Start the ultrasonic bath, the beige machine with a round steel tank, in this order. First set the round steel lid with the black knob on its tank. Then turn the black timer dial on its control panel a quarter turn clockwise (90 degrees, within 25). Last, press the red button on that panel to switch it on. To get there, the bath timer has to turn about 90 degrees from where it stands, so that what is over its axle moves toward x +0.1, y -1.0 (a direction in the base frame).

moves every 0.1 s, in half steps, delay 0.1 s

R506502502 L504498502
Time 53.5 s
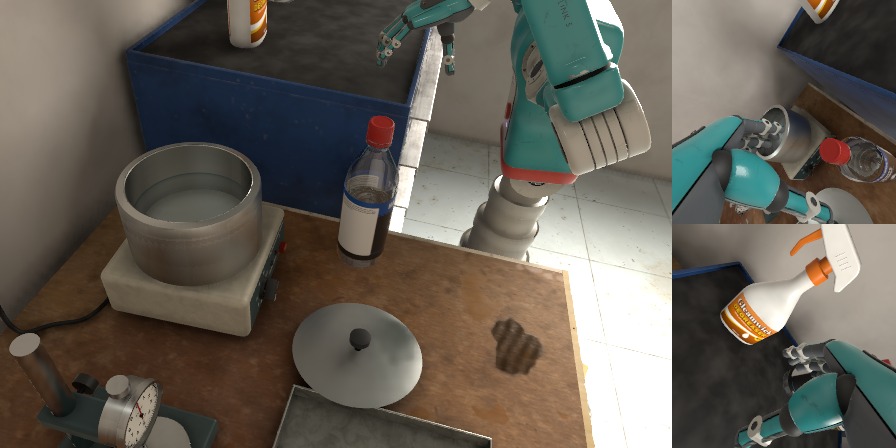C544 R510545467500600500403500524063t510492581i514569582m503570583r492570580l481569568e567541483 L529560383500600500597500476064t510508581i514431582m503430583r492430580l481431568e577564361

L500500500502498501500
L486508497507490503500
R506500502 L465522490517476507500
L441538480527458513500
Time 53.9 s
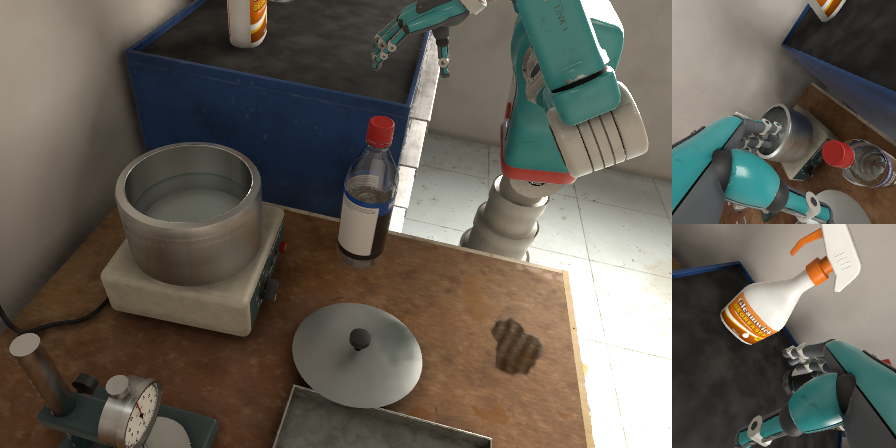C544 R510545467500600500403500524063t510492581i514569582m503570583r492570580l481569568e567541482 L527562383499600504598502481064t510508581i514431582m503430583r492430580l481431568e576565361

L422558468536442517500
L414576452544430520500e486578503
L419596434547420523500e500588504
L435614415544410525500e516596509
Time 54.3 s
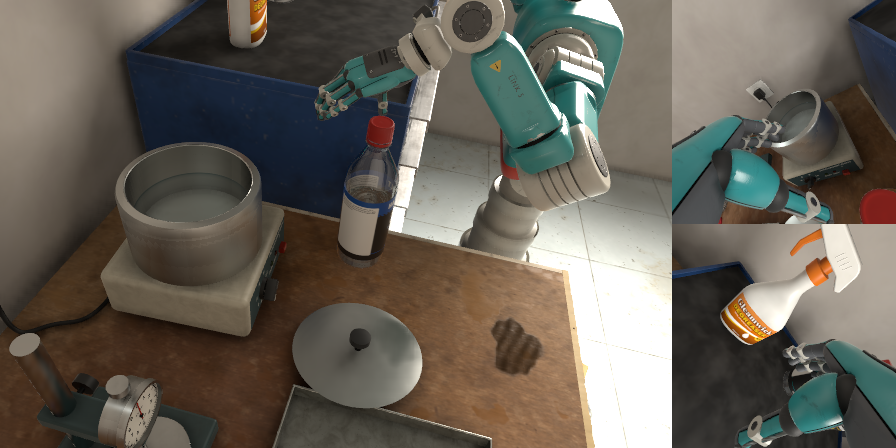C544 R510545467500600500403500524063t510492581i514569582m503570583r492570580l481569568e567541482 L509575375480594527595513527064t510508581i514431582m503430583r492430580l481431568e573577360

L460626402539408527500e529598514
L491632395531412530500e544594518
L524628395520418530500e557584524
L550614404509430525500e563568526
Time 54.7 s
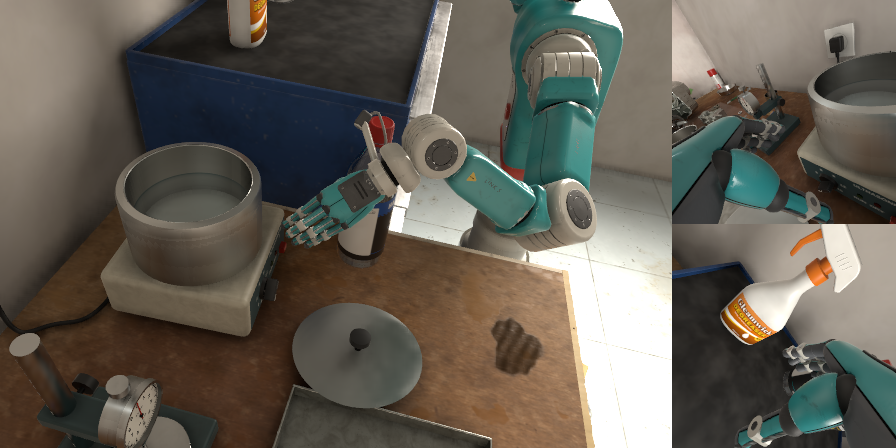C544 R510545467500600500403500524063t510492581i514569582m503570583r492570580l481569568e567541482 L501601354444579525556514582064t510508581i514431582m503430583r492430580l481431568e579598363

L565596421502444520500e563552526
L566576439498456516500e555538525
L557554456495470511500e540524519
L538530475496482505500e523512512
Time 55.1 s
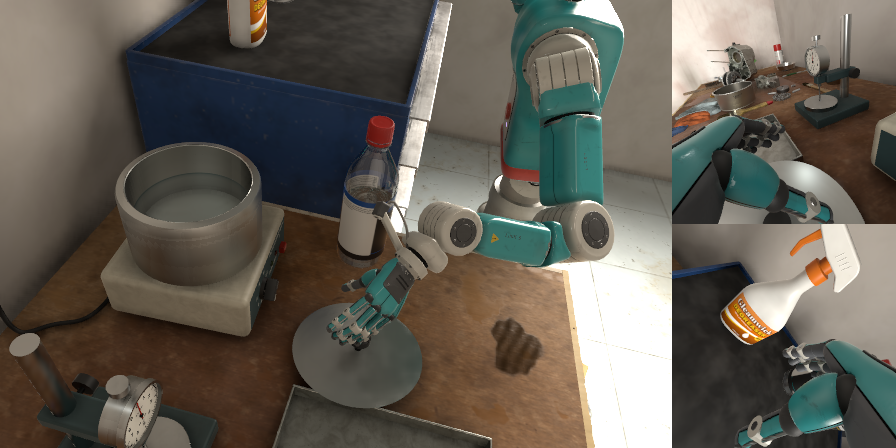C544 R510545467500600500403500524063t510492581i514569582m503570583r492570580l481569568e567541482 L513620338428569502520518596064t510508581i514431582m503430583r492430580l481431568e592610369

L519512491
hold
hold
hold
hold
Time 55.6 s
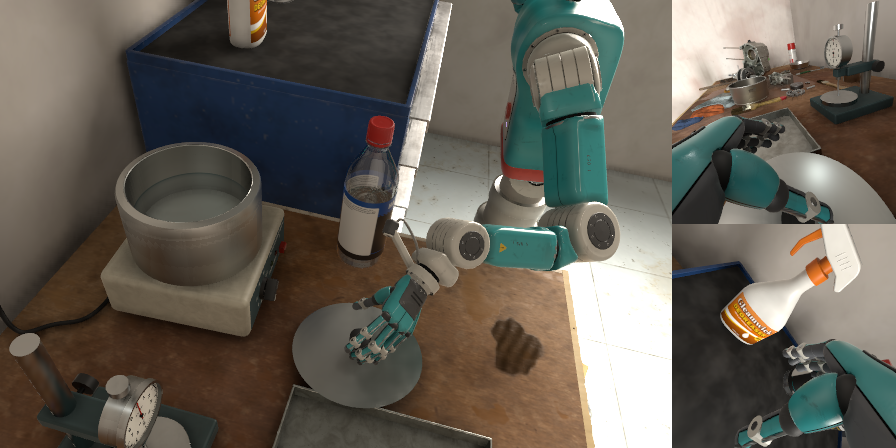C544 R510545467500600500403500524063t510492581i514569582m503570583r492570580l481569568e567541482 L517623335427569497514519597064t510508581i514431582m503430583r492430580l481431568e596611370

hold
L506496502
L505494504
L503496503
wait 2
L511510509t500497501i500503501m500504500r500504500l500502501
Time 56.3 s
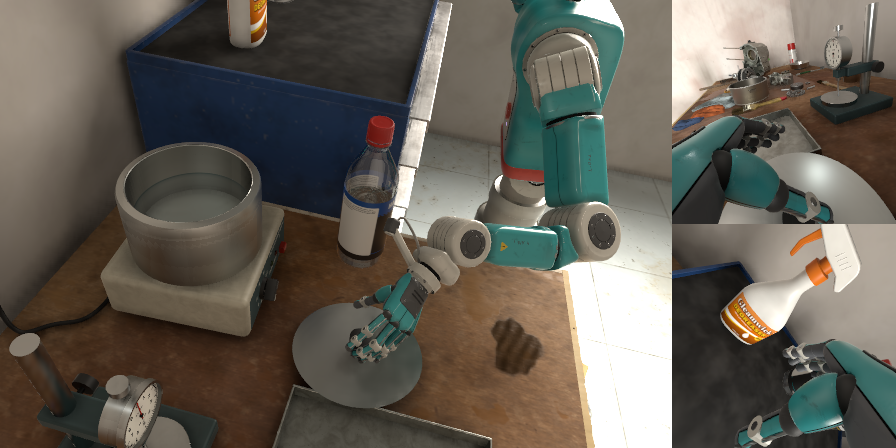C544 R510545467500600500403500524063t510492581i514569582m503570583r492570580l481569568e567541482 L517623335427569497514519597064t510508581i514431582m503430583r492430580l481431568e596611370

L519524517499500502500t500495501i500505501m500505500r500505500l500504502
L521536517m500505500r500505500
L517540516t500496500i500504500m500505500r500505500l500501501
L513534510t500496500i500503500m500505500r500505500l500501500
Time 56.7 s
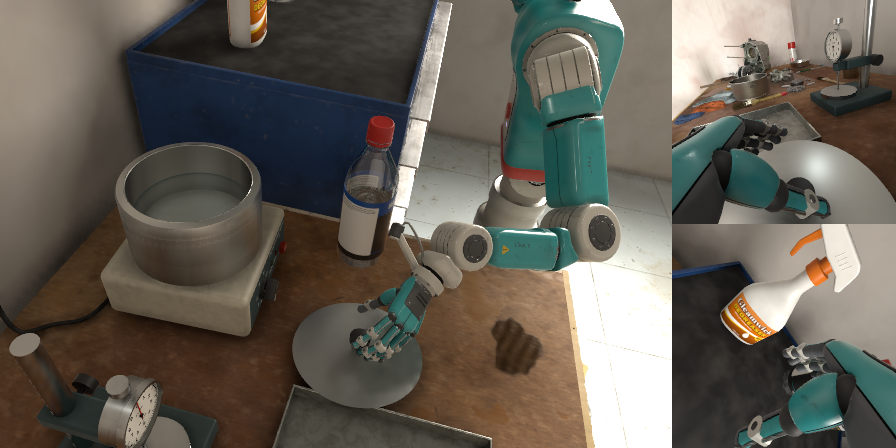C544 R510545467500600500403500524063t510492581i514569582m503570583r492570580l481569568e567541482 L520627338427568497514520597058t510503582i514435583m503435583r492435580l481435569e599614374

L507528505t500496500i500503500m500505500r500505500l500502501
L504518502t500496500i500503500m500505500r500505500
L502510501t500496500i500503500m500505500r500505500l500508502
L502504501t500496500i500503500m500505500r500505500l500507502
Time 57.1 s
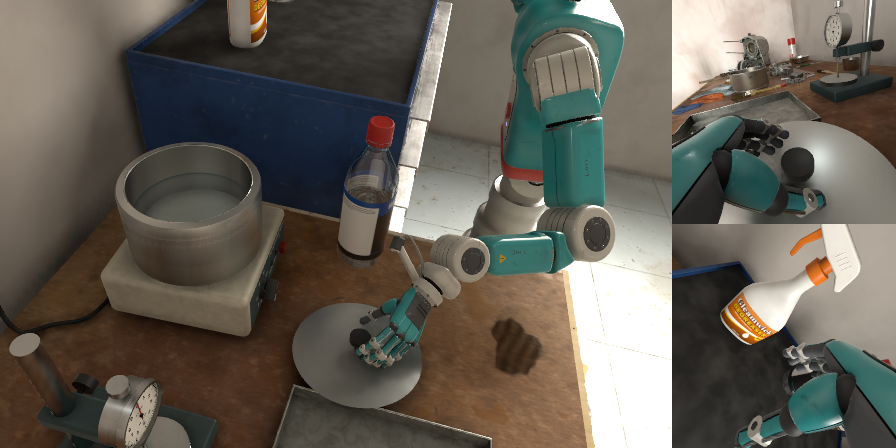C544 R510545467500600500403500524063t510492581i514569582m503570583r492570580l481569568e567541482 L521634339427568497514520597049t510498582i514439583m503441583r492441580l481436570e600617377

Lt500496500i500503500m500505500r500505500
Lt500496500i500503500m500505500r500505500l500506500
Lt500497500i500503500m500505500r500505500
Lt500496500i500503500m500505500r500505500l500505500
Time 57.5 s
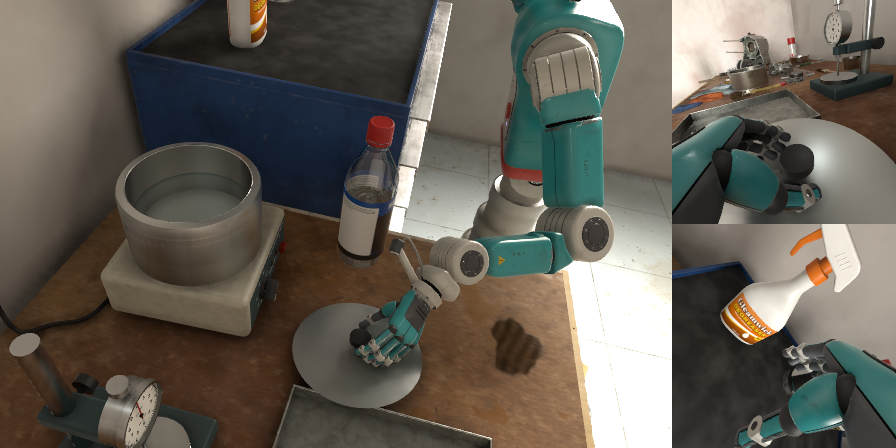C544 R510545467500600500403500524063t510492581i514569582m503570583r492570580l481569568e567541482 L521635339427568497514520597039t510494582i514443583m503448583r492447580l481445572e599617377

Lt500496500i500504500m500505500r500505500l500506500
Lt500496500i500504500m500505500r500505500l500506500
L503498503t500496500i500504500m500505500r500505500l501505500
Lt500495500i500506500m500505500r500505500l501505500
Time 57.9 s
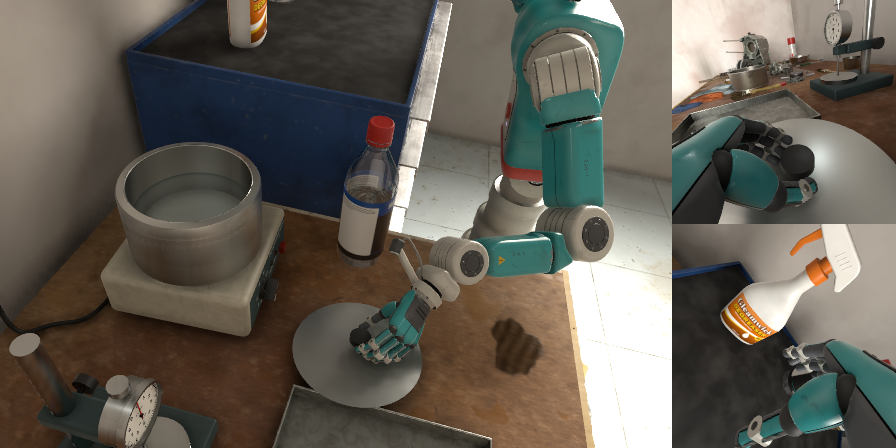C544 R510545467500600500403500524063t510492581i514569582m503570583r492570580l481569568e567541482 L521635339427568497514520597029t510489582i514448583m503453583r492454580l481453572e599617377

Lt500500499i500506500m500500499r500505500l500505500
L502498501i500507499m500500499r500505500l500505500
Lt500498499i500504499m500502499
Lt500490499m500503500r500501500l500501500
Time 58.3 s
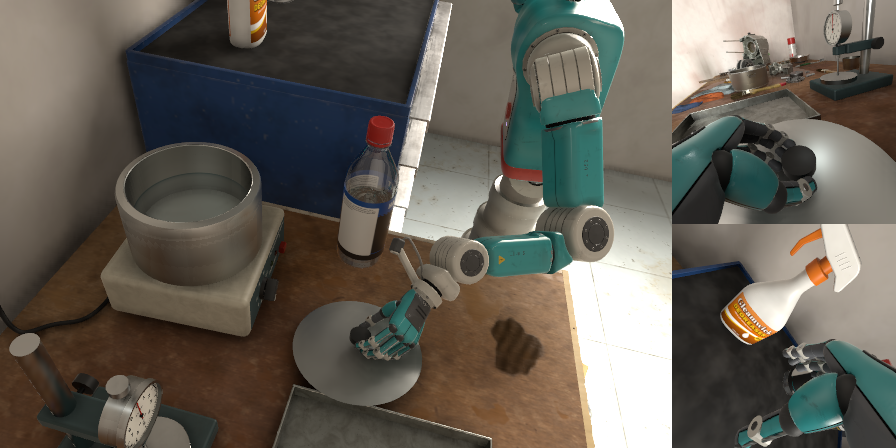C544 R510545467500600500403500524063t510492581i514569582m503570583r492570580l481569568e567541482 L521635339427568497514520597026t510490582i514454583m503454583r492460580l482459572e600617377

Lt501483497i500505499m500504499
L504496502t502480495i500508498m500505498
L502486501t502482496i500509498m500506498
L502470501t501486497
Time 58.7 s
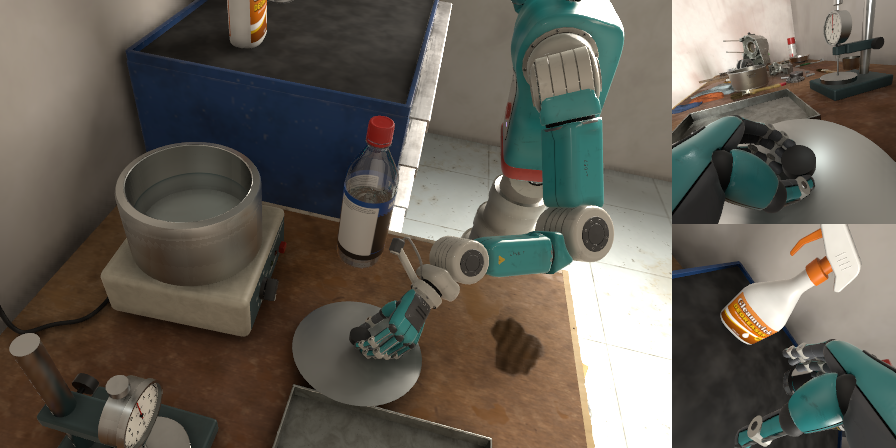C544 R510545467500600500403500524063t510492581i514569582m503570583r492570580l481569568e567541482 L521635339427568497514520597023t510487582i514453583m503455583r492461580l482460572e600617377

L501448503502502501500t501489498i499508498e501478477
L498430504502504501500m501505499e498468467
L489412506504508500500t502486497i499509498e489458459
L481402509505514498500t502484496m500505498e479452457
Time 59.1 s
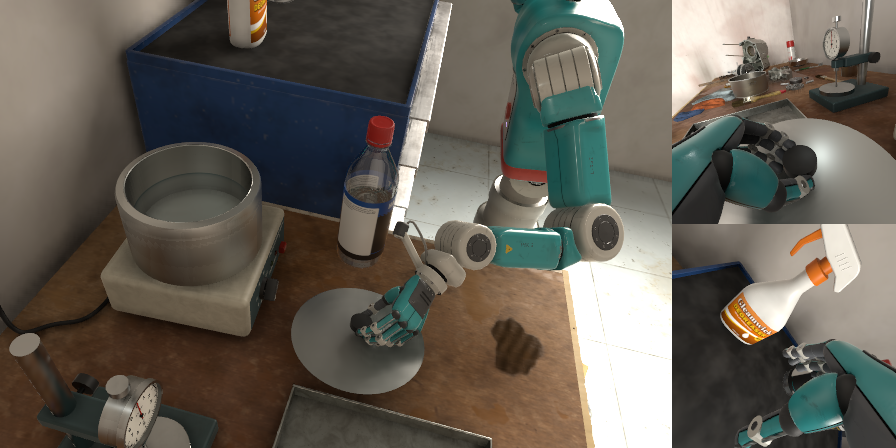C544 R510545467500600500403500524063t510492581i514569582m503570583r492570580l481569568e567541482 L521625339427568499515519597022t510487582i513454583m502456583r492461580l482460572e600613373

L477396514508518497500t502482495i500509497e470446457
L473398517508518497500t502483495i500510497e462444461
L468400521507518499500e454442466
L458406524507518499500m501505498
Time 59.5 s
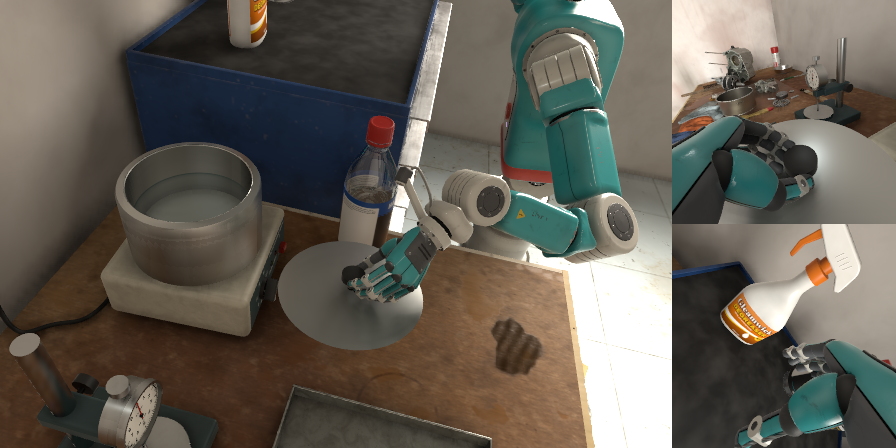C544 R510545467500600500403500524063t510492581i514569582m503570583r492570580l481569568e567541482 L514602342429570512528512595021t510486582i513454583m502457582r492461580l482460572e593600363

L445418529507516499500
L434434535505514498500
L424452542505510498500
L417468548503506499500
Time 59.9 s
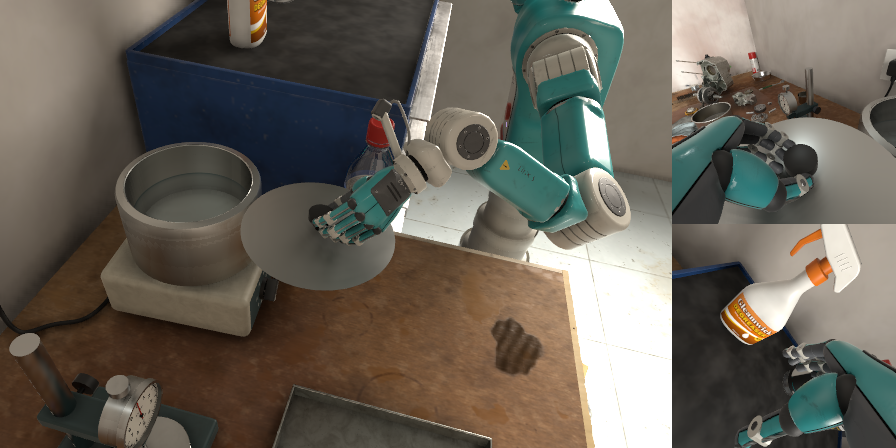C544 R510545467500600500403500524063t510492581i514569582m503570583r492570580l481569568e567541482 L501587349433570523539507592021t510486582i514454583m503457582r492461580l482460572e579585359

L415482549502504501500
L413494549
L413502549
L415504549e413440566
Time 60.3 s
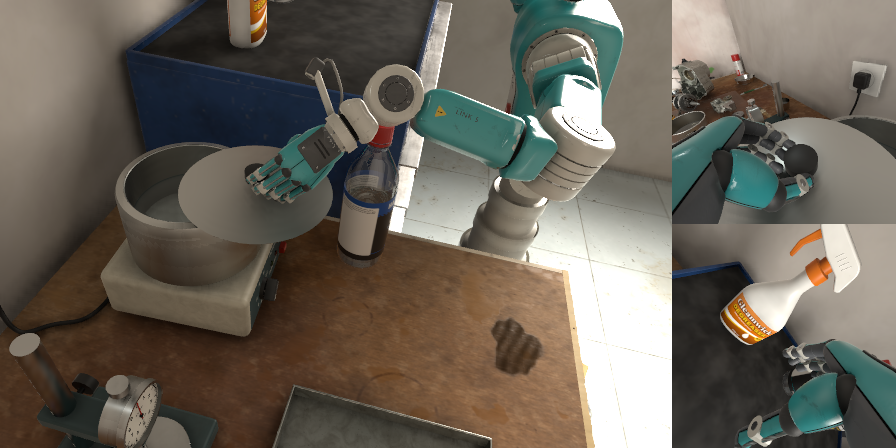C544 R510545467500600500403500524063t510492581i514569582m503570583r492570580l481569568e567541482 L482584359434570526541506591021t510486582i514454583m503457582r492461580l482460572e565566365

L427506546e421472567
L444506537
L461504527
L475502520
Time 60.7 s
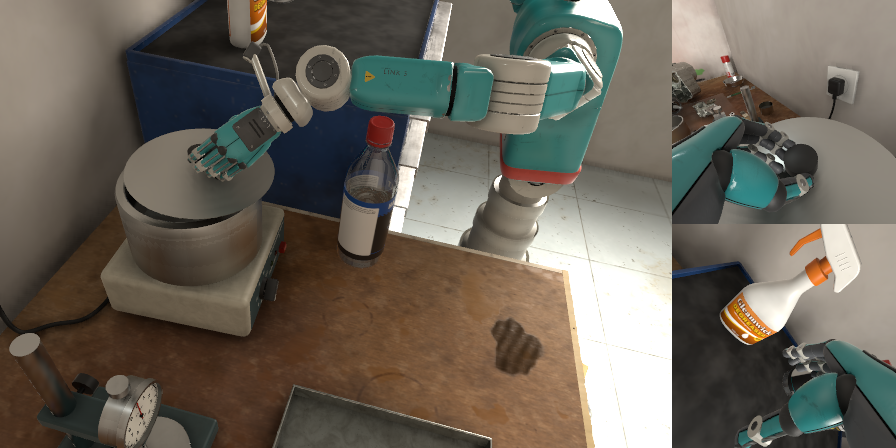C544 R510545467500600500403500524063t510492581i514569582m503570583r492570580l481569568e567541482 L468585366433570526541506591021t510486582i514454583m503457582r492461580l482460572e554562375

L491500511
L502498505
hold
hold
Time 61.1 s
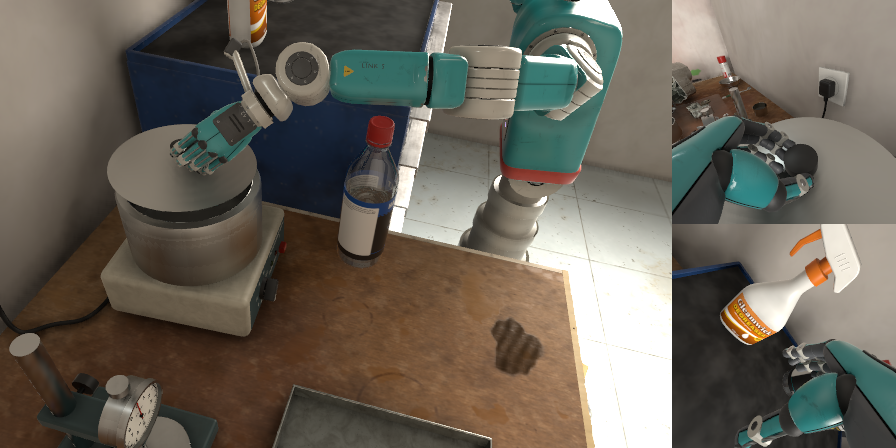C544 R510545467500600500403500524063t510492581i514569582m503570583r492570580l481569568e567541482 L464586369433570526541506591021t510486582i514454583m503457582r492461580l482460572e549562379

hold
hold
L509498504
L510498502
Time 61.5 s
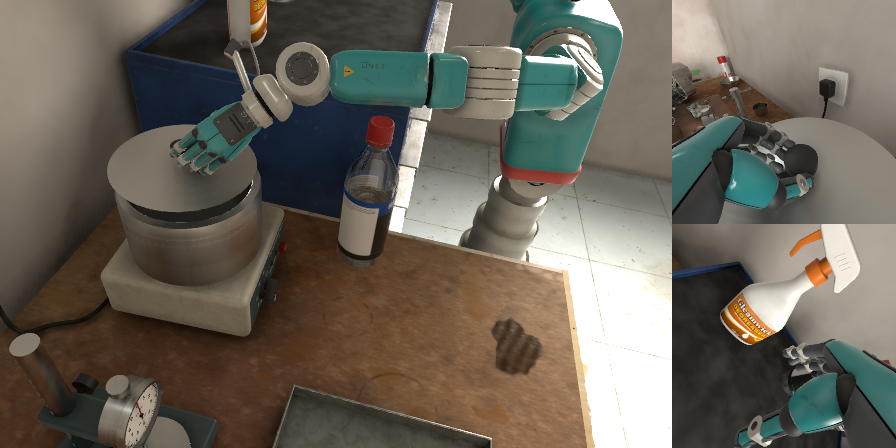C544 R510545467500600500403500524063t510492581i514569582m503570583r492570580l481569568e567541482 L464586369433570526541506591021t510486582i514454583m503457582r492461580l482460572e549562379

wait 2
L507498503
hold
L508502501
L509510499499500497500
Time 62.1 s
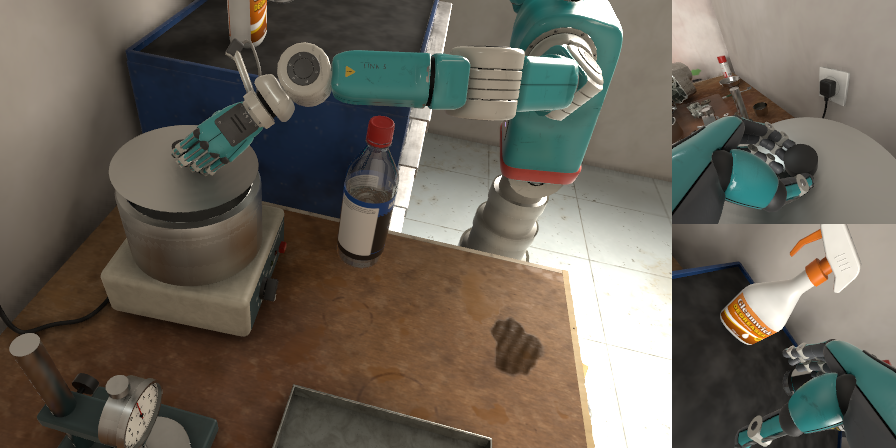C544 R510545467500600500403500524063t510492581i514569582m503570583r492570580l481569568e567541482 L464586368433570526541506591021t510486582i514454583m503457582r492461580l482460572e550562379

L509514499
L508516501499500497500
L508514501
L508510501
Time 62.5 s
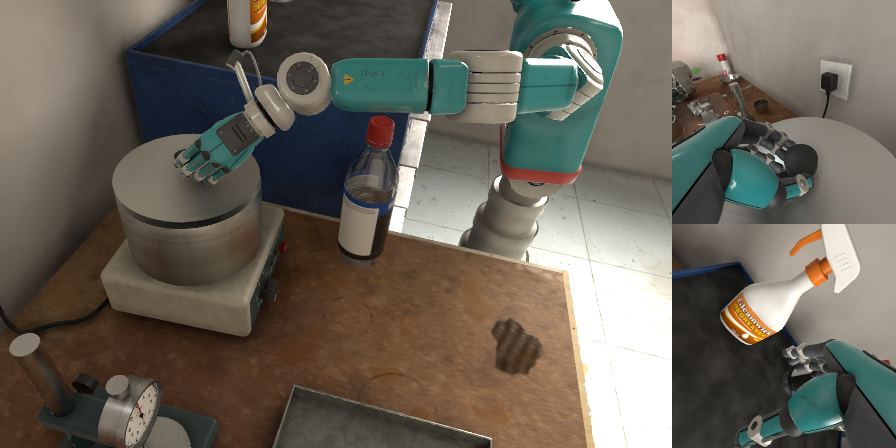C544 R510545467500600500403500524063t510492581i514569582m503570583r492570580l481569568e567541482 L465589368435571525541506591021t510486582i514454583m503457582r492461580l482460572e550563379

L507506503
L507504505
hold
hold
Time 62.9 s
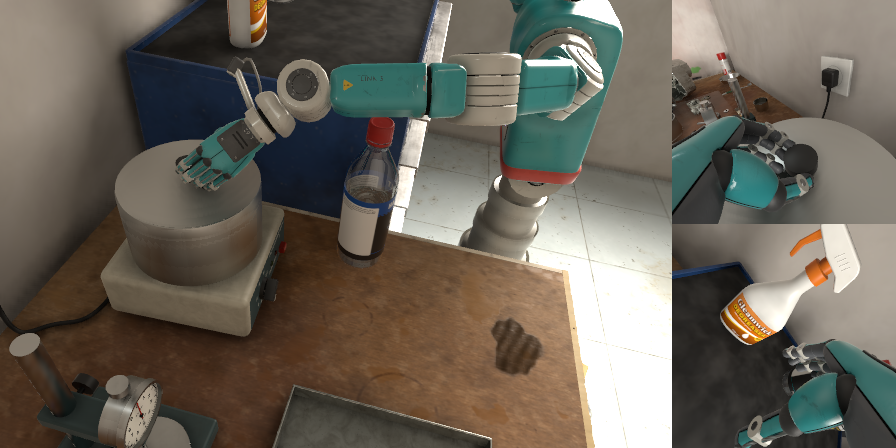C544 R510545467500600500403500524063t510492581i514569582m503570583r492570580l481569568e567541482 L465591368435571525541506591021t510486582i514454583m503457582r492461580l482460572e550564378

L506498502
hold
L506500502t502487497i500509498
Lt501494499i500504499m500502499
L507498503t500501500i500499500m500499500r500499500l500499500
Lt499503500i500497500m500497500r500497500l500497500
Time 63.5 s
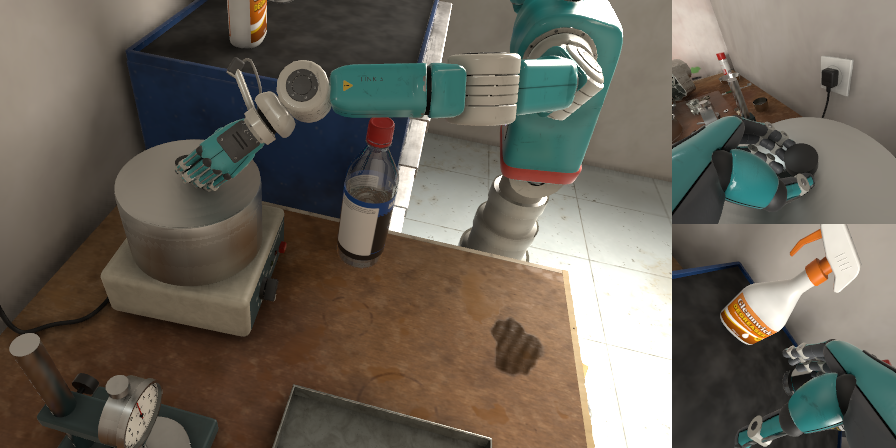C544 R510545467500600500403500524063t510492581i514569582m503570583r492570580l481569568e567541482 L465591368435571525541506591021t511486582i514454583m503457582r492461580l482460572e550564378

Lt499504500i500495500m500495500r500495500l500495500
Lt499510500i500490500m500488501r500486500l499484500
L506496502t500507500i500492500
Li500496500m500493500r500490500l501491500
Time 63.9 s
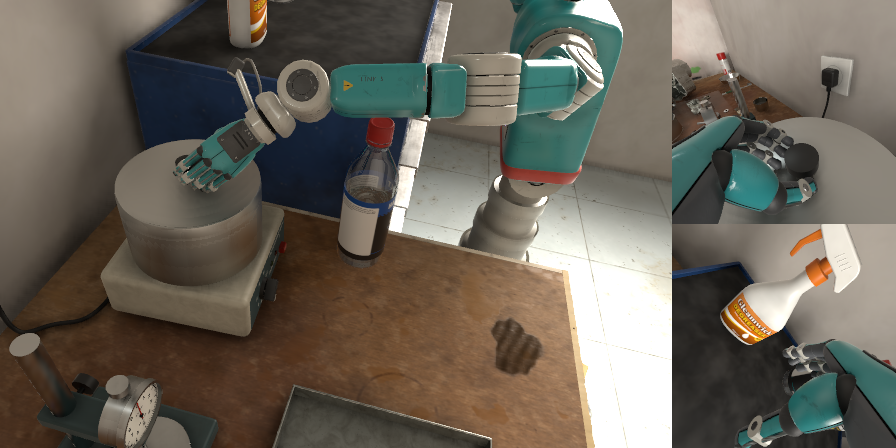C544 R510545467500600500403500524063t510492581i514569582m503570583r492570580l481569568e567541482 L465591368435571525541506591033t510492582i514447583m503450583r492454581l481452573e550564378

Lr500494500
Ll501498500
hold
Lt500499500
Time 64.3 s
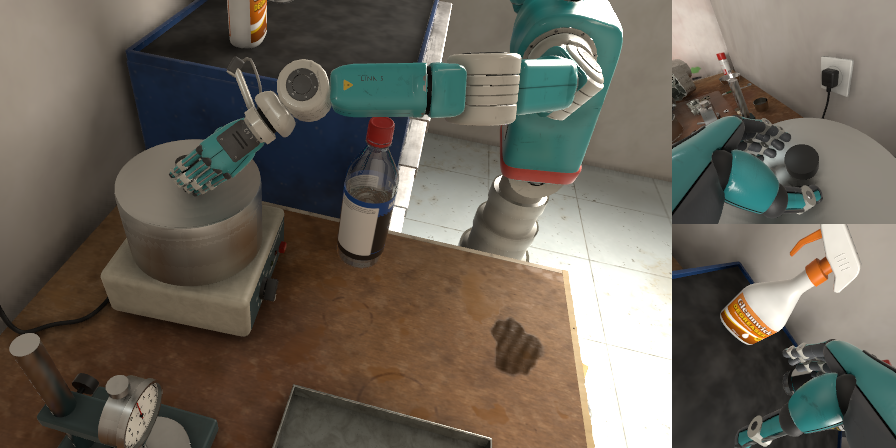C544 R510545467500600500403500524063t510492581i514569582m503570583r492570580l481569568e567541482 L465591368435571525541506591043t510496582i514443583m503443583r492443581l482441572e550564378

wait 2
L510482502
L518466499498498499500
L540462482492494499500
L561470462486490498500
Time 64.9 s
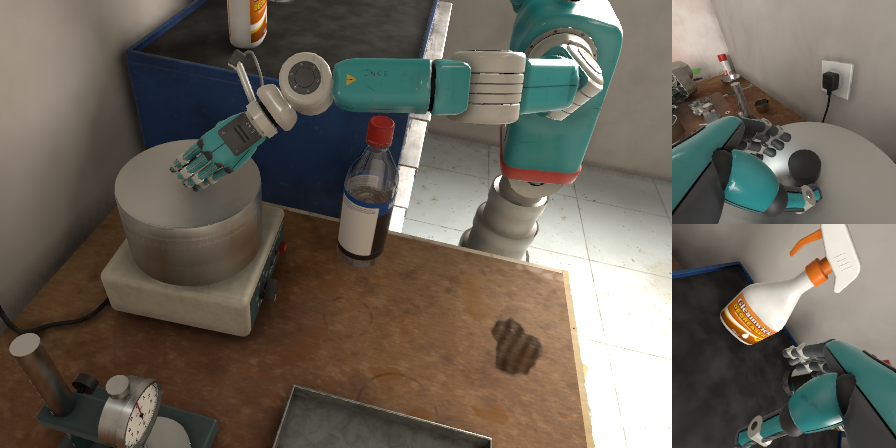C544 R510545467500600500403500524063t510492581i514569582m503570583r492570580l481569568e567541482 L466588367435572525541506591042t510495582i514443583m503443583r492443581l482441572e551562378

L582486443480486501500
L595502431474484500500
L596516434465494501500
L587528445458508502500
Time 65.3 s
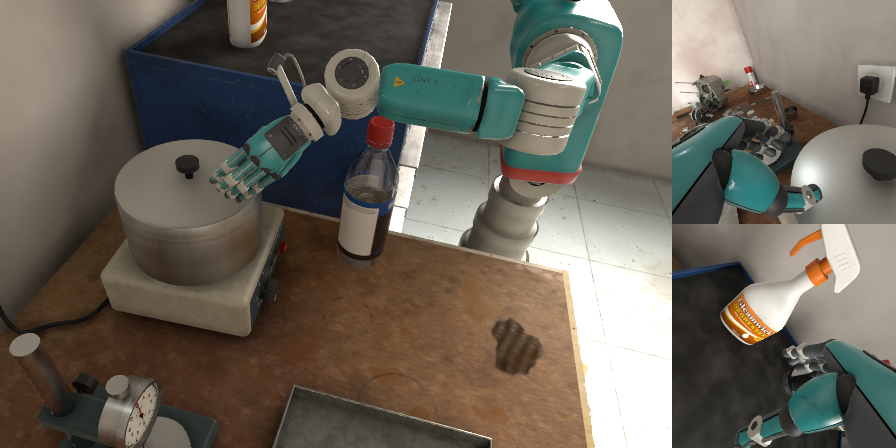C544 R510545467500600500403500524063t510492581i514569582m503570583r492570580l481569568e567541482 L483585354434575506532522592042t510495582i514443583m503443583r492443581l482441572e569570362

L566540465457522504500e567614478
L547546480457532504500e556588495
L533546492458536502500e549558501
L523546501460540503500
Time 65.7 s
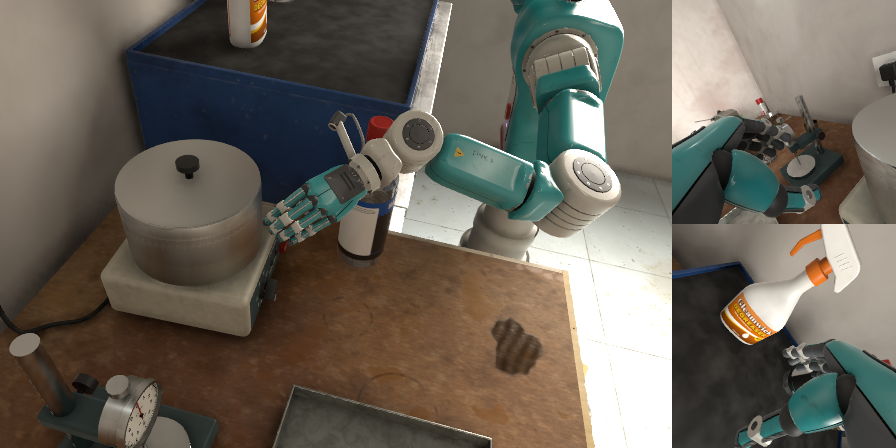C544 R510545467500600500403500524063t510492581i514569582m503570583r492570580l481569568e567541482 L495593347432573495544546578042t510495582i514443583m503443583r492443581l482441572e580587360

L515546506462542502500
L511546509463544500500
L506544511463544500500
L505544513465546501500
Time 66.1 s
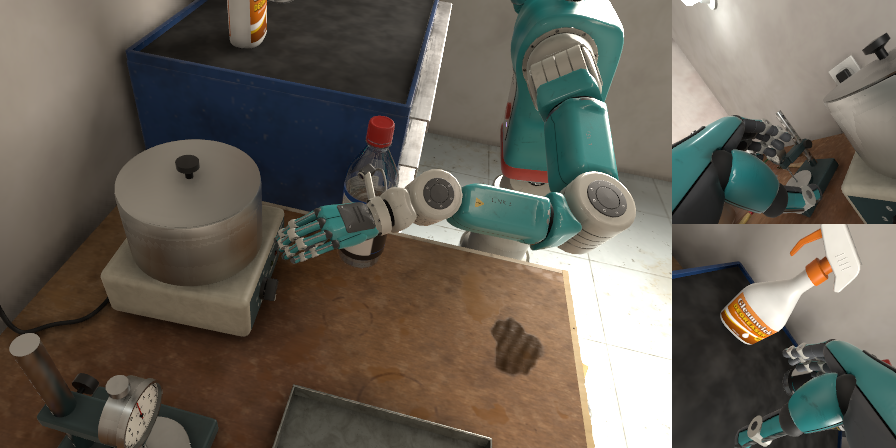C544 R510545467500600500403500524063t510492581i514569582m503570583r492570580l481569568e567541482 L498602347430571496562564545042t510495582i514443583m503443583r492443581l482441572e587593360

L502544516466546499500
L502544516466546499500
L502544516466546499500
L502542516468544500500
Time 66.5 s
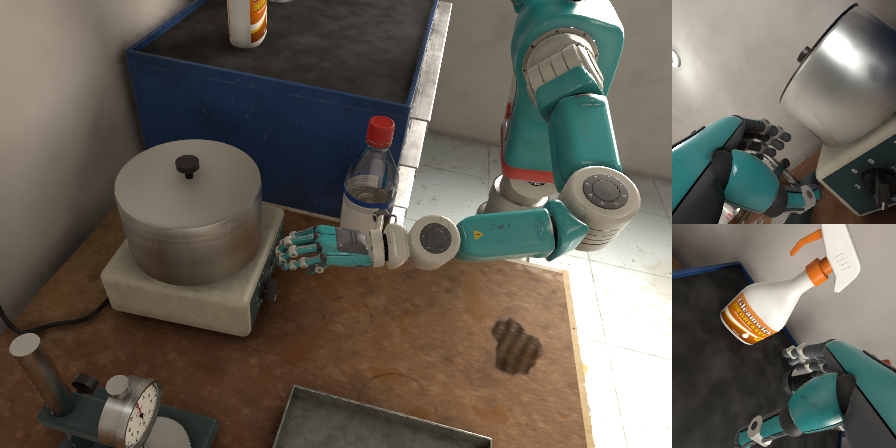C544 R510545467500600500403500524063t510492581i514569582m503570583r492570580l481569568e567541482 L498613350430571501571570505042t510495582i514443583m503443583r492443581l482441572e586590359

L503534514471538501500
L504526512478530502500
L504518510485522500500
L505510509489516500500
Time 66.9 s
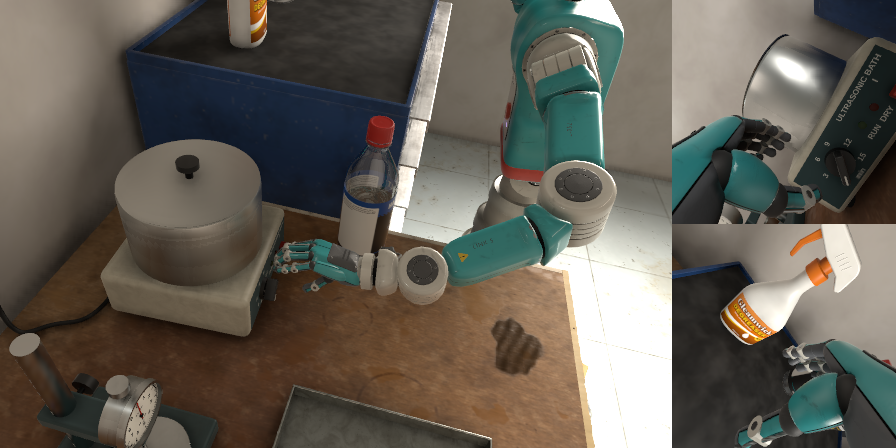C544 R510545467500600500403500524063t510492581i514569582m503570583r492570580l481569568e567541482 L497621353430572505568568471042t510495582i514443583m503443583r492443581l482441572e580590360

L505504504494508500500
hold
hold
hold
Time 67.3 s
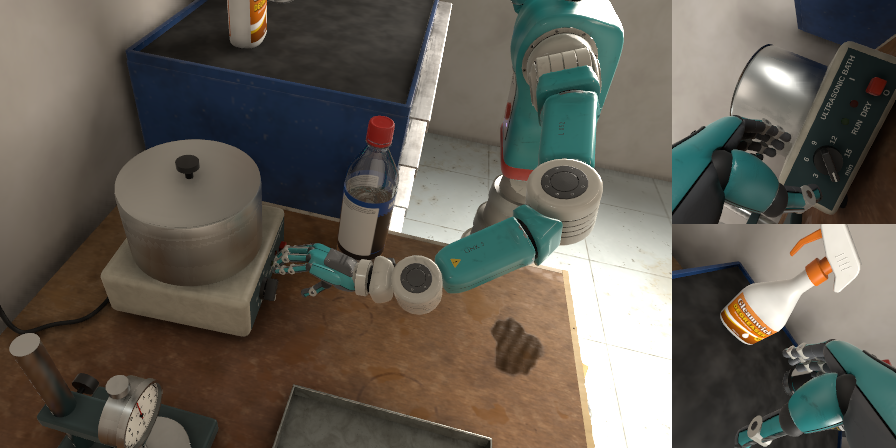C544 R510545467500600500403500524063t510492581i514569582m503570583r492570580l481569568e567541482 L497623353431572506565566463042t510495582i514443583m503443583r492443581l482441572e578590361

hold
L507494505
hold
L505494504
hold
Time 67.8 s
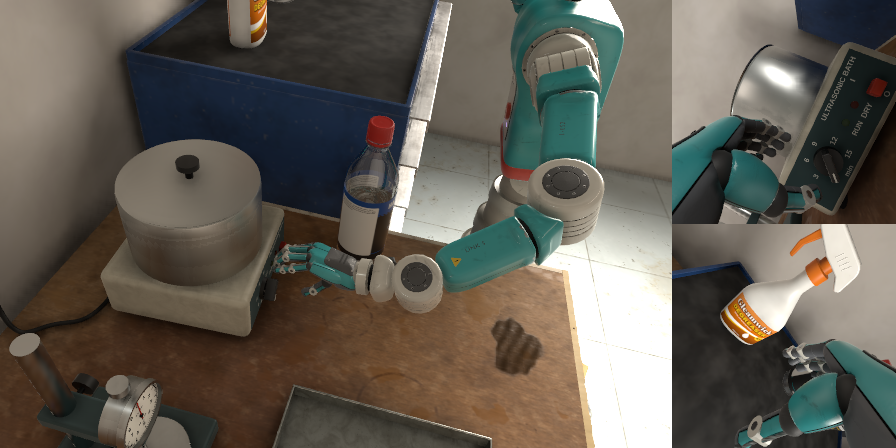C544 R510545467500600500403500524063t510492581i514569582m503570583r492570580l481569568e567541482 L497623353431572506566566463042t510495582i514443583m503443583r492443581l482441572e578590361

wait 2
Lt503499500i500498499
Lt520488499i501488498m500492501r500497500l500499500
Lt534471491i502475492m500481500r499489500l498495498
Lt532457479i503470485m500468493r498477495l495489494
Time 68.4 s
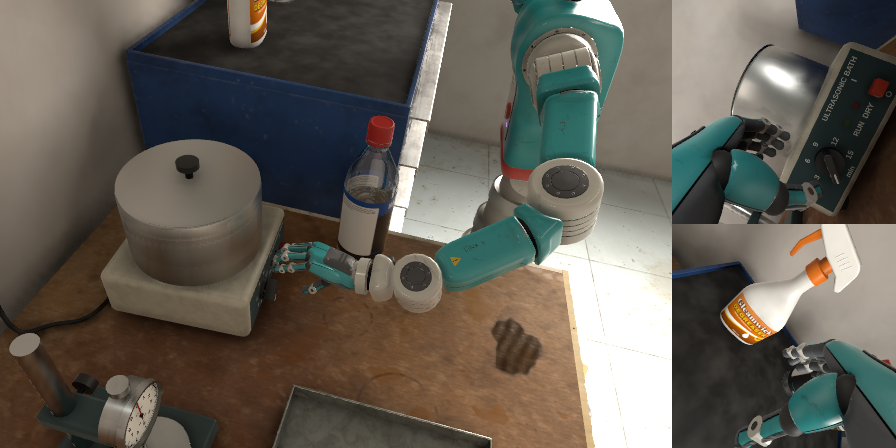C544 R510545467500600500403500524063t510492581i514569582m503570583r492570580l481569568e567541482 L497623353431572506566566463043t517492582i514439582m503441583r492442581l482441572e578590361

Lt512452471i502478486m500469488r497469487l493482488
Lt494463475i502488490m500477486r498474484l494482486
Lt488480487i501494494l496488490
Lt493494498i500499500m500497497r499496495l498494493
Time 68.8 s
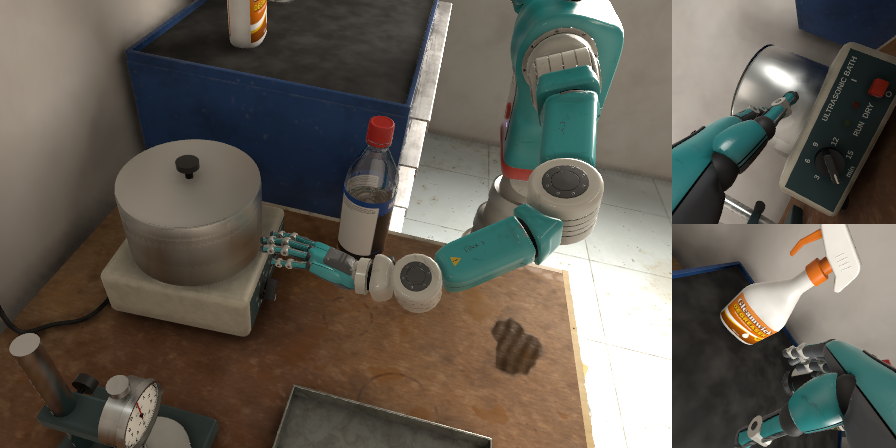C544 R510545467500600500403500524063t510492581i514569582m503570583r492570580l481569568e567541482 L497623353431572506566566463024t547440554i517409567m503404573r489409570l476425563e578590361

Lt497504504i496514512m500513509r500505504l499499498
Lt495513508i493536520m500545513r501530515l501513509
Lt487522507i495552515m501564491r504558503l507541509
Lt478527500i498545505m502552472r504558477l511551489
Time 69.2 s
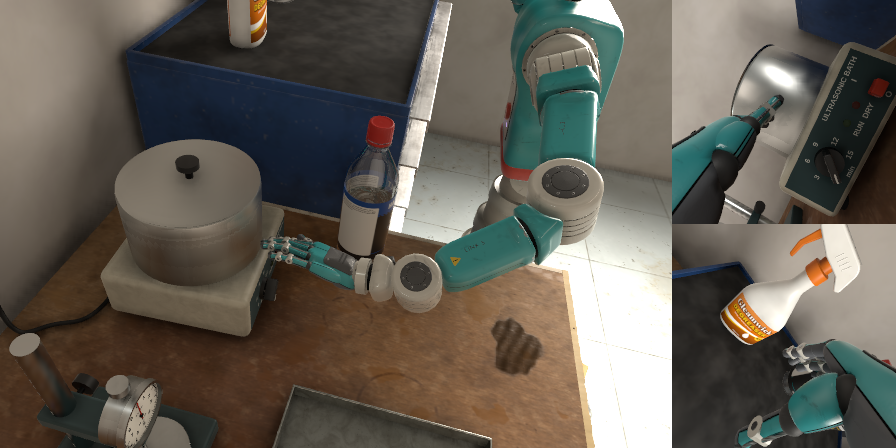C544 R510545467500600500403500524063t510492581i514569582m503570583r492570580l481569568e567541482 L497623353431572506566566463010t540440556i513422578m502419581r489415573l474423560e578590361

Lt481528494m502524471r503535467l508537473
Lt484528493l506513477
Lt486528494i500508498
Lt487528494m500500497r500500496l501500496
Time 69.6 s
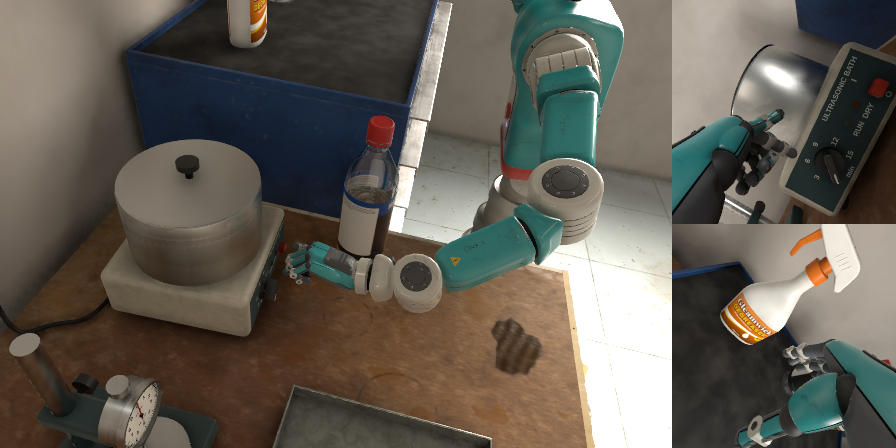C544 R510545467500600500403500524063t510492581i514569582m503570583r492570580l481569568e567541482 L497623353431572506566566463000t531442560i510460584m504471552r493473548l485474544e578590361

L500500504t487528493i499506498m500500497
L487508505t492530489i499504499l500500498
L478512506t493522496i499502499
L477514508t496508500i499502499
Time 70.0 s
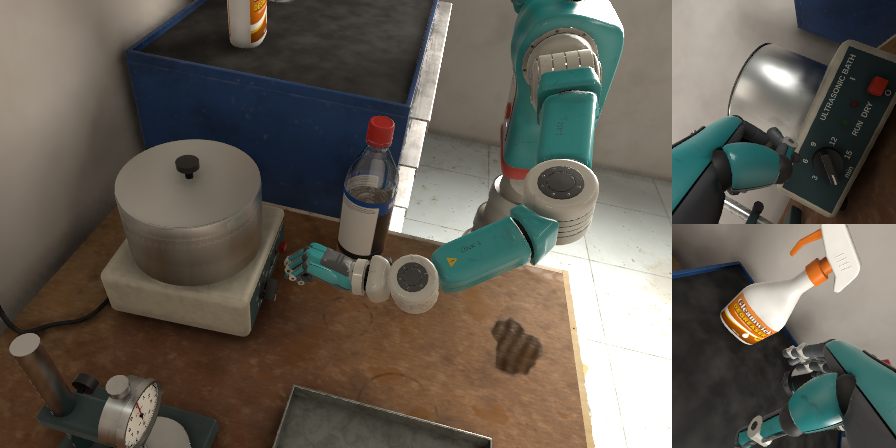C544 R510545467500600500403500524063t510492581i514569582m503570583r492570580l481569568e567541482 L496624354431572506566566463000t520463554i511466583m504471549r493473544l485474540e576591362

L483514510496502500500t498503499
L494514510492504503500i499500500
L504512512490504504500t498500499i499500500
L509512515488504504500
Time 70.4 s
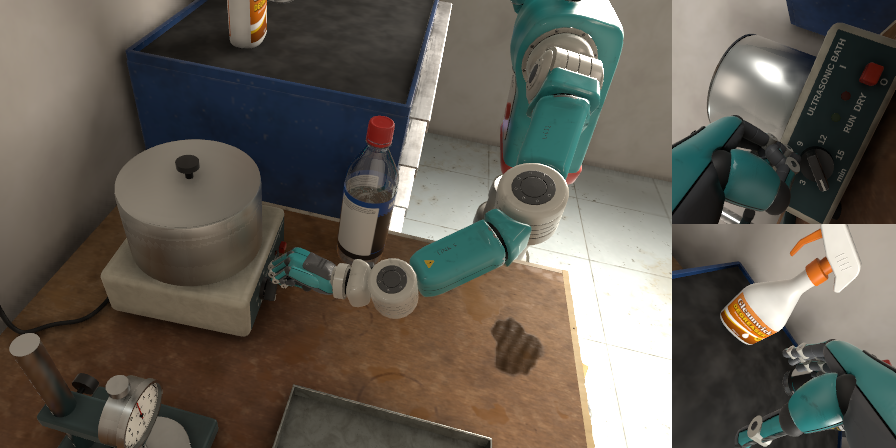C544 R510545467500600500403500524063t510492581i514569582m503570583r492570580l481569568e567541482 L491627355430572505564565460000t516471553i511468582m504471549r493473544l485474540e571595365

L509510515488504504500t499500500i499498501
L507512516488506504500t499500500
L505514515488506504500
L504516512488504504500i501503499
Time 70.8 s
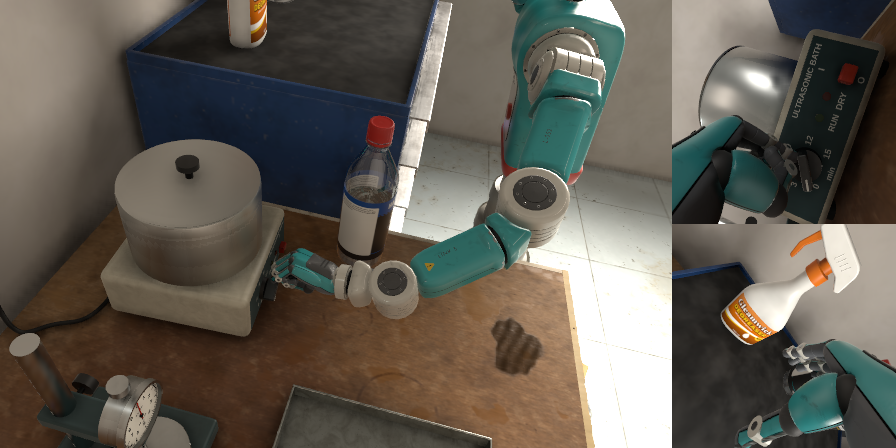C544 R511545467500600500403500524063t510492581i514569582m503570583r492570580l481569568e567541482 L492630356429570501561563453000t514471553i511464583m504471549r493473544l485474540e571597365

R504502502 L505516509488504504500i501505499
L504514506488504504500
L503512503488504504500
L502510501488504504500i501506498
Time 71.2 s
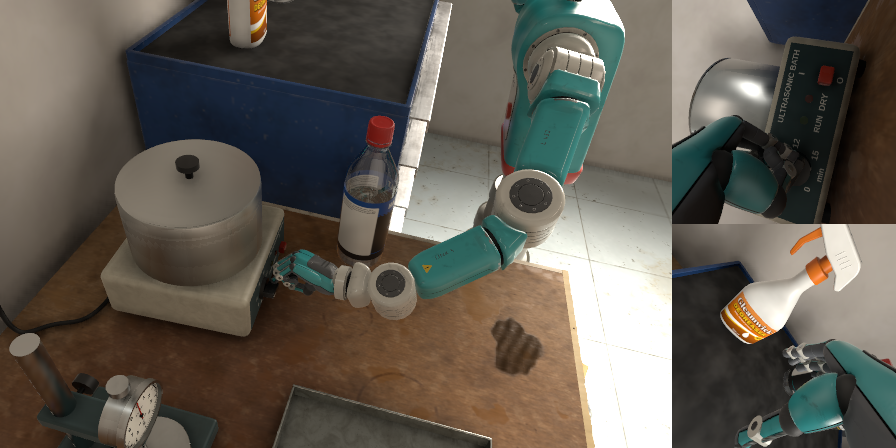C544 R510545467500600500403500524063t510492581i514569582m503570583r492570580l481569568e567541482 L492632358426568498558561445000t514471553i511464583m504471549r493473544l485474540e571599367

L503508499486506503500i501507498
L503506499486504503500
L504504500490504503500i501507498
Li502509497
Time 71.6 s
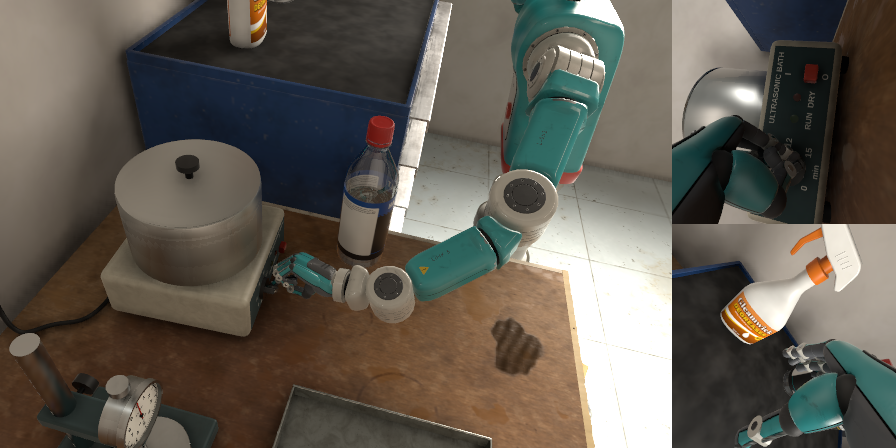C544 R510545467500600500403500524063t510492581i514569582m503570583r492570580l481569568e567541482 L491633358424565494554556437000t514471553i511465583m504471549r493473544l485474540e570600368

R506500502
Li501509497
hold
Li501508497
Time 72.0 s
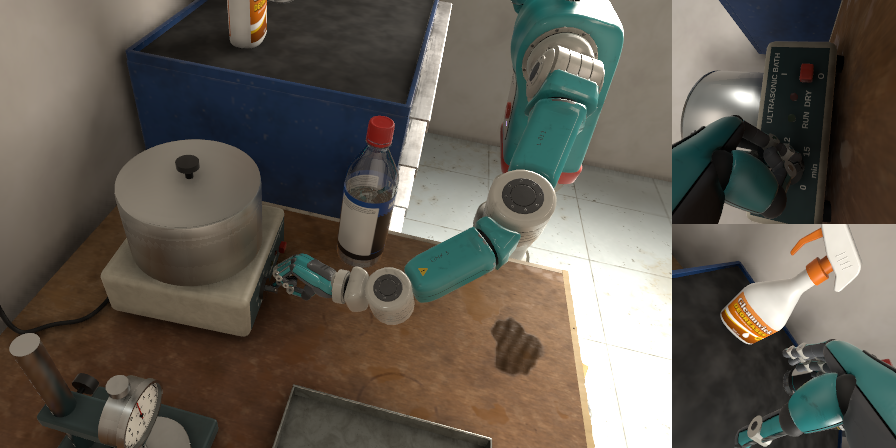C544 R510545467500600500403500524063t510492581i514569582m503570583r492570580l481569568e567541482 L491634357424565494553556436000t514471553i512467583m504471549r493473544l485474540e570600368

hold
L510494506487508501500i501508497
L521488522465528501500
L527490539445546503500i500507497
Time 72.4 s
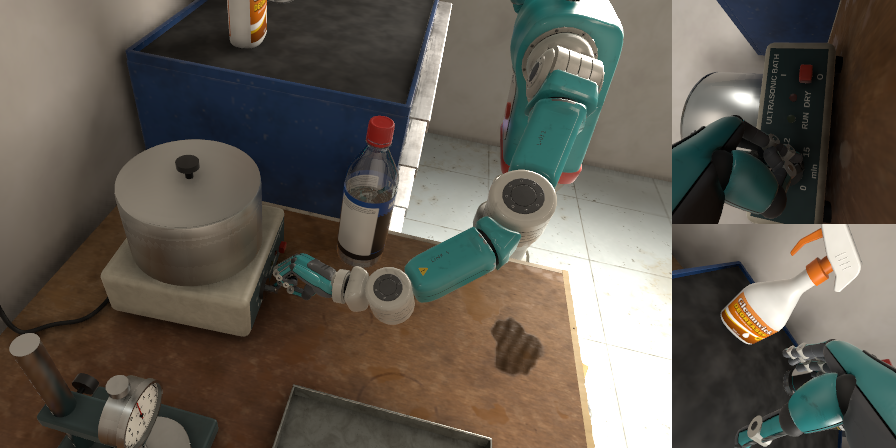C544 R510545467500600500403500524063t510492581i514569582m503570583r492570580l481569568e567541482 L492634358424565493552554433000t514471553i513469582m504471549r493473544l485474540e570599367

L526500554434560508500i499500500
L516512561434568514500i499497501
L505518561438572520500i499496501
L496518552447564517500
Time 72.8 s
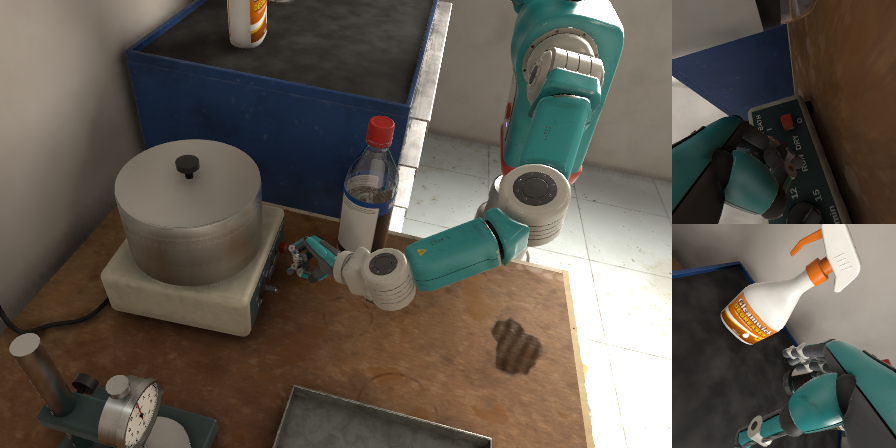C544 R510545467500600500403500524063t510492581i514569582m503570583r492570580l481569568e567541483 L495634367419558498515518403000t514471553i512471581m504471549r493473544l485474540e571595365

L492512540462548513500
L493504527479528509500
L497496514491512505500
L500488506
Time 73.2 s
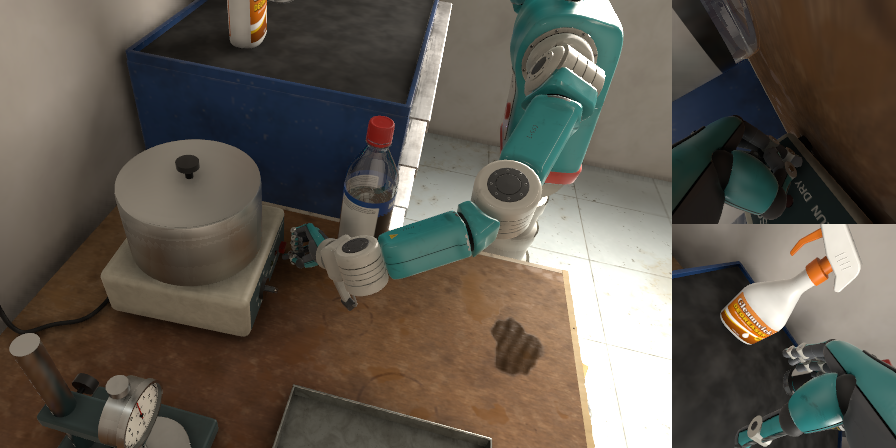C544 R510545467500600500403500524063t510492581i514569582m503570583r492570580l481569568e567541483 L493637376415551513479489403000t514471553i512470582m504471549r493473544l485474540e564597369

L503482503
L506478502
L506478502
L505482504i500497501
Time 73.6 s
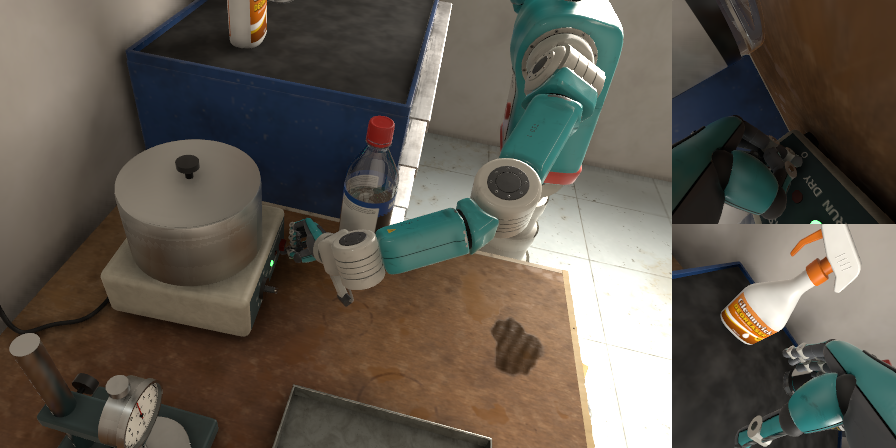C544 R510545467500600500403500524063t510492581i514569582m503570583r492570580l481569568e567541483 L492635377415551513478488403000t514471553i512470582m504471549r493473544l485474540e564596369

hold
Li499497501
Li499498500
Li499497501
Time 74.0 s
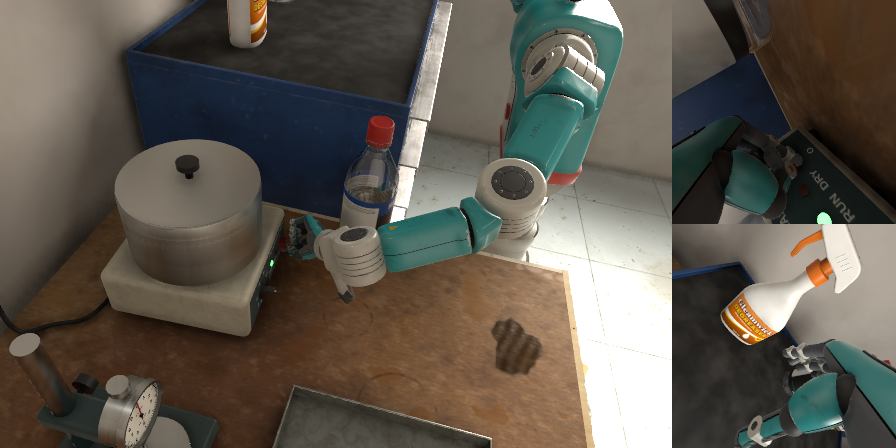C544 R510545467500600500403500524063t510492581i514569582m503570583r492570580l481569568e567541483 L493634376415551513478488403000t514471553i512469582m504471549r493473544l485474540e565595368

L503490503
hold
L509492499
L518496494
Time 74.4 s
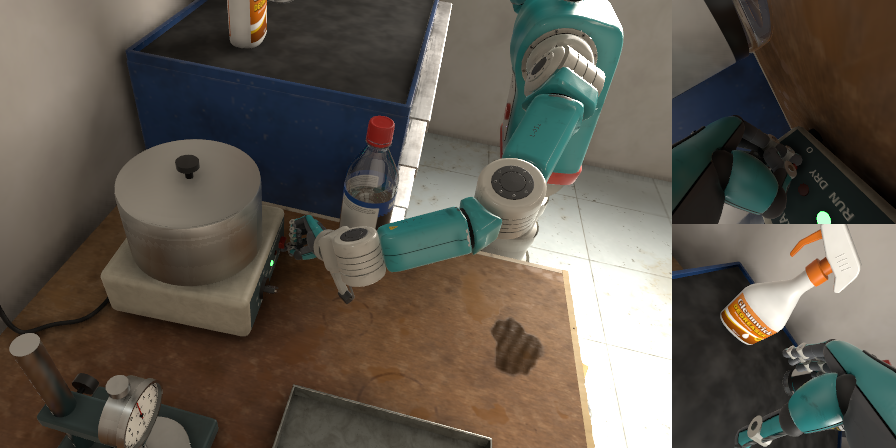C544 R510545467500600500403500524063t510492581i514569582m503570583r492570580l481569568e567541483 L492634376415551513478488403000t514471553i512468582m504471549r493473544l485474540e565595368

L529486477506492496500
L541464454516476487500i499500500
L543448438521464481500i500501499
L538442433523462481500i500502499
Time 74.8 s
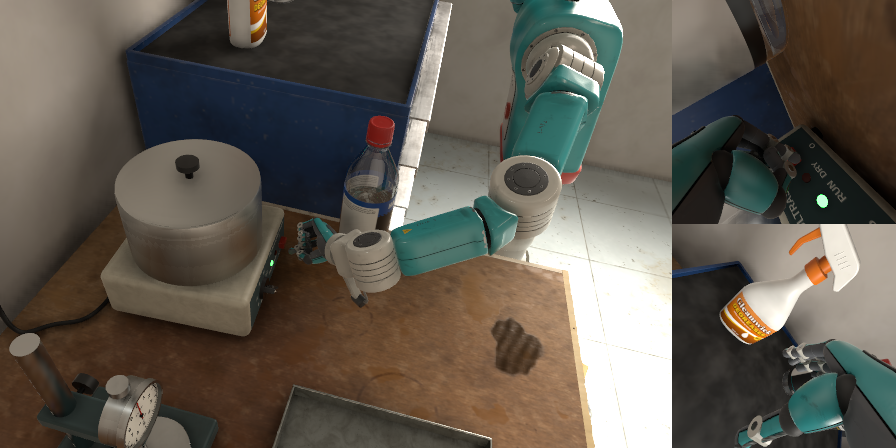C544 R510545467500600500403500524063t510492581i514569582m503570583r492570580l481569568e567541483 L497630371416553510485494401000t514471553i511466583m504471549r493473544l485474540e569591364

L528446447519468484500
L517468475512482492500i500502500
L509488495
Li500501500
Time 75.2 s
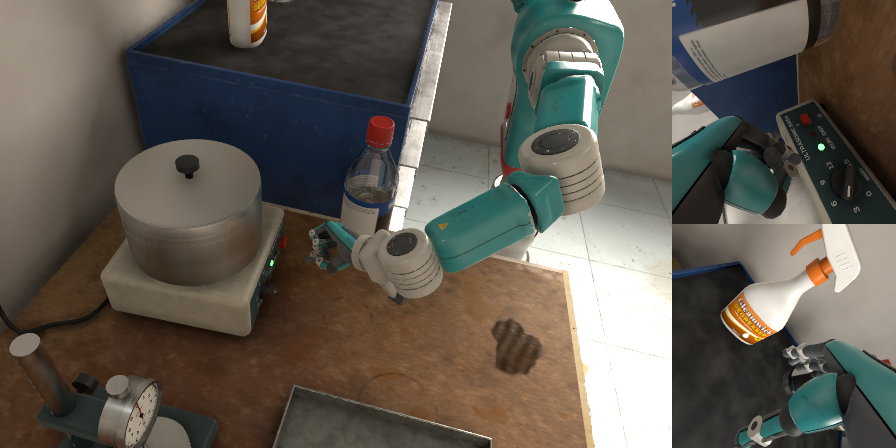C544 R510545467500600500403500524063t510492581i514569582m503570583r492570580l481569568e567541483 L502621360421562499507508401000t514471553i511468582m504471549r493473544l485474540e572577361

L507496503
Li500499500
hold
hold
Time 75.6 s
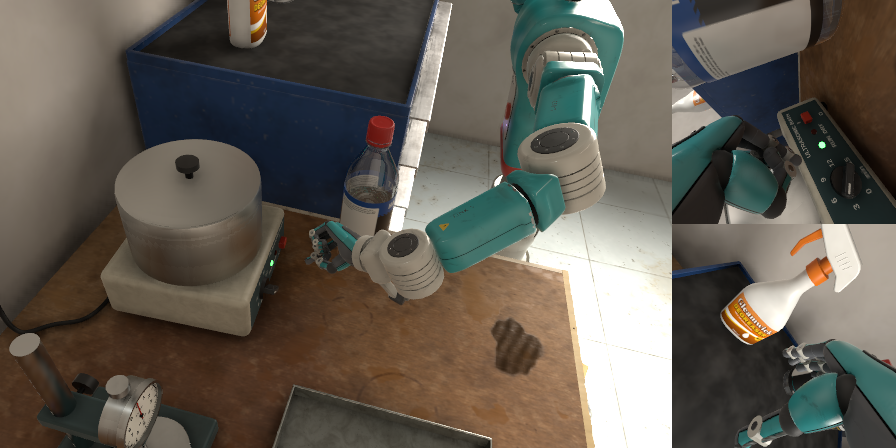C544 R510545467500600500403500524063t510492581i514569582m503570583r492570580l481569568e567541483 L502621359421562499507508401000t514471553i511469582m504471549r493473544l485474540e572577361

Li499500500
Li500501500
Li500499500
hold
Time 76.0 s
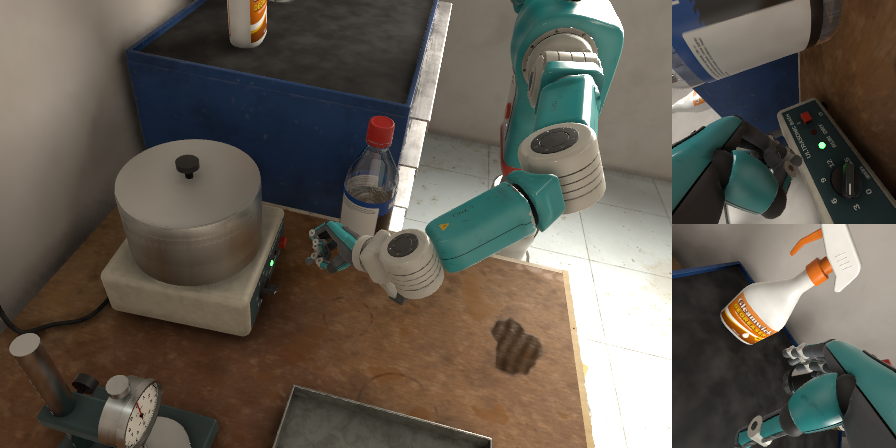C544 R510545467500600500403500524063t510492581i514569582m503570583r492570580l481569568e567541483 L502621359421562499507508401000t514471553i512470582m504471549r493473544l485474540e572577361

hold
Li499500500
Li500501500
Li500499500
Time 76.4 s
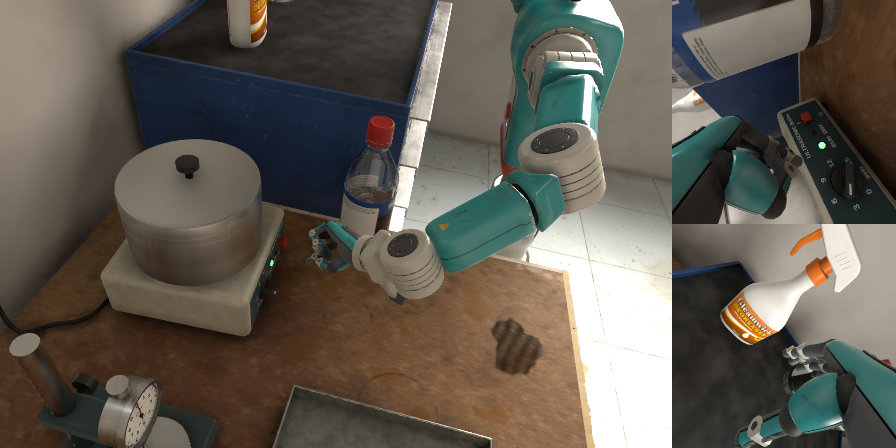C544 R510545467500600500403500524063t510492581i514569582m503570583r492570580l481569568e567541483 L502621359421562499507508401000t514471553i512470582m504471549r493473544l485474540e573577361

hold
Li500498501
Li500499500
hold
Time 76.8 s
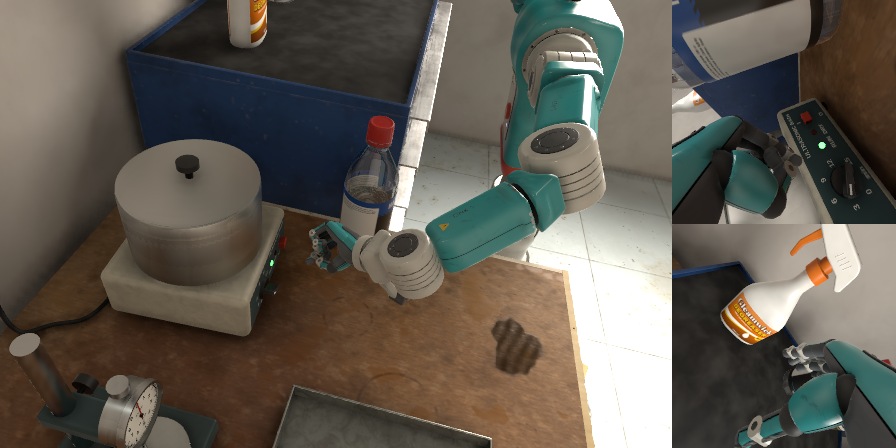C544 R510545467500600500403500524063t510492581i514569582m503570583r492570580l481569568e567541483 L502621359421562499507508401000t514471553i512469582m504471549r493473544l485474540e573577361

Li500499500
hold
hold
hold
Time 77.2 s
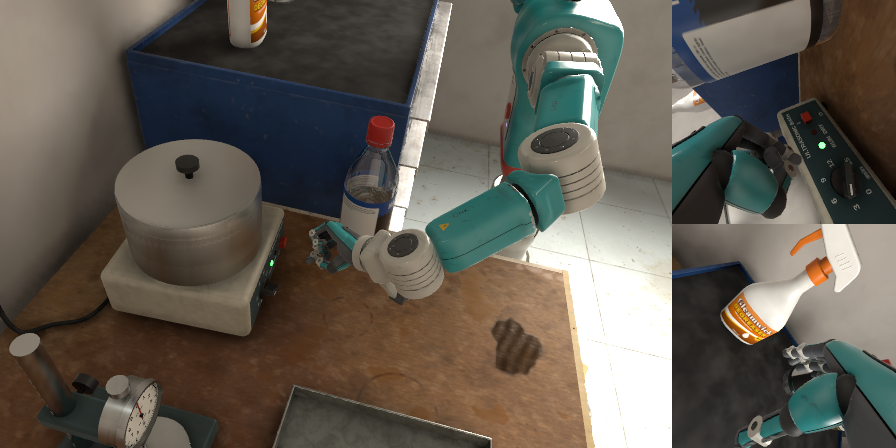C544 R510545467500600500403500524063t510492581i514569582m503570583r492570580l481569568e567541483 L502621359421562499507508401000t514471553i512468582m504471549r493473544l485474540e573577361

hold
hold
hold
hold
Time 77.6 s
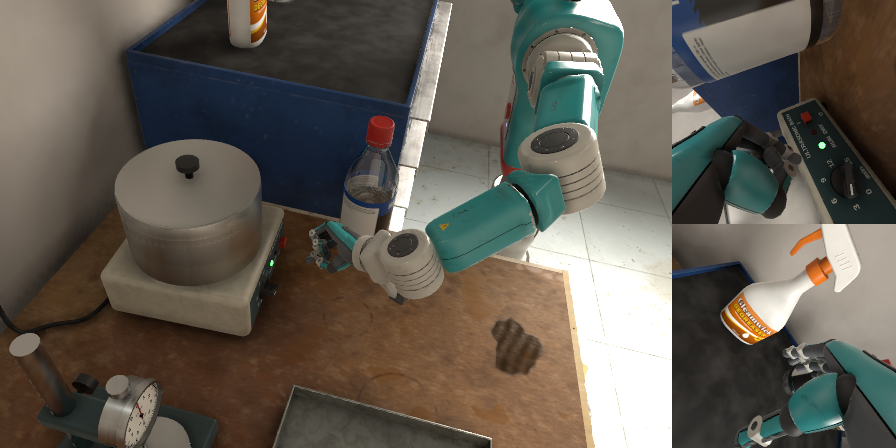C544 R510545467500600500403500524063t510492581i514569582m503570583r492570580l481569568e567541483 L502621359421562499507508401000t514471553i512468582m504471549r493473544l485474540e573577361

done
